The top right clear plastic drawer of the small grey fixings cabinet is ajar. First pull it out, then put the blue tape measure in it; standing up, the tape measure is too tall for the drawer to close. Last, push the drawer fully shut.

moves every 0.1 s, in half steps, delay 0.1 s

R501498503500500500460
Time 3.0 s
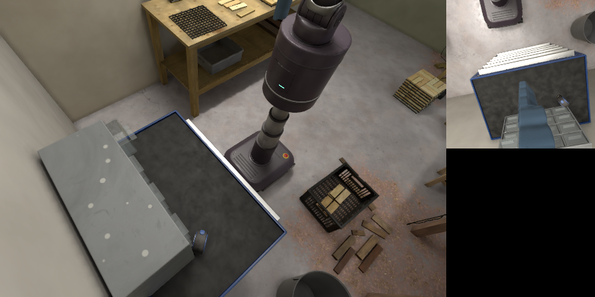C559 R532567373500600500560500420116e566492419

R492506498498500504460
R478520494495500506460
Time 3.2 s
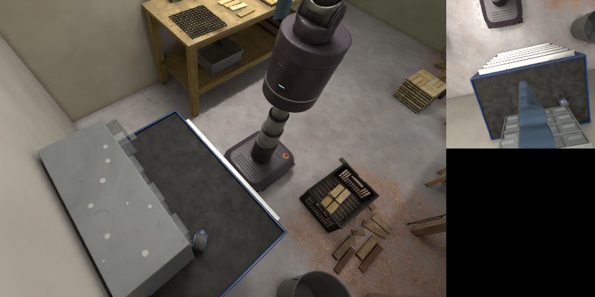C559 R531567373500600500560500420106e566492419

R463538489490498511475
R444554482488498516500
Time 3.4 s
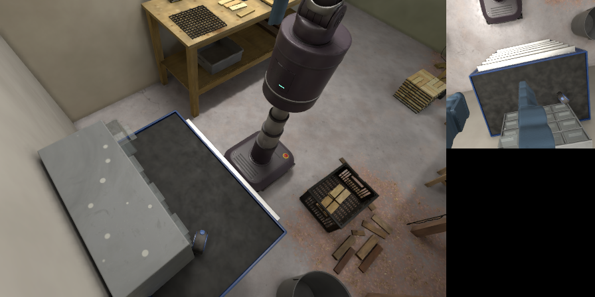C559 R529570372497600497561500420072e566493419

R434564480484498519500
R429564477483498521500
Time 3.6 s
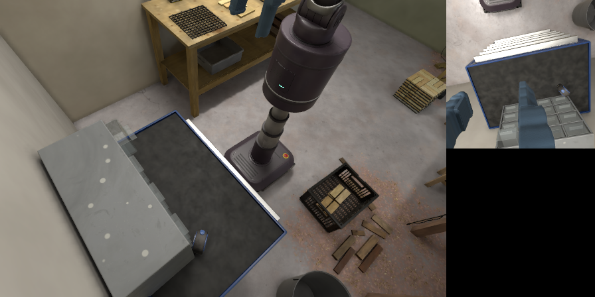C559 R522577369492599493561500421072e565494419

R429564477482500523500
R430566475482500524500
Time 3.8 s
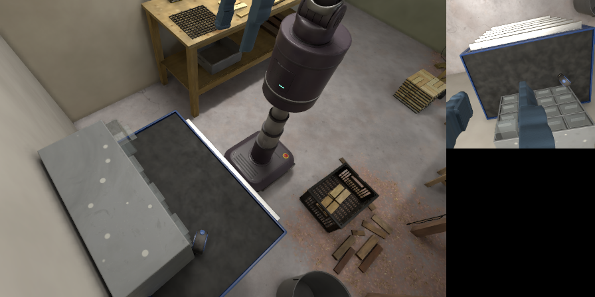C559 R514585366485598488562499421072e564497419

R430564475480498524500
R430564475480498524500
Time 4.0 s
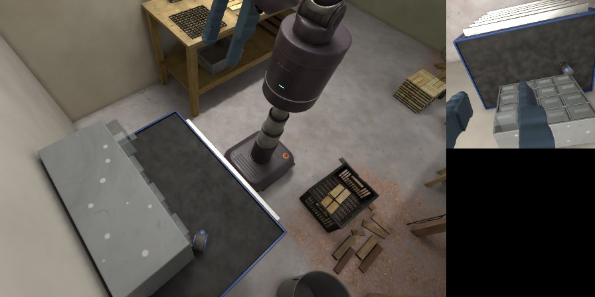C559 R506593363478596482562499422072e562500419

R430564475482498524500
R430564475482498524500
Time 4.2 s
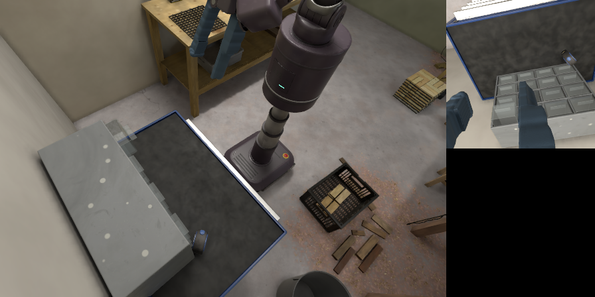C559 R498600360472593475563499422072e559503419

R432564476482498524500
R430562475482500524500
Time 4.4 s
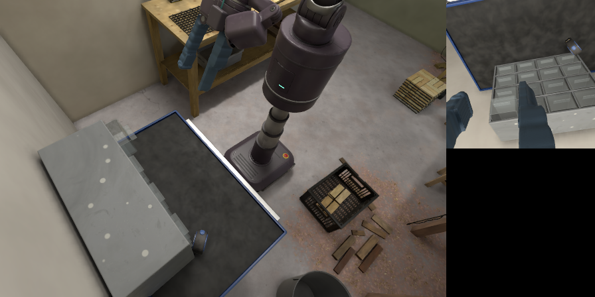C559 R490607357465589470564499423072e556508417

R432564476482500523500
R431564473481498522500
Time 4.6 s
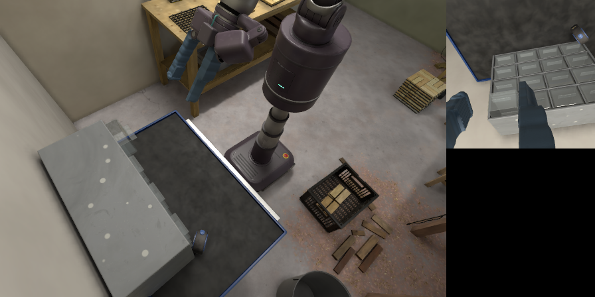C559 R482615354458584465564499423072e552513415

R433564474481498522500
R432564476482498523500
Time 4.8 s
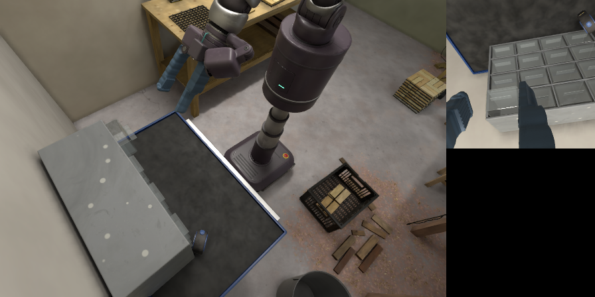C559 R475623351453579459565499424072e546520413

R433562474482498523500
R436558476481500522500
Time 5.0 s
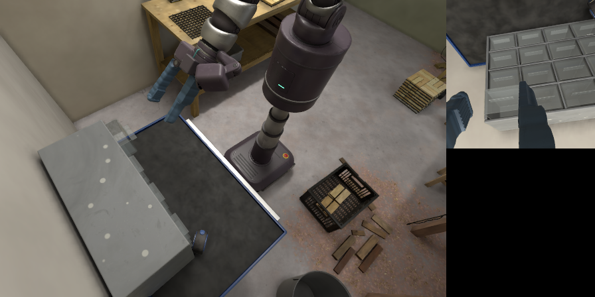C559 R467630348448572455565500424072e540527410

R447552481484500519500
R463536489489500514500e461560488
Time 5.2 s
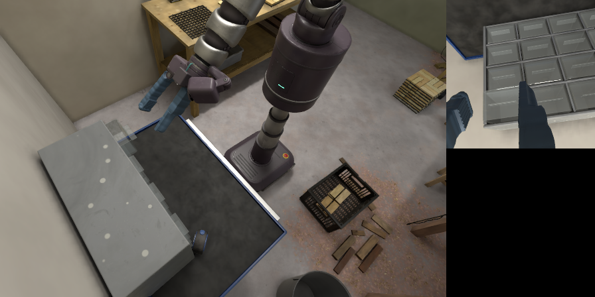C559 R460637345443566451565500424072e534536408

R478518494491500509500e473538496
R492504498495500506500e490518497
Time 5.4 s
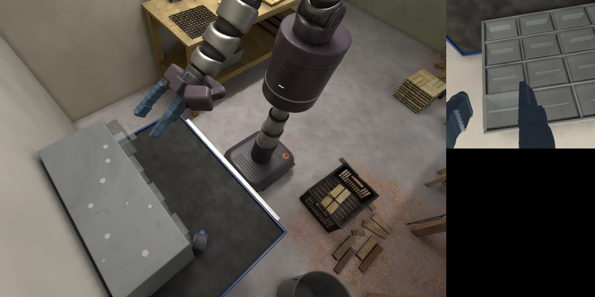C559 R456641343441562448566500425072e529542406

hold
hold
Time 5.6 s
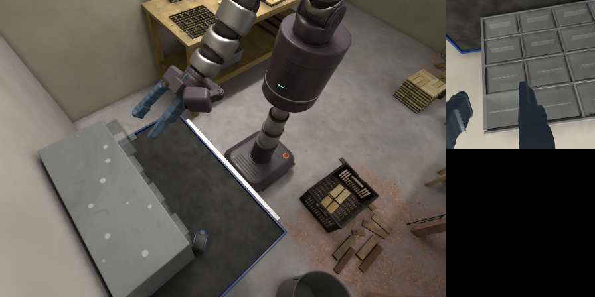C559 R455641343440560447566500425072e528544406

hold
hold
R501496503
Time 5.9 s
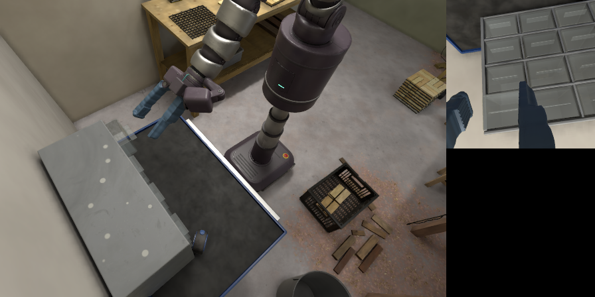C559 R456641343440560447566500425072e528544406

R501492503
hold
hold
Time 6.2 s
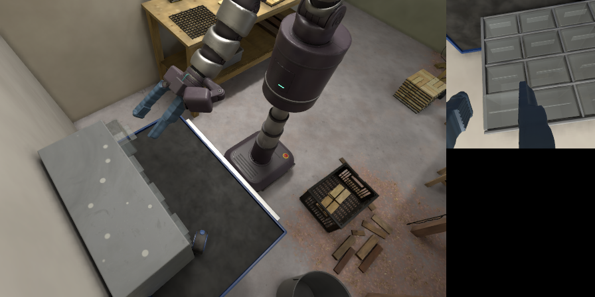C559 R456641343440560447566500425072e528544406

hold
R492496494
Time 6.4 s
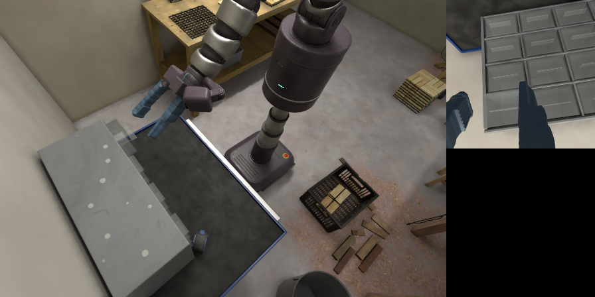C559 R455640343440560447566500425072e528544406

R483494485
R477496482
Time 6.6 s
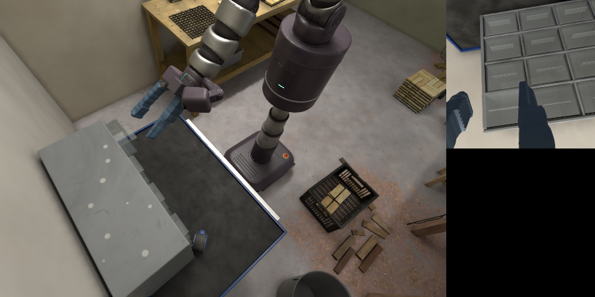C559 R454640342440560447566500425072e528544406

R477496482
R479492483
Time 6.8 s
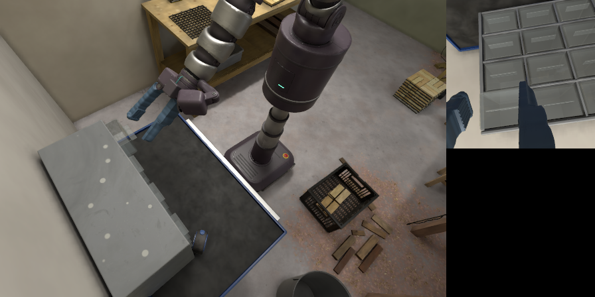C559 R451641340440561448566500425072e526545405

R486492489
R492494498
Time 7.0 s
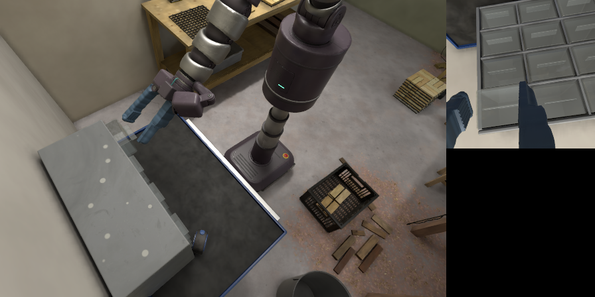C559 R449640338440560448566500425072e525546404

R496496503
R498496504
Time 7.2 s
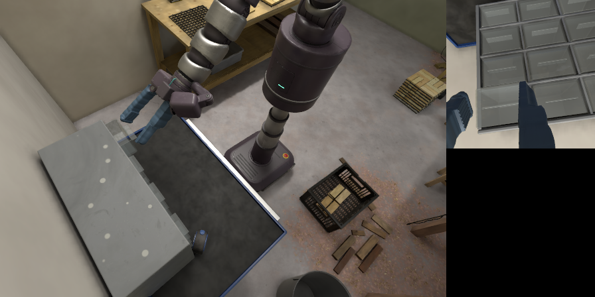C559 R448640338440560448566500425072e524546404

hold
hold
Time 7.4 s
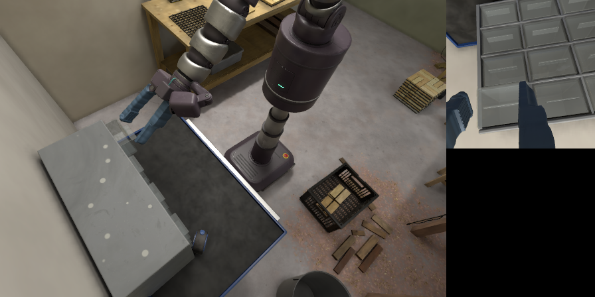C559 R448640338440560447566500425072e524546404

R502498501500500500472
hold
hold
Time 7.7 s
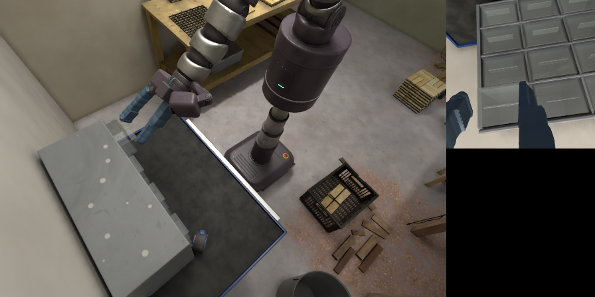C559 R448640338440560447566500425071e524546404

hold
R504496500
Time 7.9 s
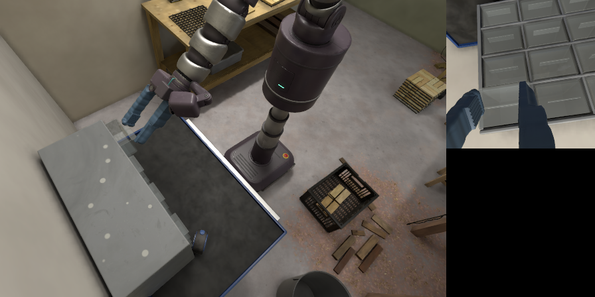C559 R447640338440560448566500424055e524547404

hold
hold
hold
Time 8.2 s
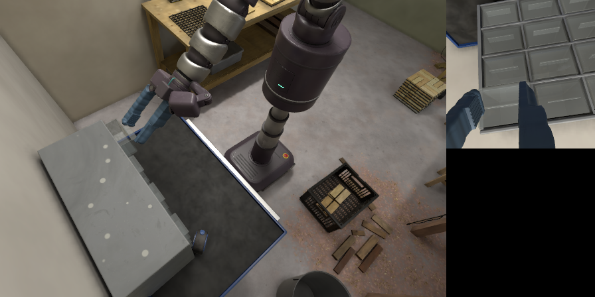C559 R447640338440560448566500424055e524547404

R521496512
R538496527
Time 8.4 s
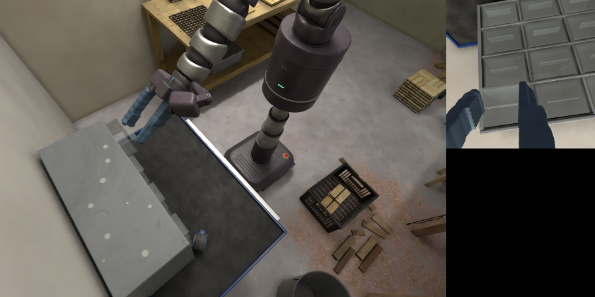C559 R448640338440560448565500424055e524547404

R555496542
R561494545
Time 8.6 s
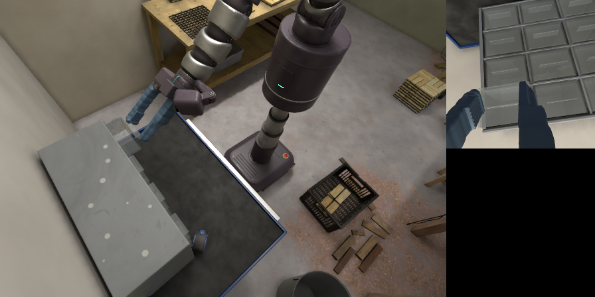C559 R451640341439559447565500424055e526545405

R559494544
R551494538
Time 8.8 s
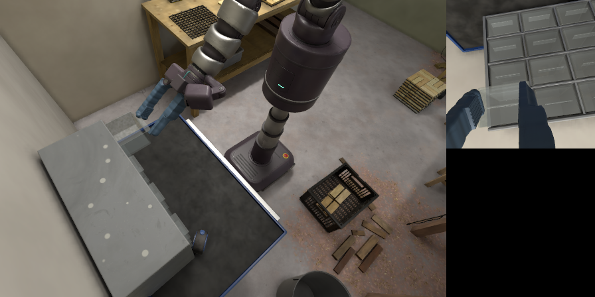C559 R457640346439559447565500424055e530543408

R535494524e511486519
R523494513e505492513
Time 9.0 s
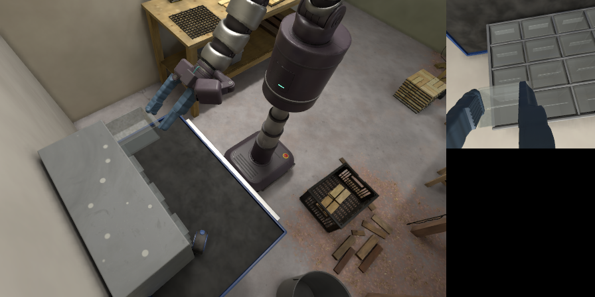C559 R463640351439559447565500424055e533541410

R513494506e505496504
hold
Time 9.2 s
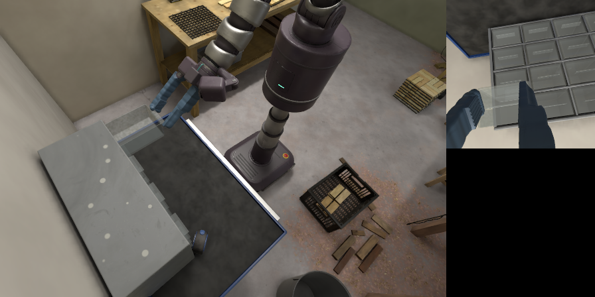C559 R465640353440560447566500424055e533540412

hold
R508496502500500500518
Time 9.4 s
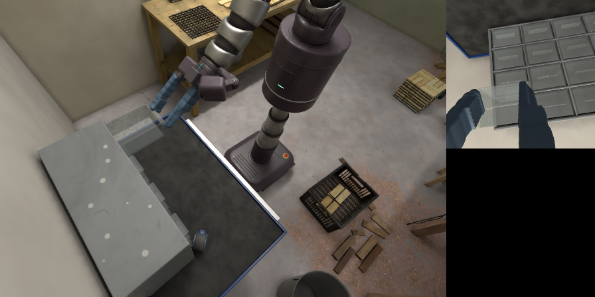C559 R465640353440560447566500425055e534540412

hold
hold
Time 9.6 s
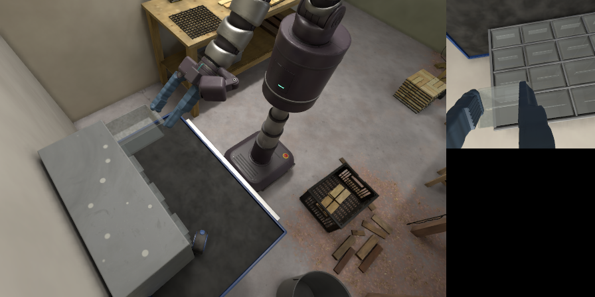C559 R465640353440560447566500425062e534540412

hold
R503496504
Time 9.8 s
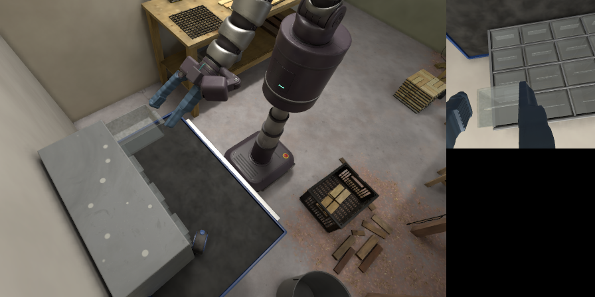C559 R466640353440560447566500425073e534540412

R520496514
R539500516
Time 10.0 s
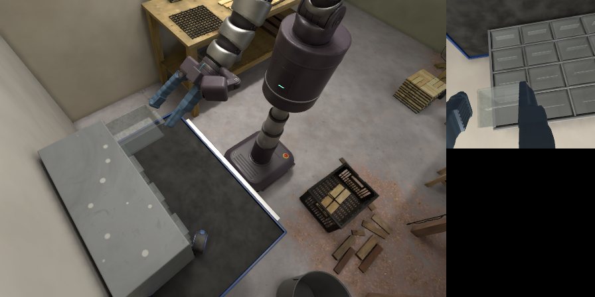C559 R466640353440560448566500425073e534540412

R553518488500496500500
R557544450503494499500
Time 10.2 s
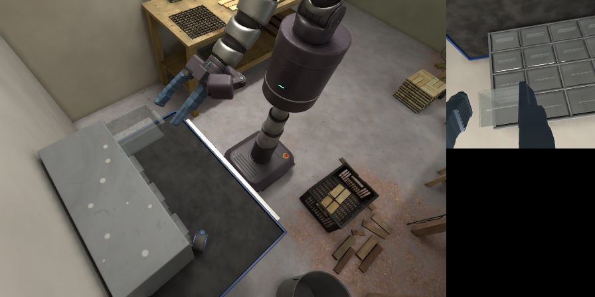C559 R471640354440560447566500425073e537539412

R552556425502494501500
R550556420500492500500e523554425
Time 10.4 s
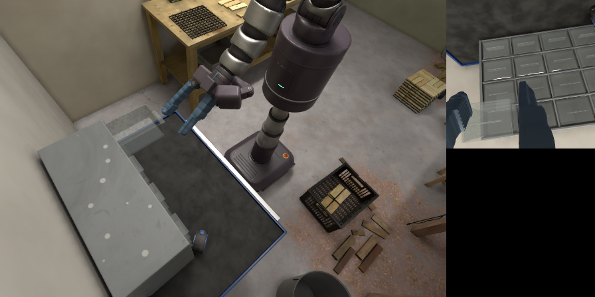C559 R477646347441561446568500426073e540543406

R549556421500492500500e520554432
R547552421498492499500
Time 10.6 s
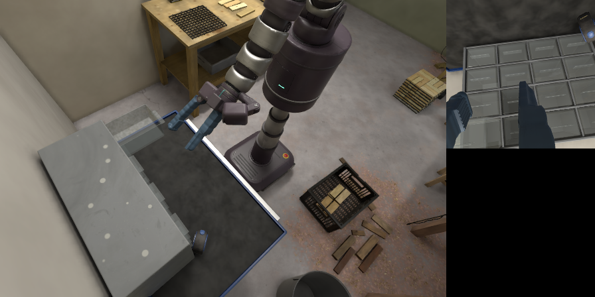C559 R482653338443561445570500428073e544549397

R548554419501492498500
R546552418500492500500
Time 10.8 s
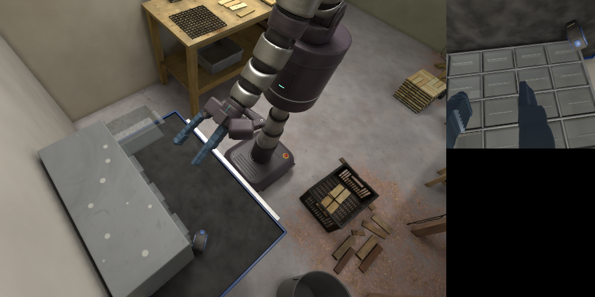C559 R487659329444561443571500430073e546555389

R548554414500492500500
R547550416498492499500
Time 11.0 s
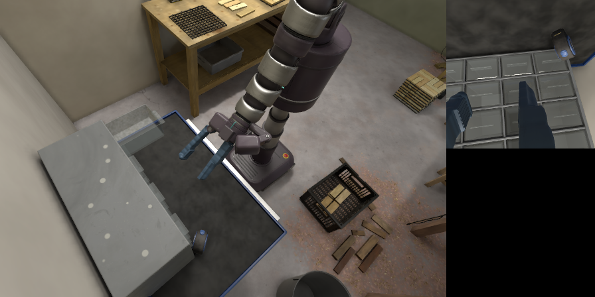C559 R492666319446561442573501432073e551561382

R546550418498492499500
R543546416498490499500
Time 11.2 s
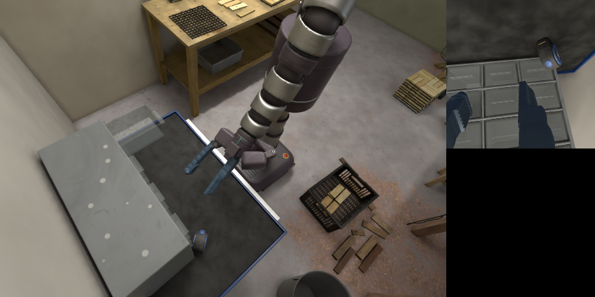C559 R498671310448561441575500434073e555568375

R544548417500490500500
R540544422500492500500
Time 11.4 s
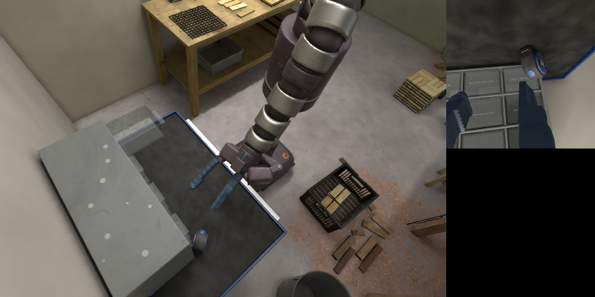C559 R503677300450562440577500436073e559574370

R533534436498492499500
R522522459498494499500
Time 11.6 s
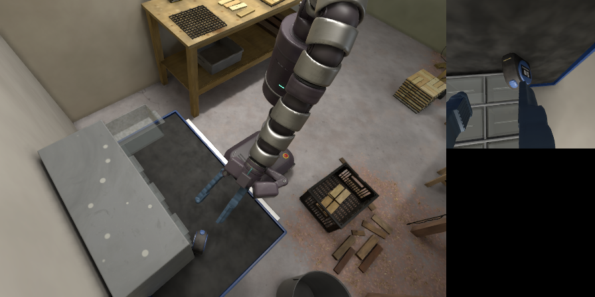C559 R507683292451562439578501438073e561581365

R511508481498496499500
hold
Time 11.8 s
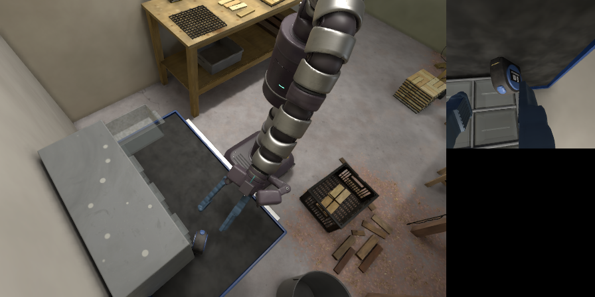C559 R509685288452562438579501439073e562584363

hold
R498496504
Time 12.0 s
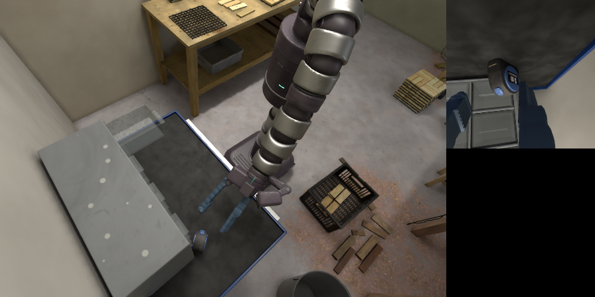C559 R509685287452562437580500440073e562585363

hold
hold
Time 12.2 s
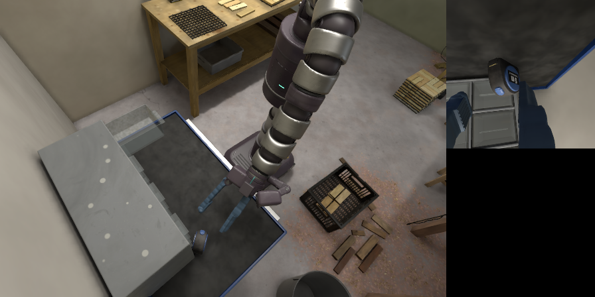C559 R509685288452562437580500440073e561585363

hold
hold
R500496504
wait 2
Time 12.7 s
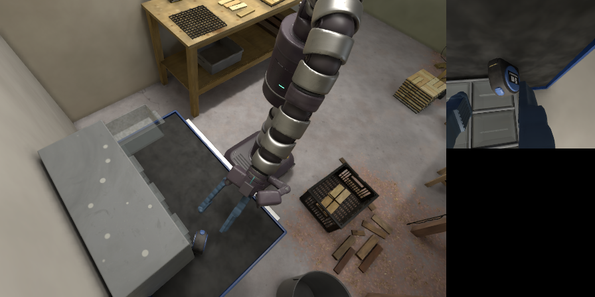C559 R509685288453562437580500440073e561585363

hold
R495506493
R487518481
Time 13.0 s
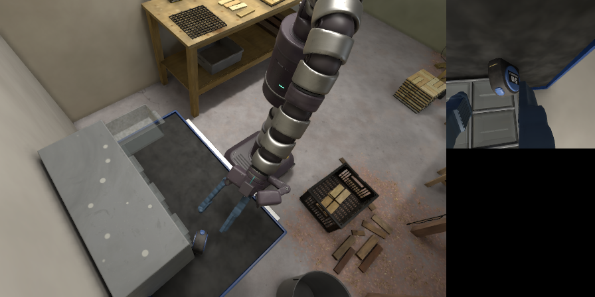C559 R509685287453562437580500440073e561585363

R483528470
R482528465
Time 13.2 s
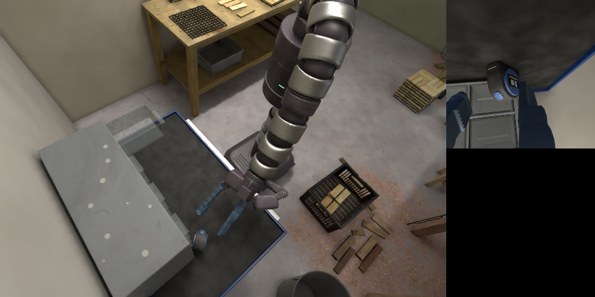C559 R507688284452562437580500440073e559588362

R478530472
R475520473
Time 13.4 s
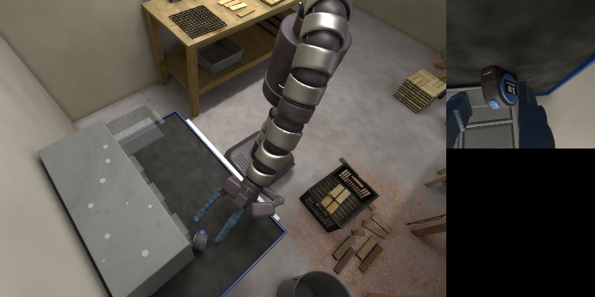C559 R505692281453562438580500440073e556592360

R478520481
R481516484
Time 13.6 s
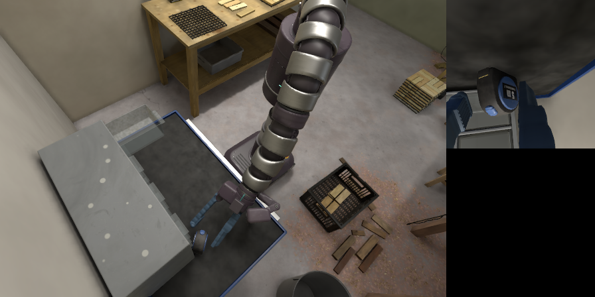C559 R502695278453562438580500440073e554597359

R486508491
R490502502
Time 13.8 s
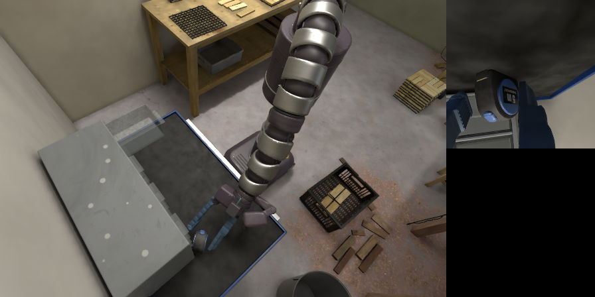C559 R500697276453562437580500440073e552600358

hold
hold
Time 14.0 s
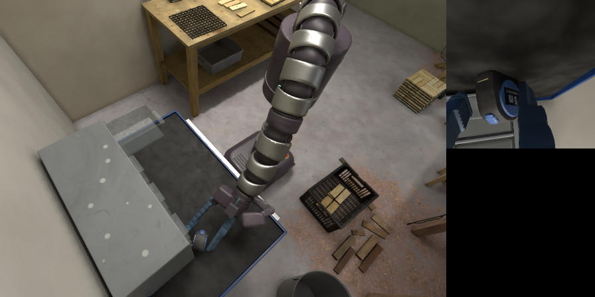C559 R499697276452562437580500440073e551601359

hold
R501496503500500500460
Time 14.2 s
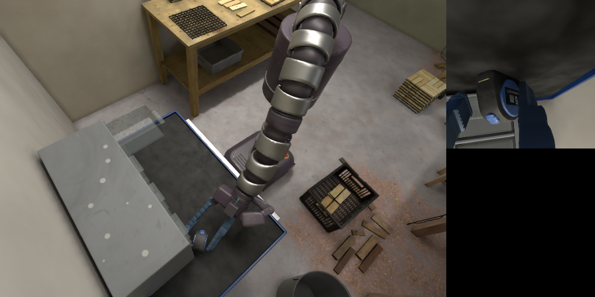C559 R499697276452562437580500440073e551601359

R501496503500500500460
R501496503500500500460
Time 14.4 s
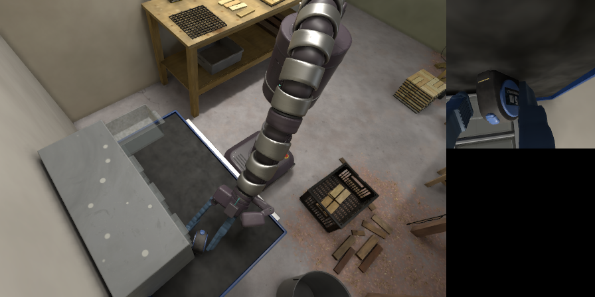C559 R499697276452562437580500440066e551601359

R501496503500500500461
hold
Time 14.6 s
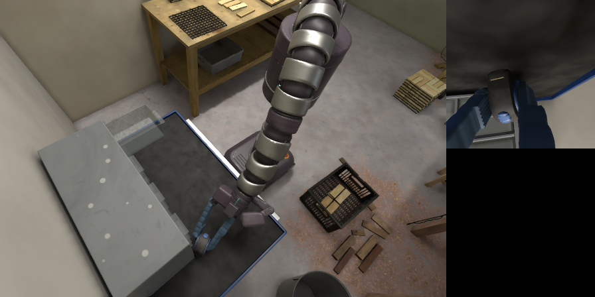C559 R499697276453562437580500440032e551601359

hold
hold
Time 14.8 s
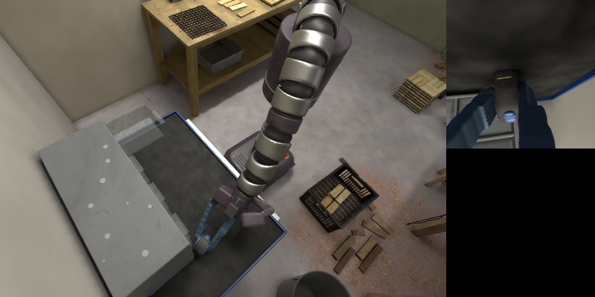C559 R499697276453562437580500440031e551601359

hold
R511488519
R520480536498502499500
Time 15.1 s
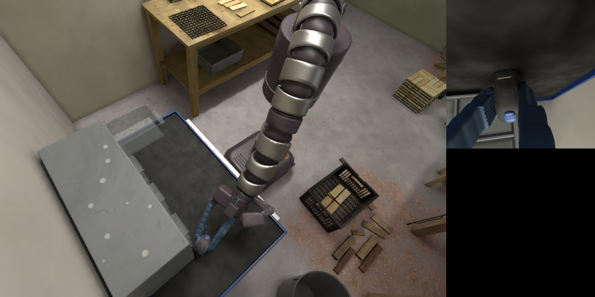C559 R500697276453562437580500440031e551601359

R514482558500514500500
R500484569500526500500
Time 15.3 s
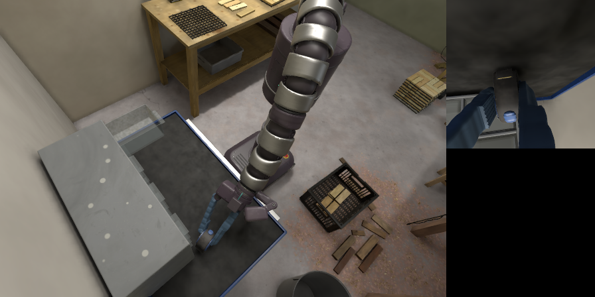C559 R502696281452562438579499439031e553598360

R493492579502534501500
R486494580501538503500
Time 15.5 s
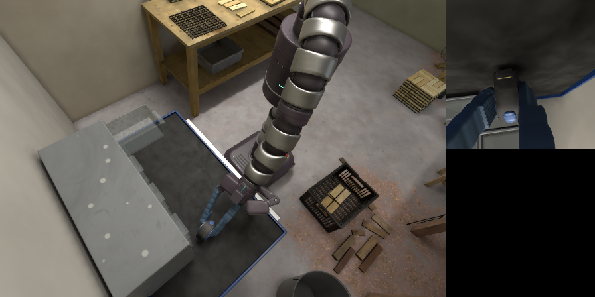C559 R502695288446562443572499431031e556595360

R486492584501540503500
R489488588502538501500
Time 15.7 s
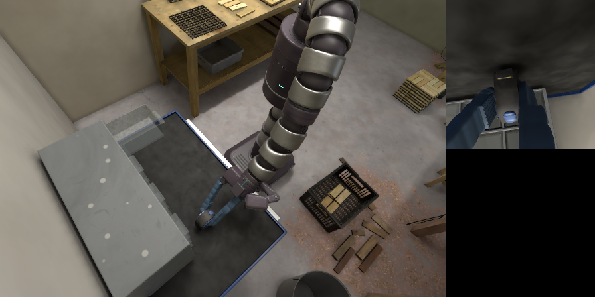C559 R500695297439562451562499421031e560594360

R490482586501536503500
R492486581501532503500
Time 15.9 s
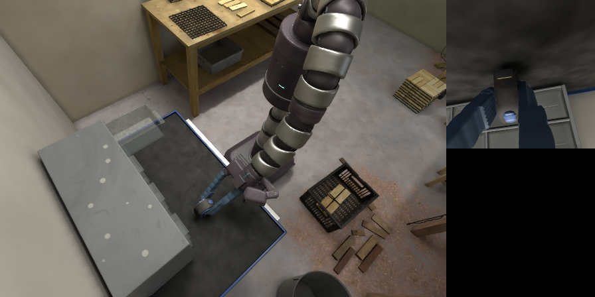C559 R499694306433562459551499414031e563592360

R497506556501522503500
R496518531501512503519
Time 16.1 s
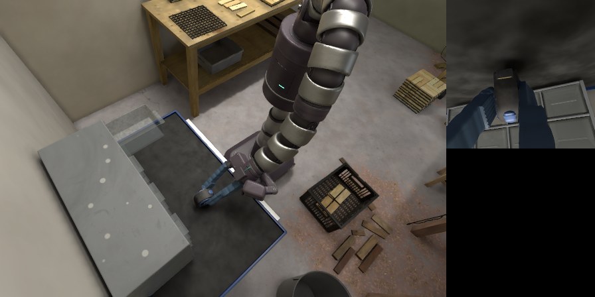C559 R498694313429562466542499409031e566591360

R498514513
hold
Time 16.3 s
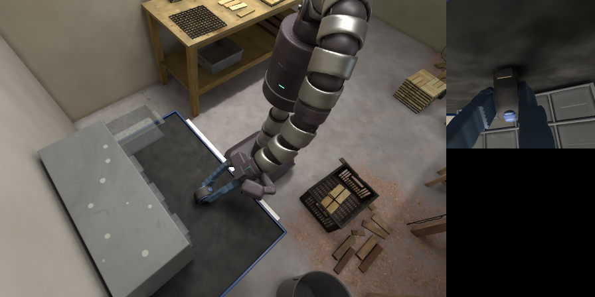C559 R498697315428562469539500408037e566593359

hold
hold
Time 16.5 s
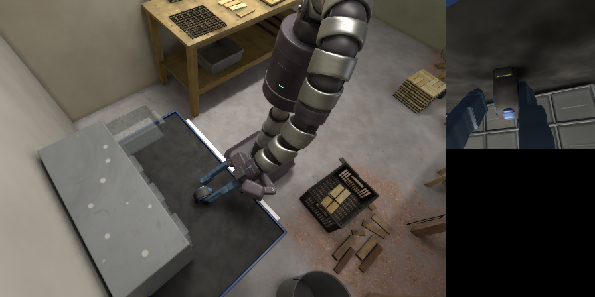C559 R498697315427561469539500408050e567594359

hold
R517484506500500500537
R535468510
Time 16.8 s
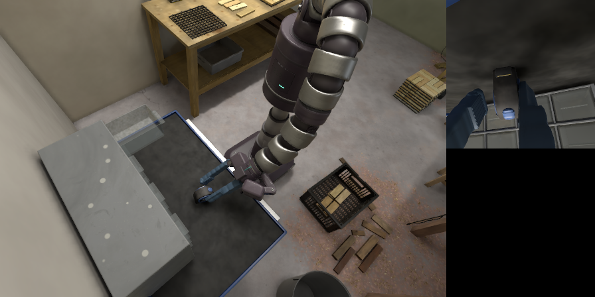C559 R498697315427561469539500408050e567594359

R544458515500490500500
R541458515501480498500
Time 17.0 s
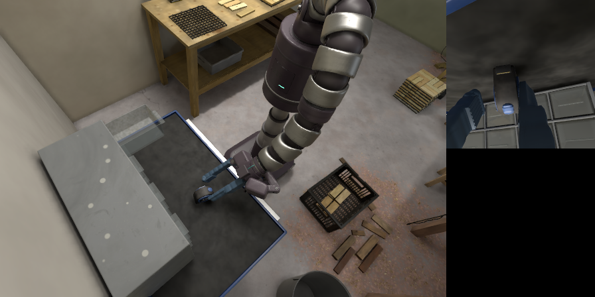C559 R502694316428561469540500408062e570590359

R521468517503472499500
R503482512503466499500
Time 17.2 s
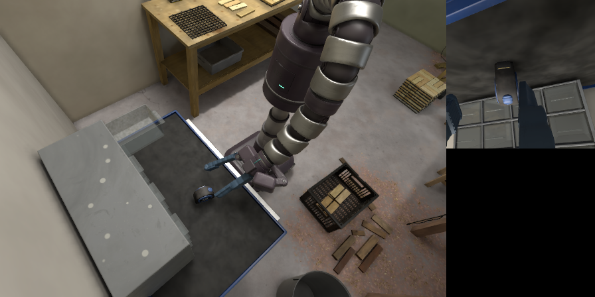C559 R507690317430561463547500411087e572585362

R496492509501464498500
R497492512503462499500
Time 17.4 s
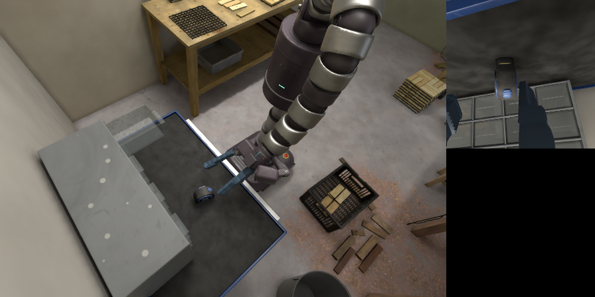C559 R507688319435562455557501418087e570583365

R499490511503462499500
R499490511501462498500
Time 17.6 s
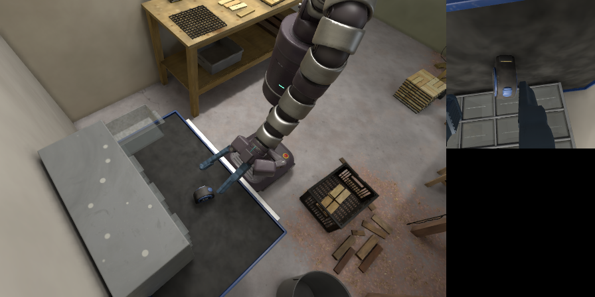C559 R507687319442562447568502427087e565581369

R498492513499462497500
R498492513499462497500
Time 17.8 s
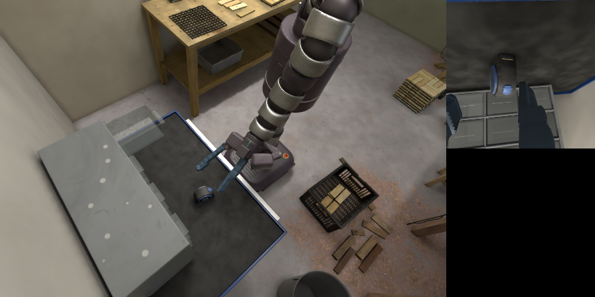C559 R507687320450563440578502438087e558580374

R497494512499462497500
R496494513498462499500
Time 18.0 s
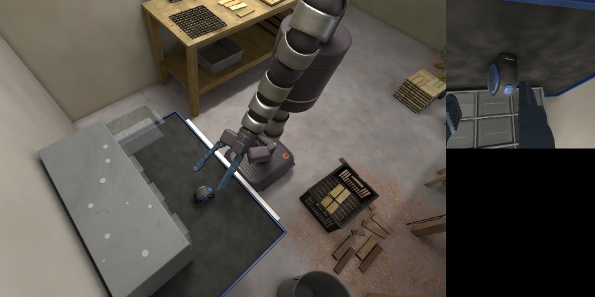C559 R506686322460563434586502449087e550579379

R495494515496462498500
R497496516495460497500
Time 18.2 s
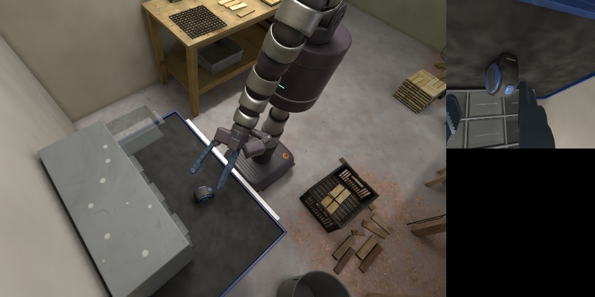C559 R506686323469563429592502462087e542579384

R494498517495460497500
R492500521495462497500
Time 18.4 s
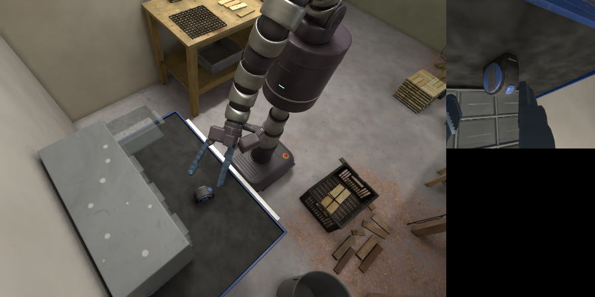C559 R505686325480562424597501475087e533580389

R493502523492462498500
R491502522490462497500
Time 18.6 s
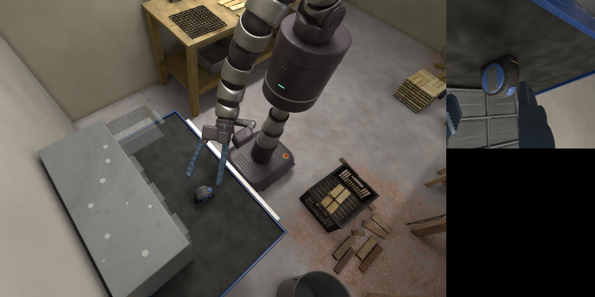C559 R504687327491561422599500489087e524581395

R495506524492462498500e407536569
R491504522490462497500
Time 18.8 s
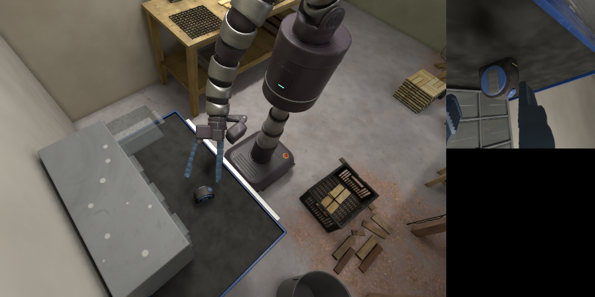C559 R503688329503559420600500503087e515585402

R491504522490464497500
R492504525492464498500
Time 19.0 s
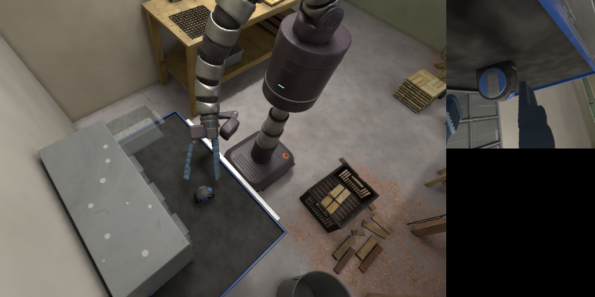C559 R502689331515557419598499518087e506588409

R493500519492472498500
R494502513494482499500
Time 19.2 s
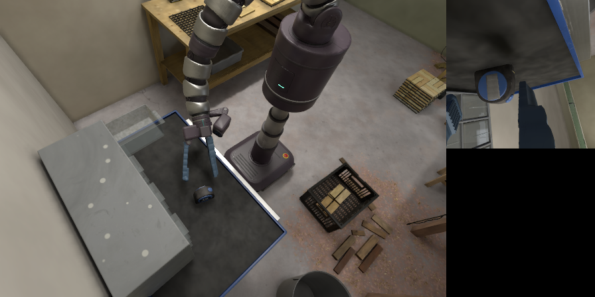C559 R501690334526555421595499531087e499593415

R497500507496492500500
hold
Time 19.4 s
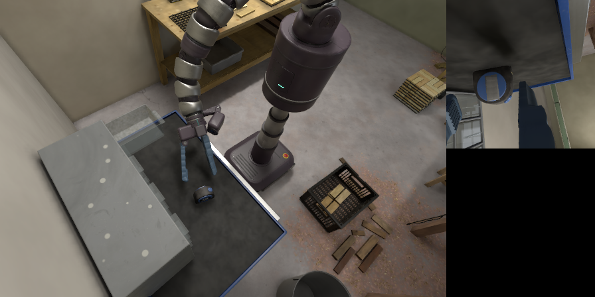C559 R500690336533554422592499538087e495597419

R501496498
hold
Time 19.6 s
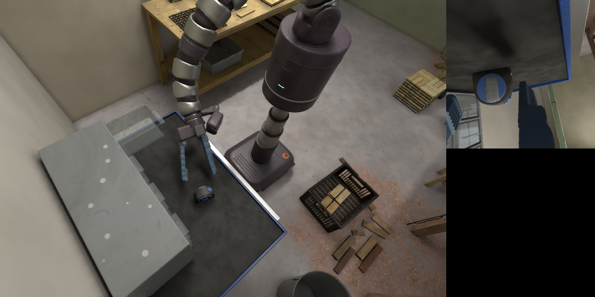C559 R500691336534553422592500539087e494598420

hold
hold
R504496497
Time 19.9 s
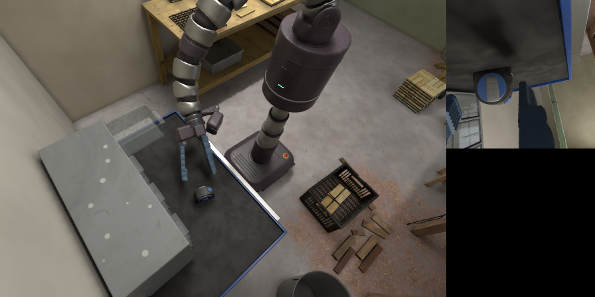C559 R500691336533553422592500539087e494598420

R504496495
hold
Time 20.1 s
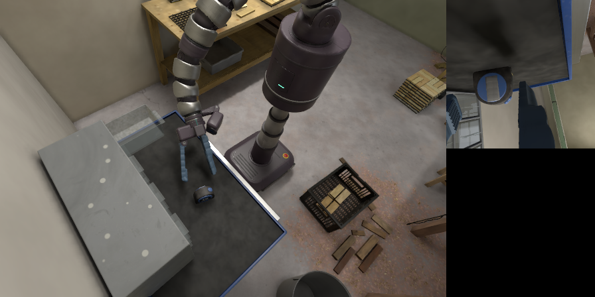C559 R500690336533553422592500539087e494598420

hold
hold
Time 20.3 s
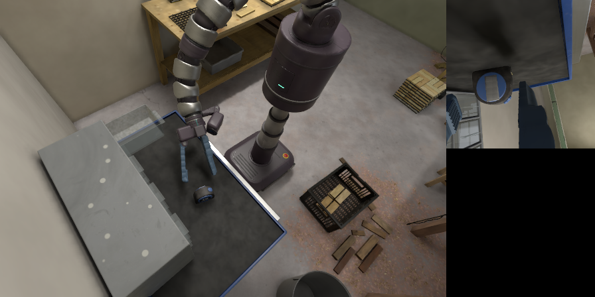C559 R500690335533553422592500539087e494598420

R503508490
R503518479500502500500
R505522471500504500500
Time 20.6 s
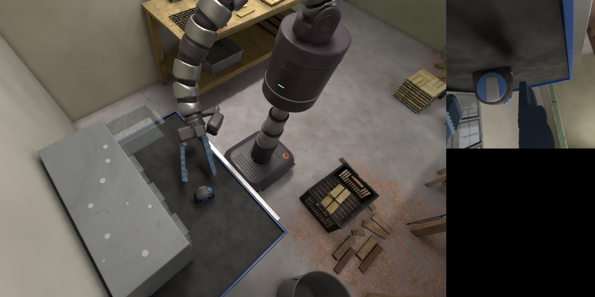C559 R500691335533553422592500539087e494599419

R508522470
R512522470
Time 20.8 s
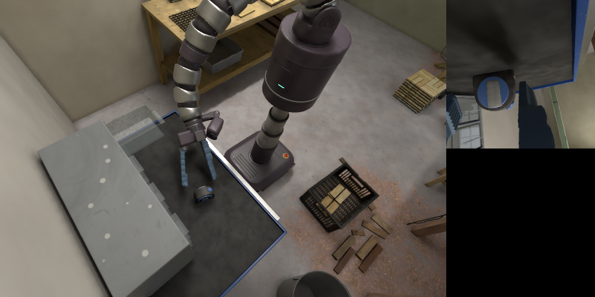C559 R500694331533553422592500538087e494602418

R511518472
R510512474
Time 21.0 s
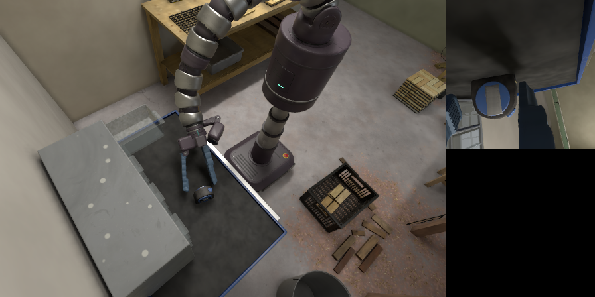C559 R502697328533553422592499538087e495606416

R508510479501502503500
R504506487
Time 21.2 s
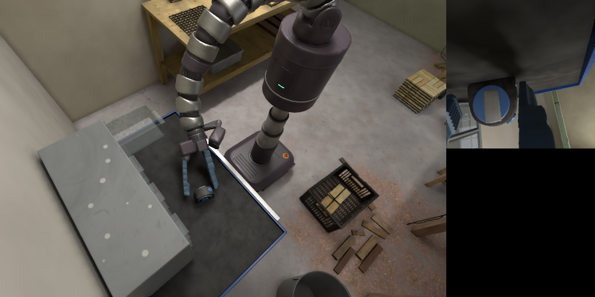C559 R502698325533553421592499538087e495608414

R499502493
hold
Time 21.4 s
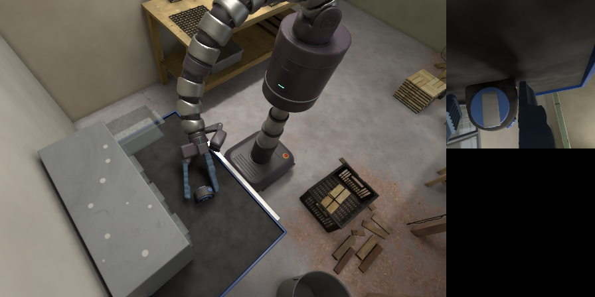C559 R503700323532553422593500538087e496609413

hold
R502498501500500500471
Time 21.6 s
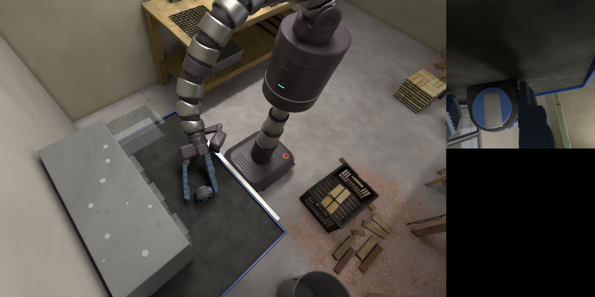C559 R502700323532553421593500537087e496609413

hold
hold
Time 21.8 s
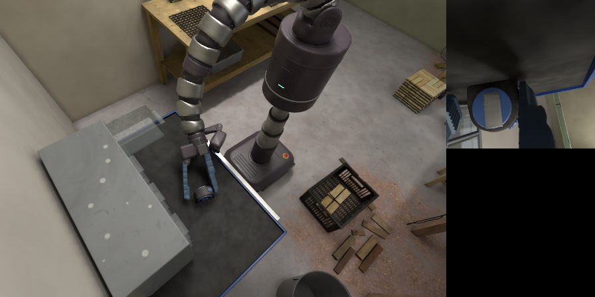C559 R502700323532553422593500537085e496609413

R504496502
hold
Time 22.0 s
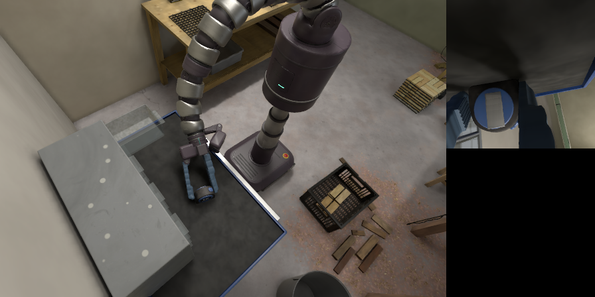C559 R502700323532553422593500538071e496609413

hold
hold
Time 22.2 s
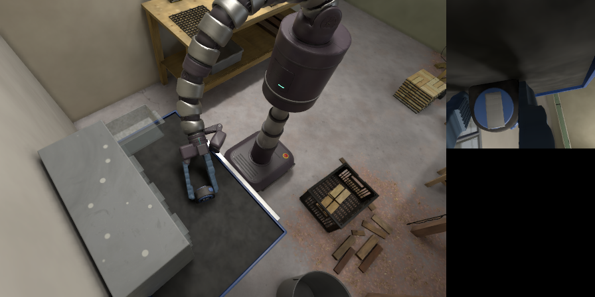C559 R502700323532553422593500537071e496609413

hold
R503496504
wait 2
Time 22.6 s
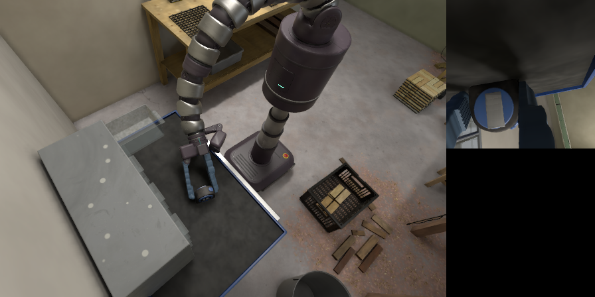C559 R502700323532553422593500537071e496609413

hold
R498476508
R496452513499502502500
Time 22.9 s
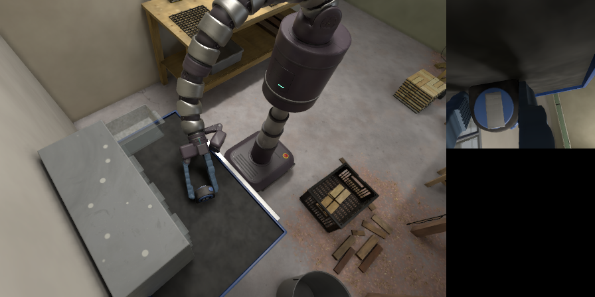C559 R502700323532553422593500537071e496609413

R491432518503506508500
R486420515505510513500
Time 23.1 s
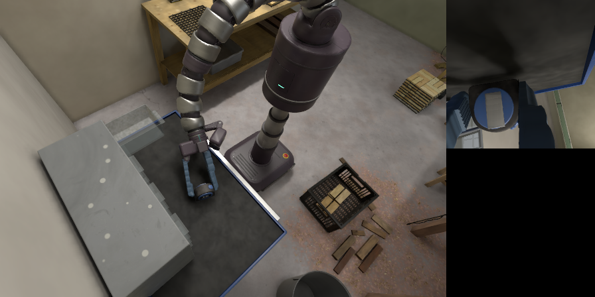C559 R502696325531553421593500536071e497604413

R488422516507510517500
R487430514508512520500
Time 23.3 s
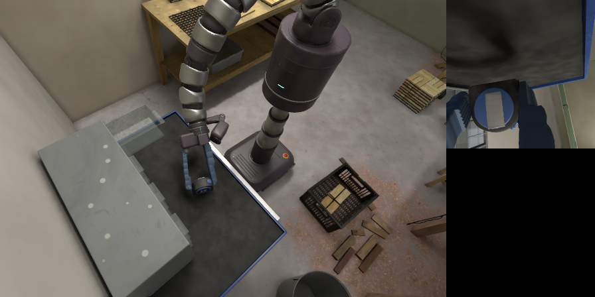C559 R500688327524556421595504532071e502592411

R484430510509514522500
R484422510510516525500
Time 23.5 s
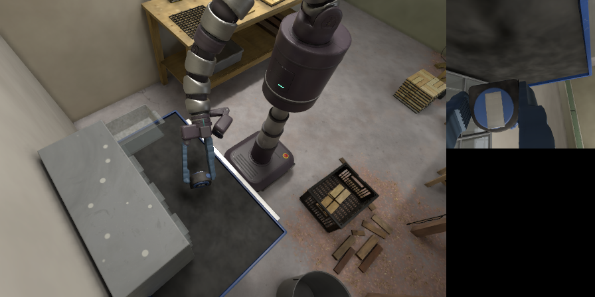C559 R499681328516560421596510527071e509582408

R483414512512518526500
R482408514513520528500
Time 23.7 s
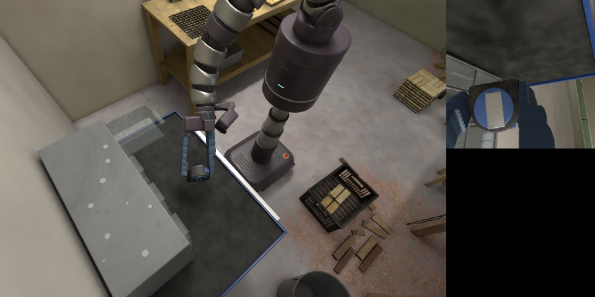C559 R497673329506563423596517521071e518571404

R481408513513520528500e590402479
R481406513512522530500e590410483
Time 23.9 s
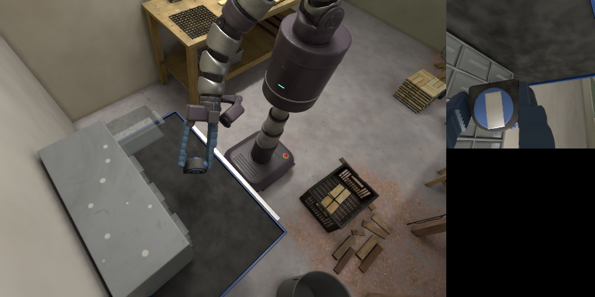C559 R495664331493567426595526515071e530561400

R481408517512522530500
R479406516515520529500
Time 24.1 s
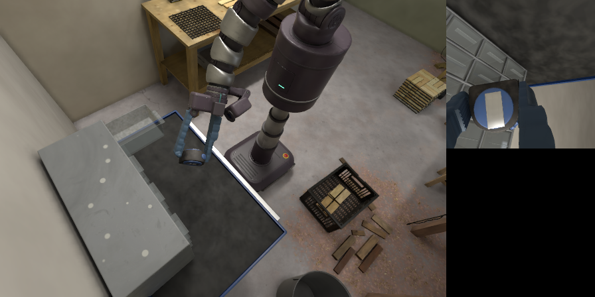C559 R492654333480569430593536508071e539551399

R476406517517520530500
R474408517517520530500
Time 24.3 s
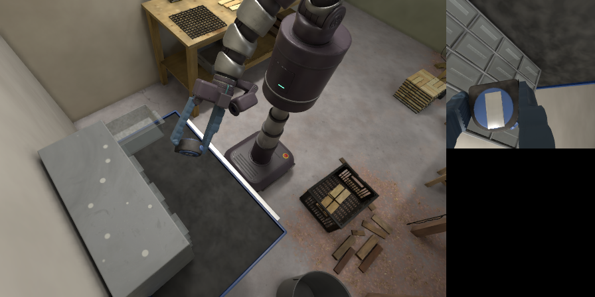C559 R490645335468569436589545503071e550544397

R473410518519518529500
R471414519523516526500
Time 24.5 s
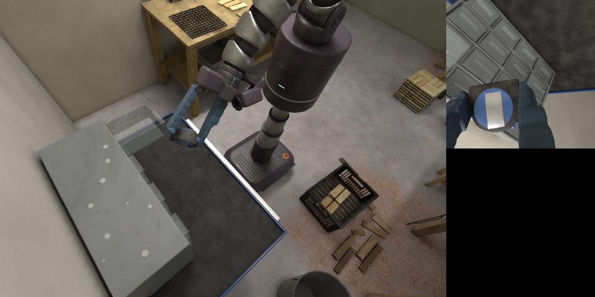C559 R488636337456569443584554500071e560538397

R468420520528514525500
R466430519530510521500
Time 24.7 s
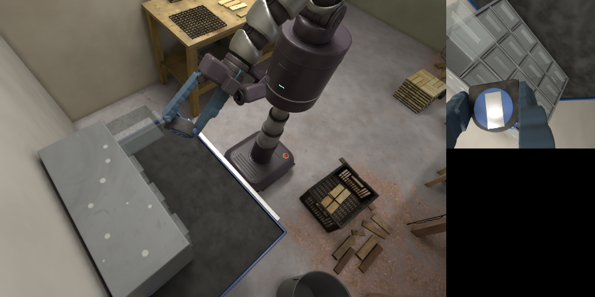C559 R484627339446569452579561500071e563531398

R464440520532506517500e472464508
R464456520534504512500e467480500
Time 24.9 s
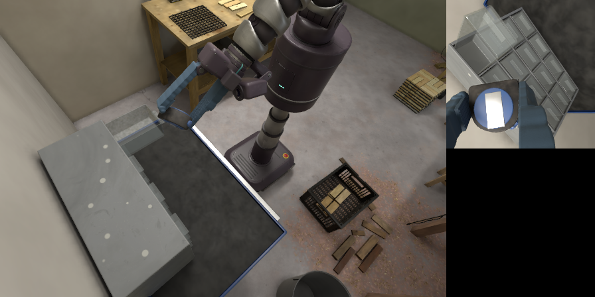C559 R481620341440570462575566504071e560524401

R463466518534500508500
R460478519536498504500
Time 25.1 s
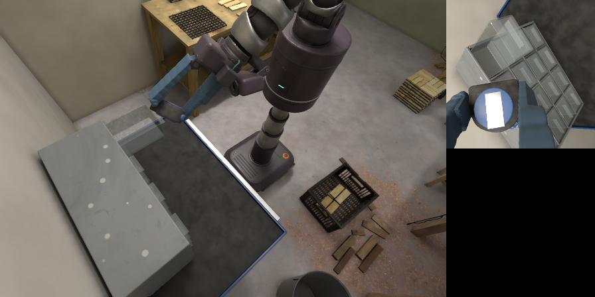C559 R477616344437573472573567511071e555522402

R458488518538496500500
R463498518537494498500
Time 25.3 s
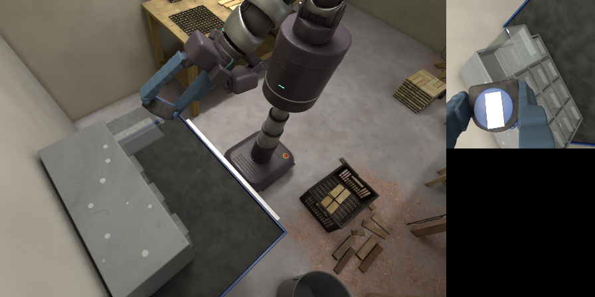C559 R472614346438576481573565521071e549522402

R464506516536492495500
R464508516535492492500
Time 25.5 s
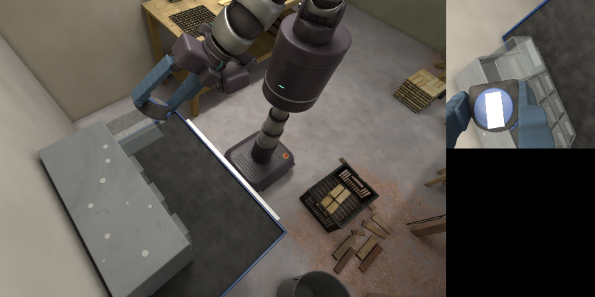C559 R468615348441580491575559531071e544524399

R463512518535492492500
R462510519535492492500
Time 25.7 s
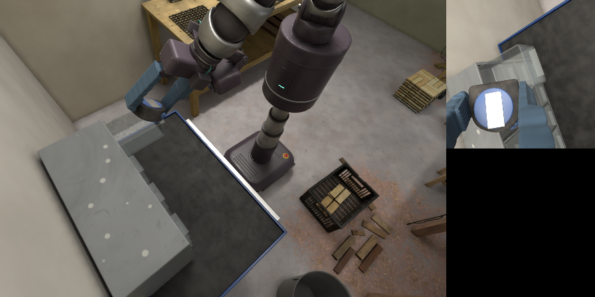C559 R464617350445583500576551541071e541528394

R463510522537494493500
R464510520535494492500e476570426
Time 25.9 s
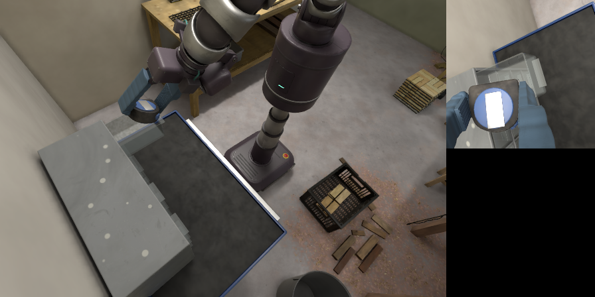C559 R460618351448585509577542549071e538534387

R465508517532494493500e469574434
R470508517528494493500e468576447
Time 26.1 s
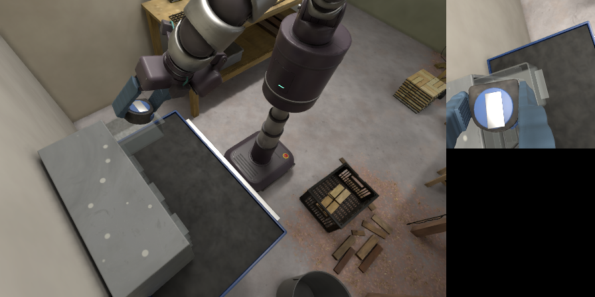C559 R456620353451585519577532555071e535541379

R478504514520494494500e472572458
R488502507513496495500e477560474
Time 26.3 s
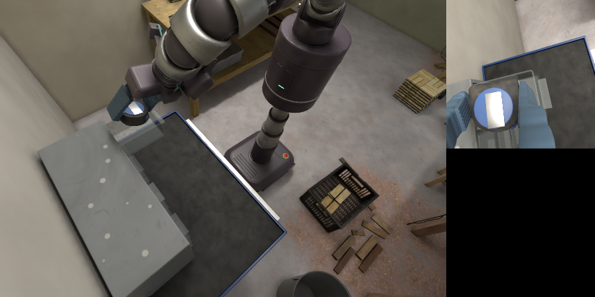C559 R453622354454584527577523560071e532549373

R495502506507498499500e487536485
hold
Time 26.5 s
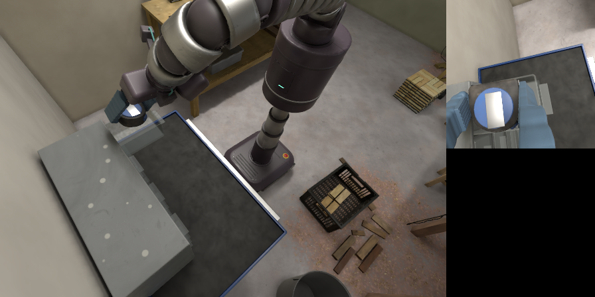C559 R452622355455584531576517563071e530555371

hold
hold
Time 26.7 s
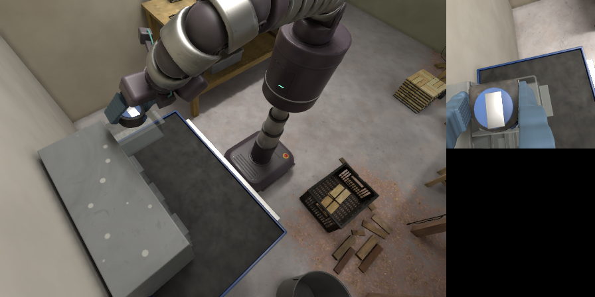C559 R451623355455584532576517563071e529556370

hold
hold
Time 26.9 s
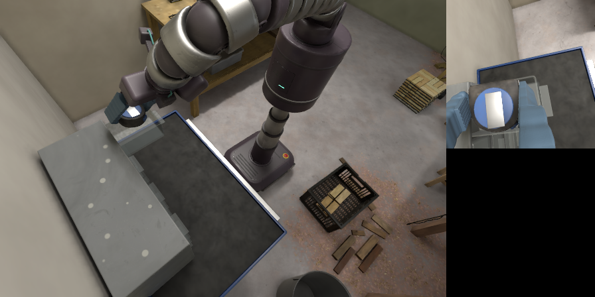C559 R451623355455584532576517563071e529556370

R501496503
R500496504
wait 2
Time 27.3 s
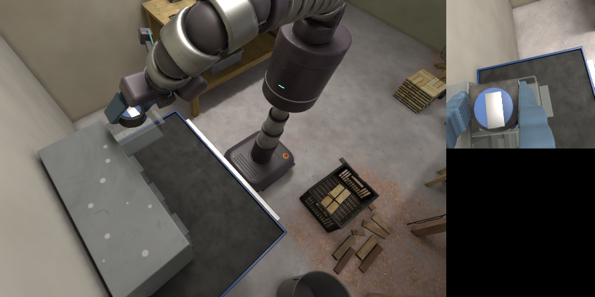C559 R451623355455583532576517563071e529556370

hold
R503508504
R503522504499502502500
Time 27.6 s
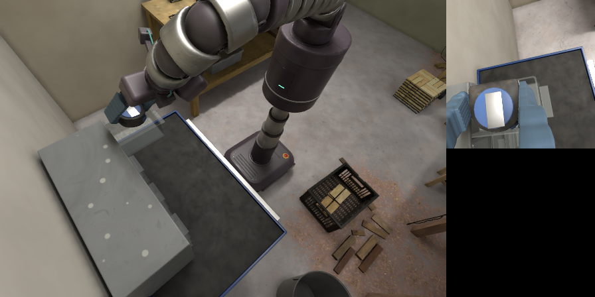C559 R451623355455584532576517563071e529556370

R501528503
R499528502
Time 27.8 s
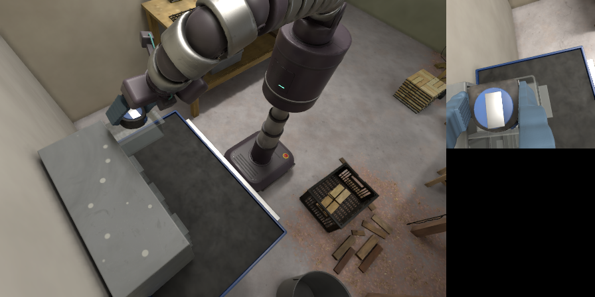C559 R451626356455583532576517563071e529556370

R497528501498500499500
R497528501
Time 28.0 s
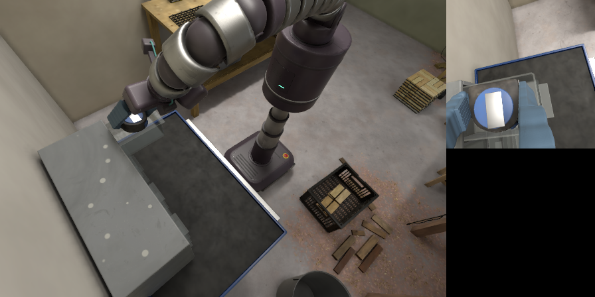C559 R451629355455583532576517562071e529558370

R497528501
R498526499
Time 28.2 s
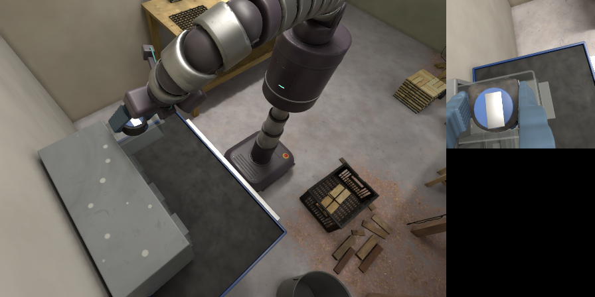C559 R451633355455584532576517562071e528560369

R496524498
R496520498
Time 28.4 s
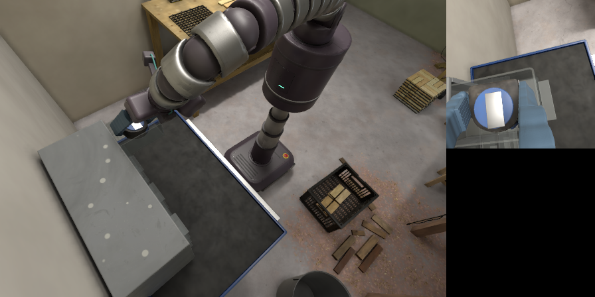C559 R450636355455584532576517562071e528563369

R499512502
R501504503500500500510
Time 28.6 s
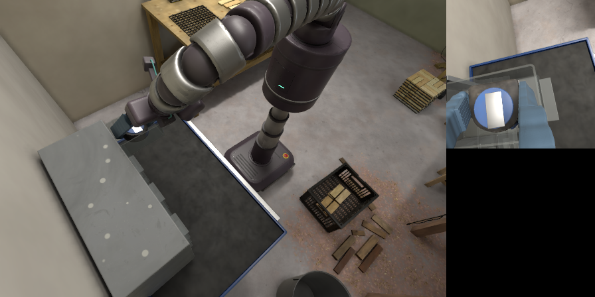C559 R450639354455584532576517562071e527565369

R501498503500500500504
hold
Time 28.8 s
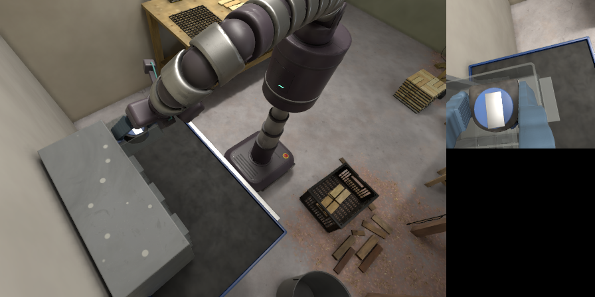C559 R450640354455583532576517562076e527565368

hold
hold
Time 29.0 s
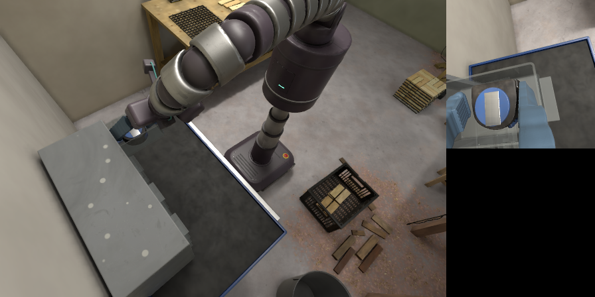C559 R450640354455583532576517562075e527566368

hold
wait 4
R502496505
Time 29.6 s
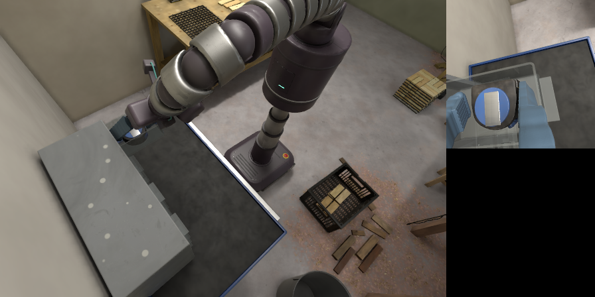C559 R449640354455583532576517562075e527566368

hold
R503496504
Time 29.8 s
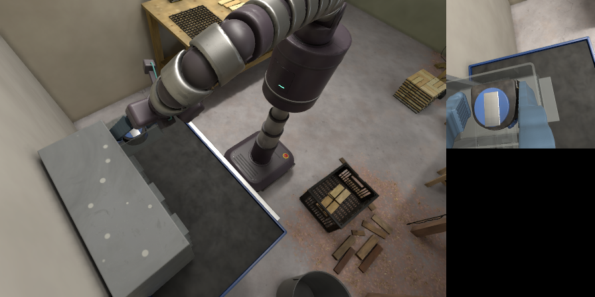C559 R450640354455583532576517562075e527565369

hold
hold
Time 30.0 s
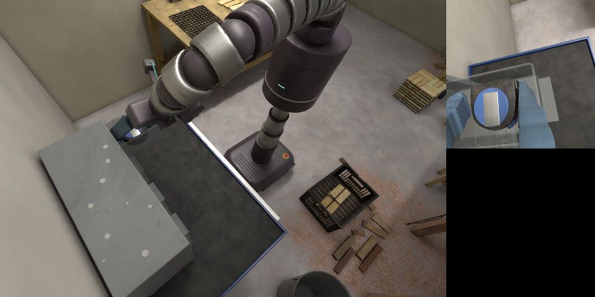C559 R450640354455583532576517562075e527565369

R504482506
R507464508
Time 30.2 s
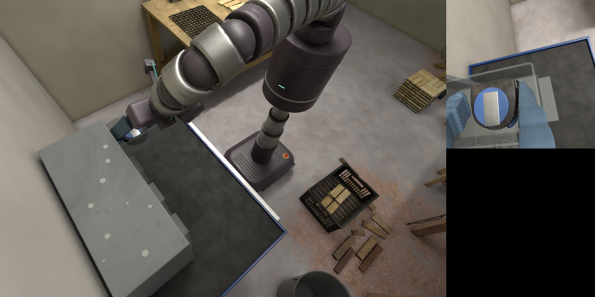C559 R450640354455583532576517562075e527565369

R508444511
R510434511497500501500e512462508
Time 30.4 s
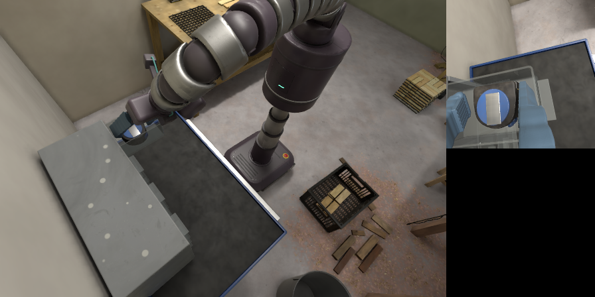C559 R451636355455583532576517562075e528562369

R514436513493498501500e521444521
R521440517488496501500e526426539
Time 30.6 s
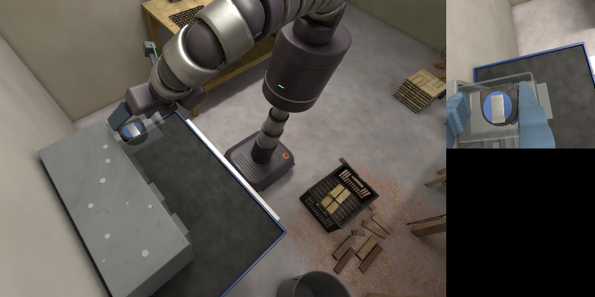C559 R452629356455584530576518563075e529557371

R525456523486496502460e525426554
R523480518480494504460e516434568
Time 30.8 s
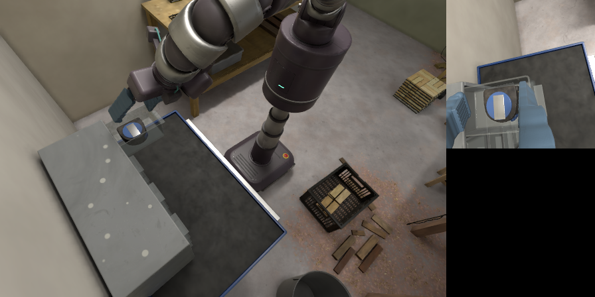C559 R454623358453585525575522563075e532548375

R524498514479492503460e508444579
R528504516475492501460e499450590
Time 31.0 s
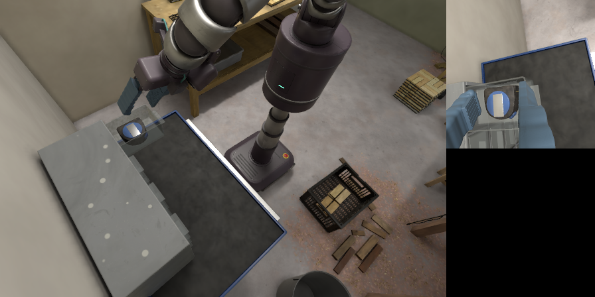C559 R456622360451586518573528563051e534540383

R530508517472492502460
R532514517471490501500e485472610
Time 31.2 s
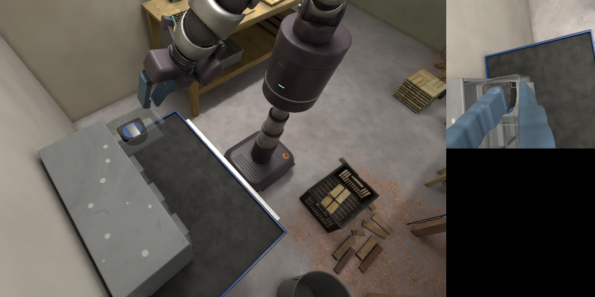C559 R459623361450586509570535562015e534534393

R533518520469488500500e479490623
R532518517466488501500e474502623
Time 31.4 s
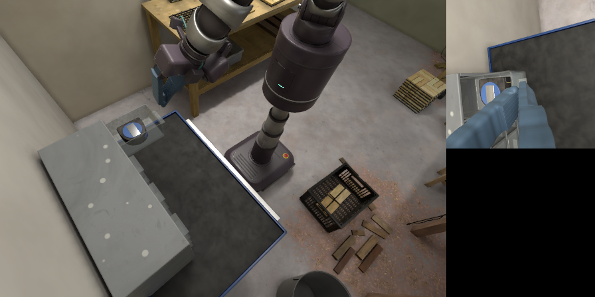C559 R462625363448585497567543561000e534530404

R526528510466488501500e473514607
R519544507466488501500e471526584
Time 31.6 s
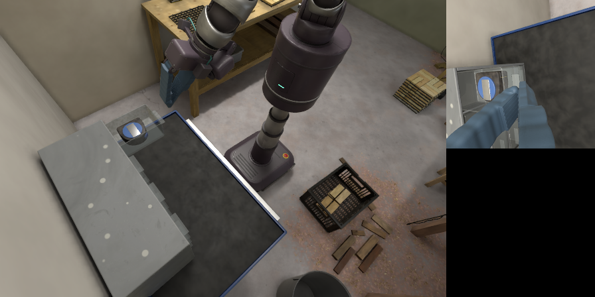C559 R465628364446583484563552558000e532530417

R511554505469490500500e470532559
R506558505475492497500e464542547
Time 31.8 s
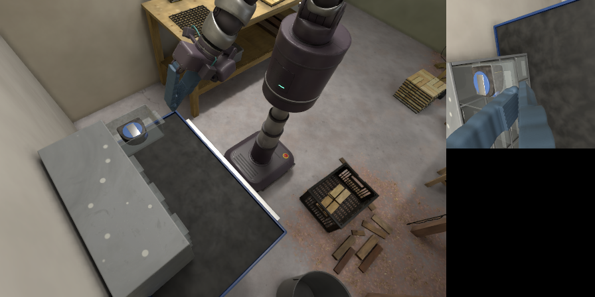C559 R467633364445579472559560554000e529532426

R504558502479492497500
R490540493483494498500
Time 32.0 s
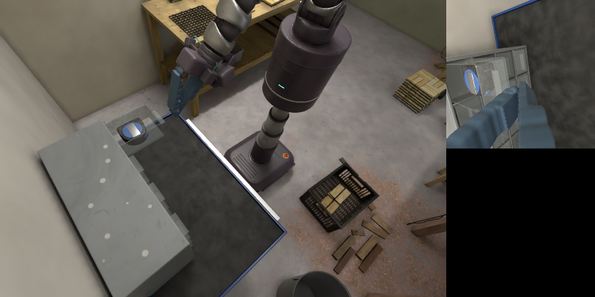C559 R467640363446576464558564550000e526537430

R479526483487496500500
R470514479
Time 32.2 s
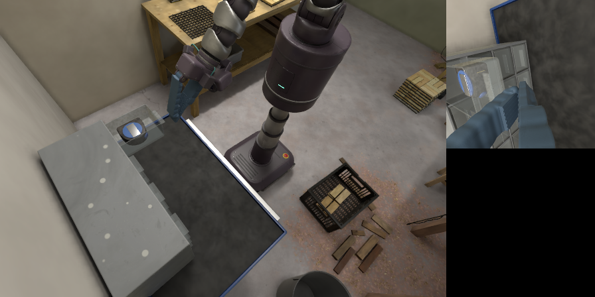C559 R466644362447574459557567547000e522544436

R467504477
R456500472
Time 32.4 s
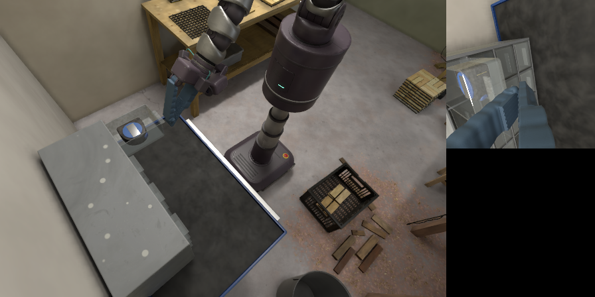C559 R462645359448573457557568546000e520547435

R448498464
R448496466
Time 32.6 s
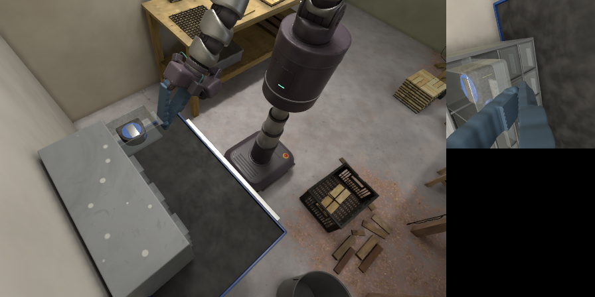C559 R458646356448574457557568546000e519546429

R459496474e494500444
R464492478e496502454
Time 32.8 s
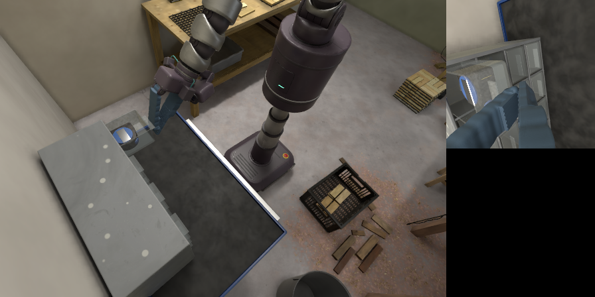C559 R453646351448574457557567547000e518545420

R464492478e497504452
R468492474e492510465
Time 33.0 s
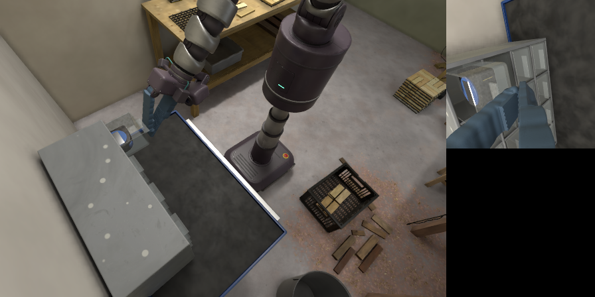C559 R449646349448574457557568547000e518545415

R473488474e487516489
R472488475
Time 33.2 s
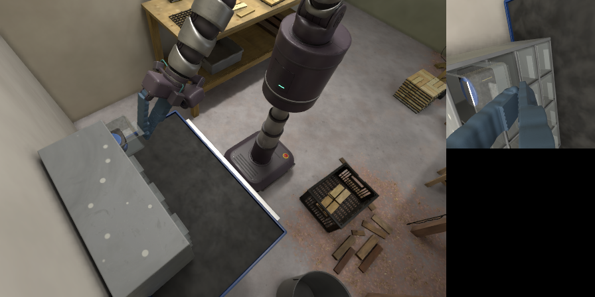C559 R446646346448574457557568547000e517545411

R475494479
R474496481
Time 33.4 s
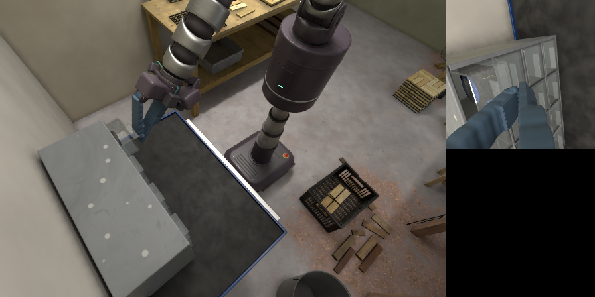C559 R444645344449574456557567546000e515548412

R473496483
R471494482500502504500
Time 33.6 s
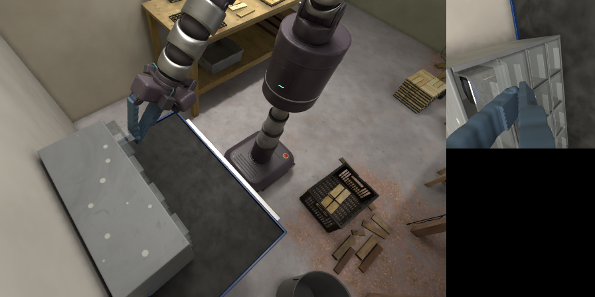C559 R441646342449574457558567547000e514551411

R475494483
R482496487
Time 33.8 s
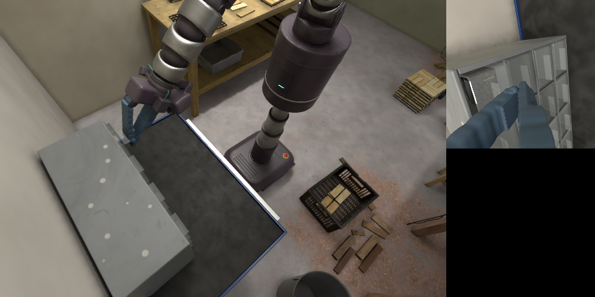C559 R438645340448574457557568546000e514553409

hold
hold
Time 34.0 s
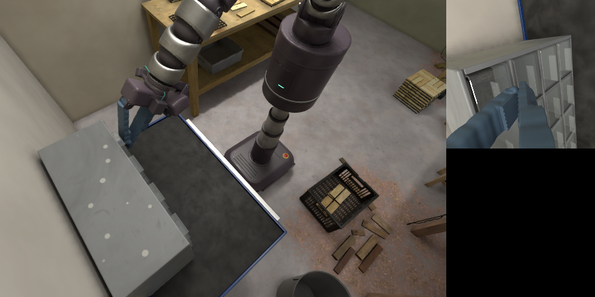C559 R436645338448573457557568546000e514554407

hold
hold
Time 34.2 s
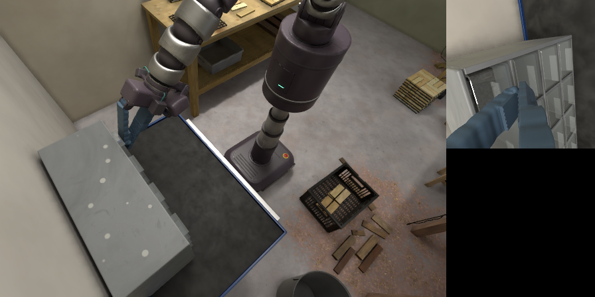C559 R436645338447573457557568546000e514554406

hold
R504498502
hold
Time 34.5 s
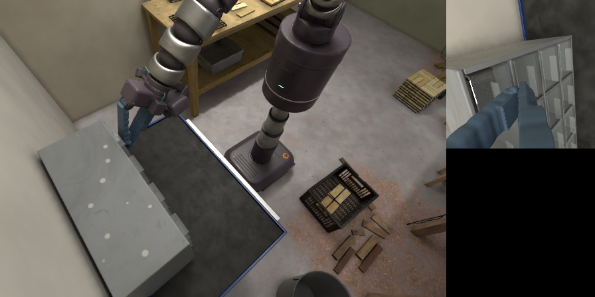C559 R436645338447573457557568546000e514554406

hold
R518496513
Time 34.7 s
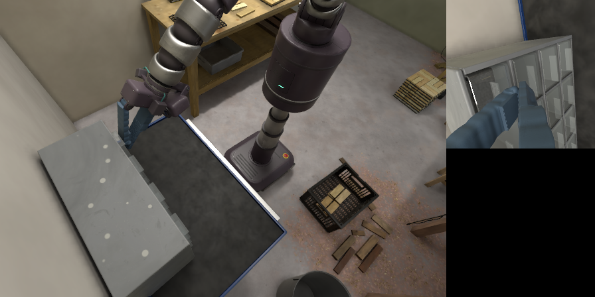C559 R436645338447573457557568546000e514554406

R531496524
R543488534
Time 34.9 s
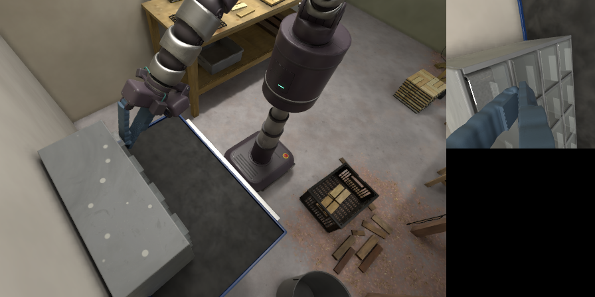C559 R437645339447573457557568546000e514554407

R552484540
R557480543499498497540e516456536
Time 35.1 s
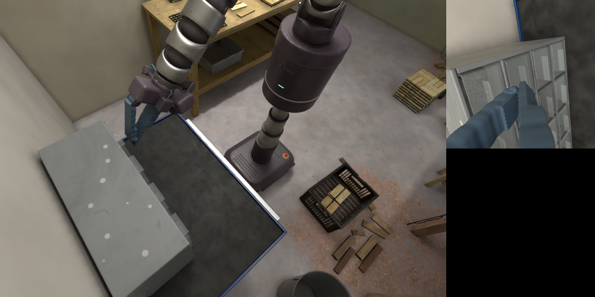C559 R441645343447573457557568546000e515550410

R562484547502498496540
R560482546501498498540
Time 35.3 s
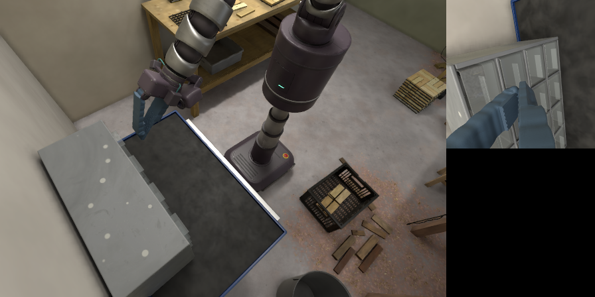C559 R446642346446572457556569546001e517546414

R552482534499498497540
R539486525499500497523
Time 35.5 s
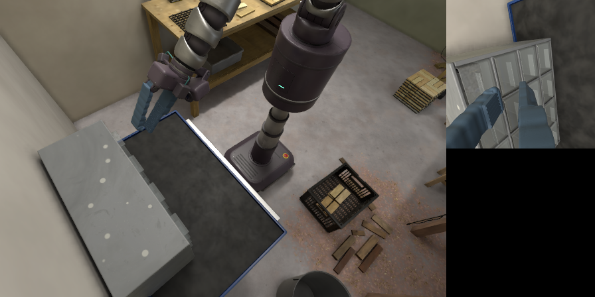C559 R451641351446572457556569546037e518544422

R517492515
hold
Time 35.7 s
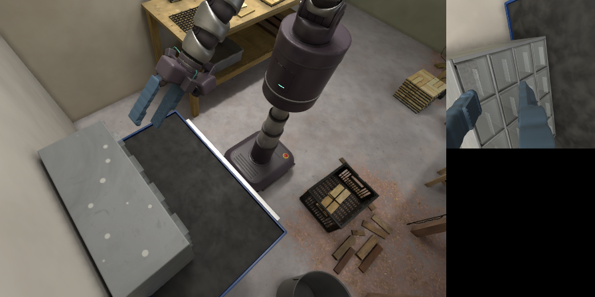C559 R455639354447572456556569546060e519543427

R504498502
hold
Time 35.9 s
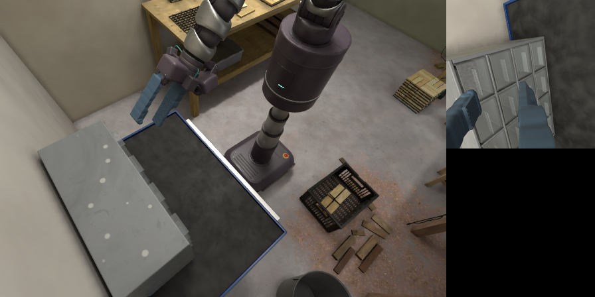C559 R456639355447573456556569546060e520543428

hold
hold
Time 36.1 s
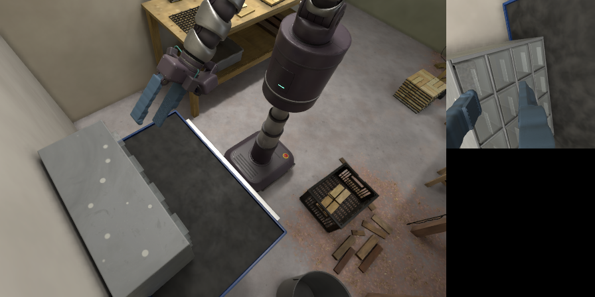C559 R456639354447573457557568546060e520542427

hold
hold
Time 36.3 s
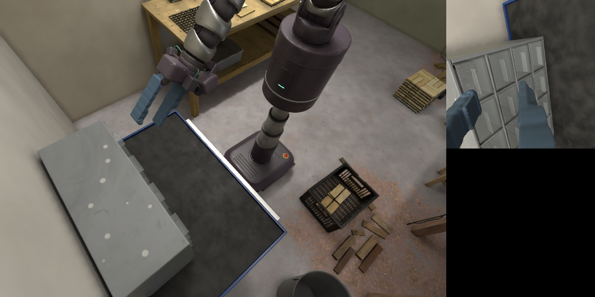C559 R456639354447573457557568546060e520542427

hold
hold
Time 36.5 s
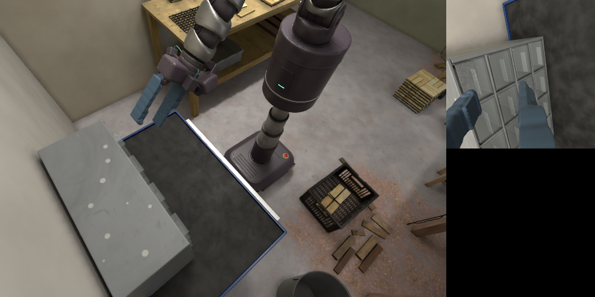C559 R456639354447573457557568546060e520542427

hold
hold
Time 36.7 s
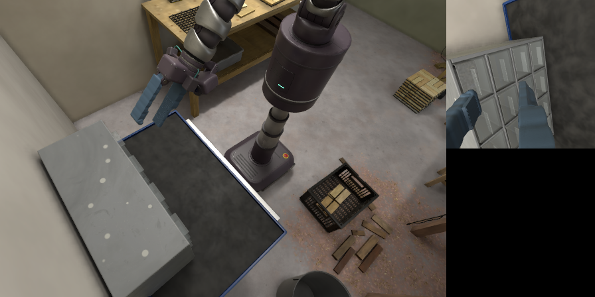C559 R456639354447573457557568546060e520542427

done
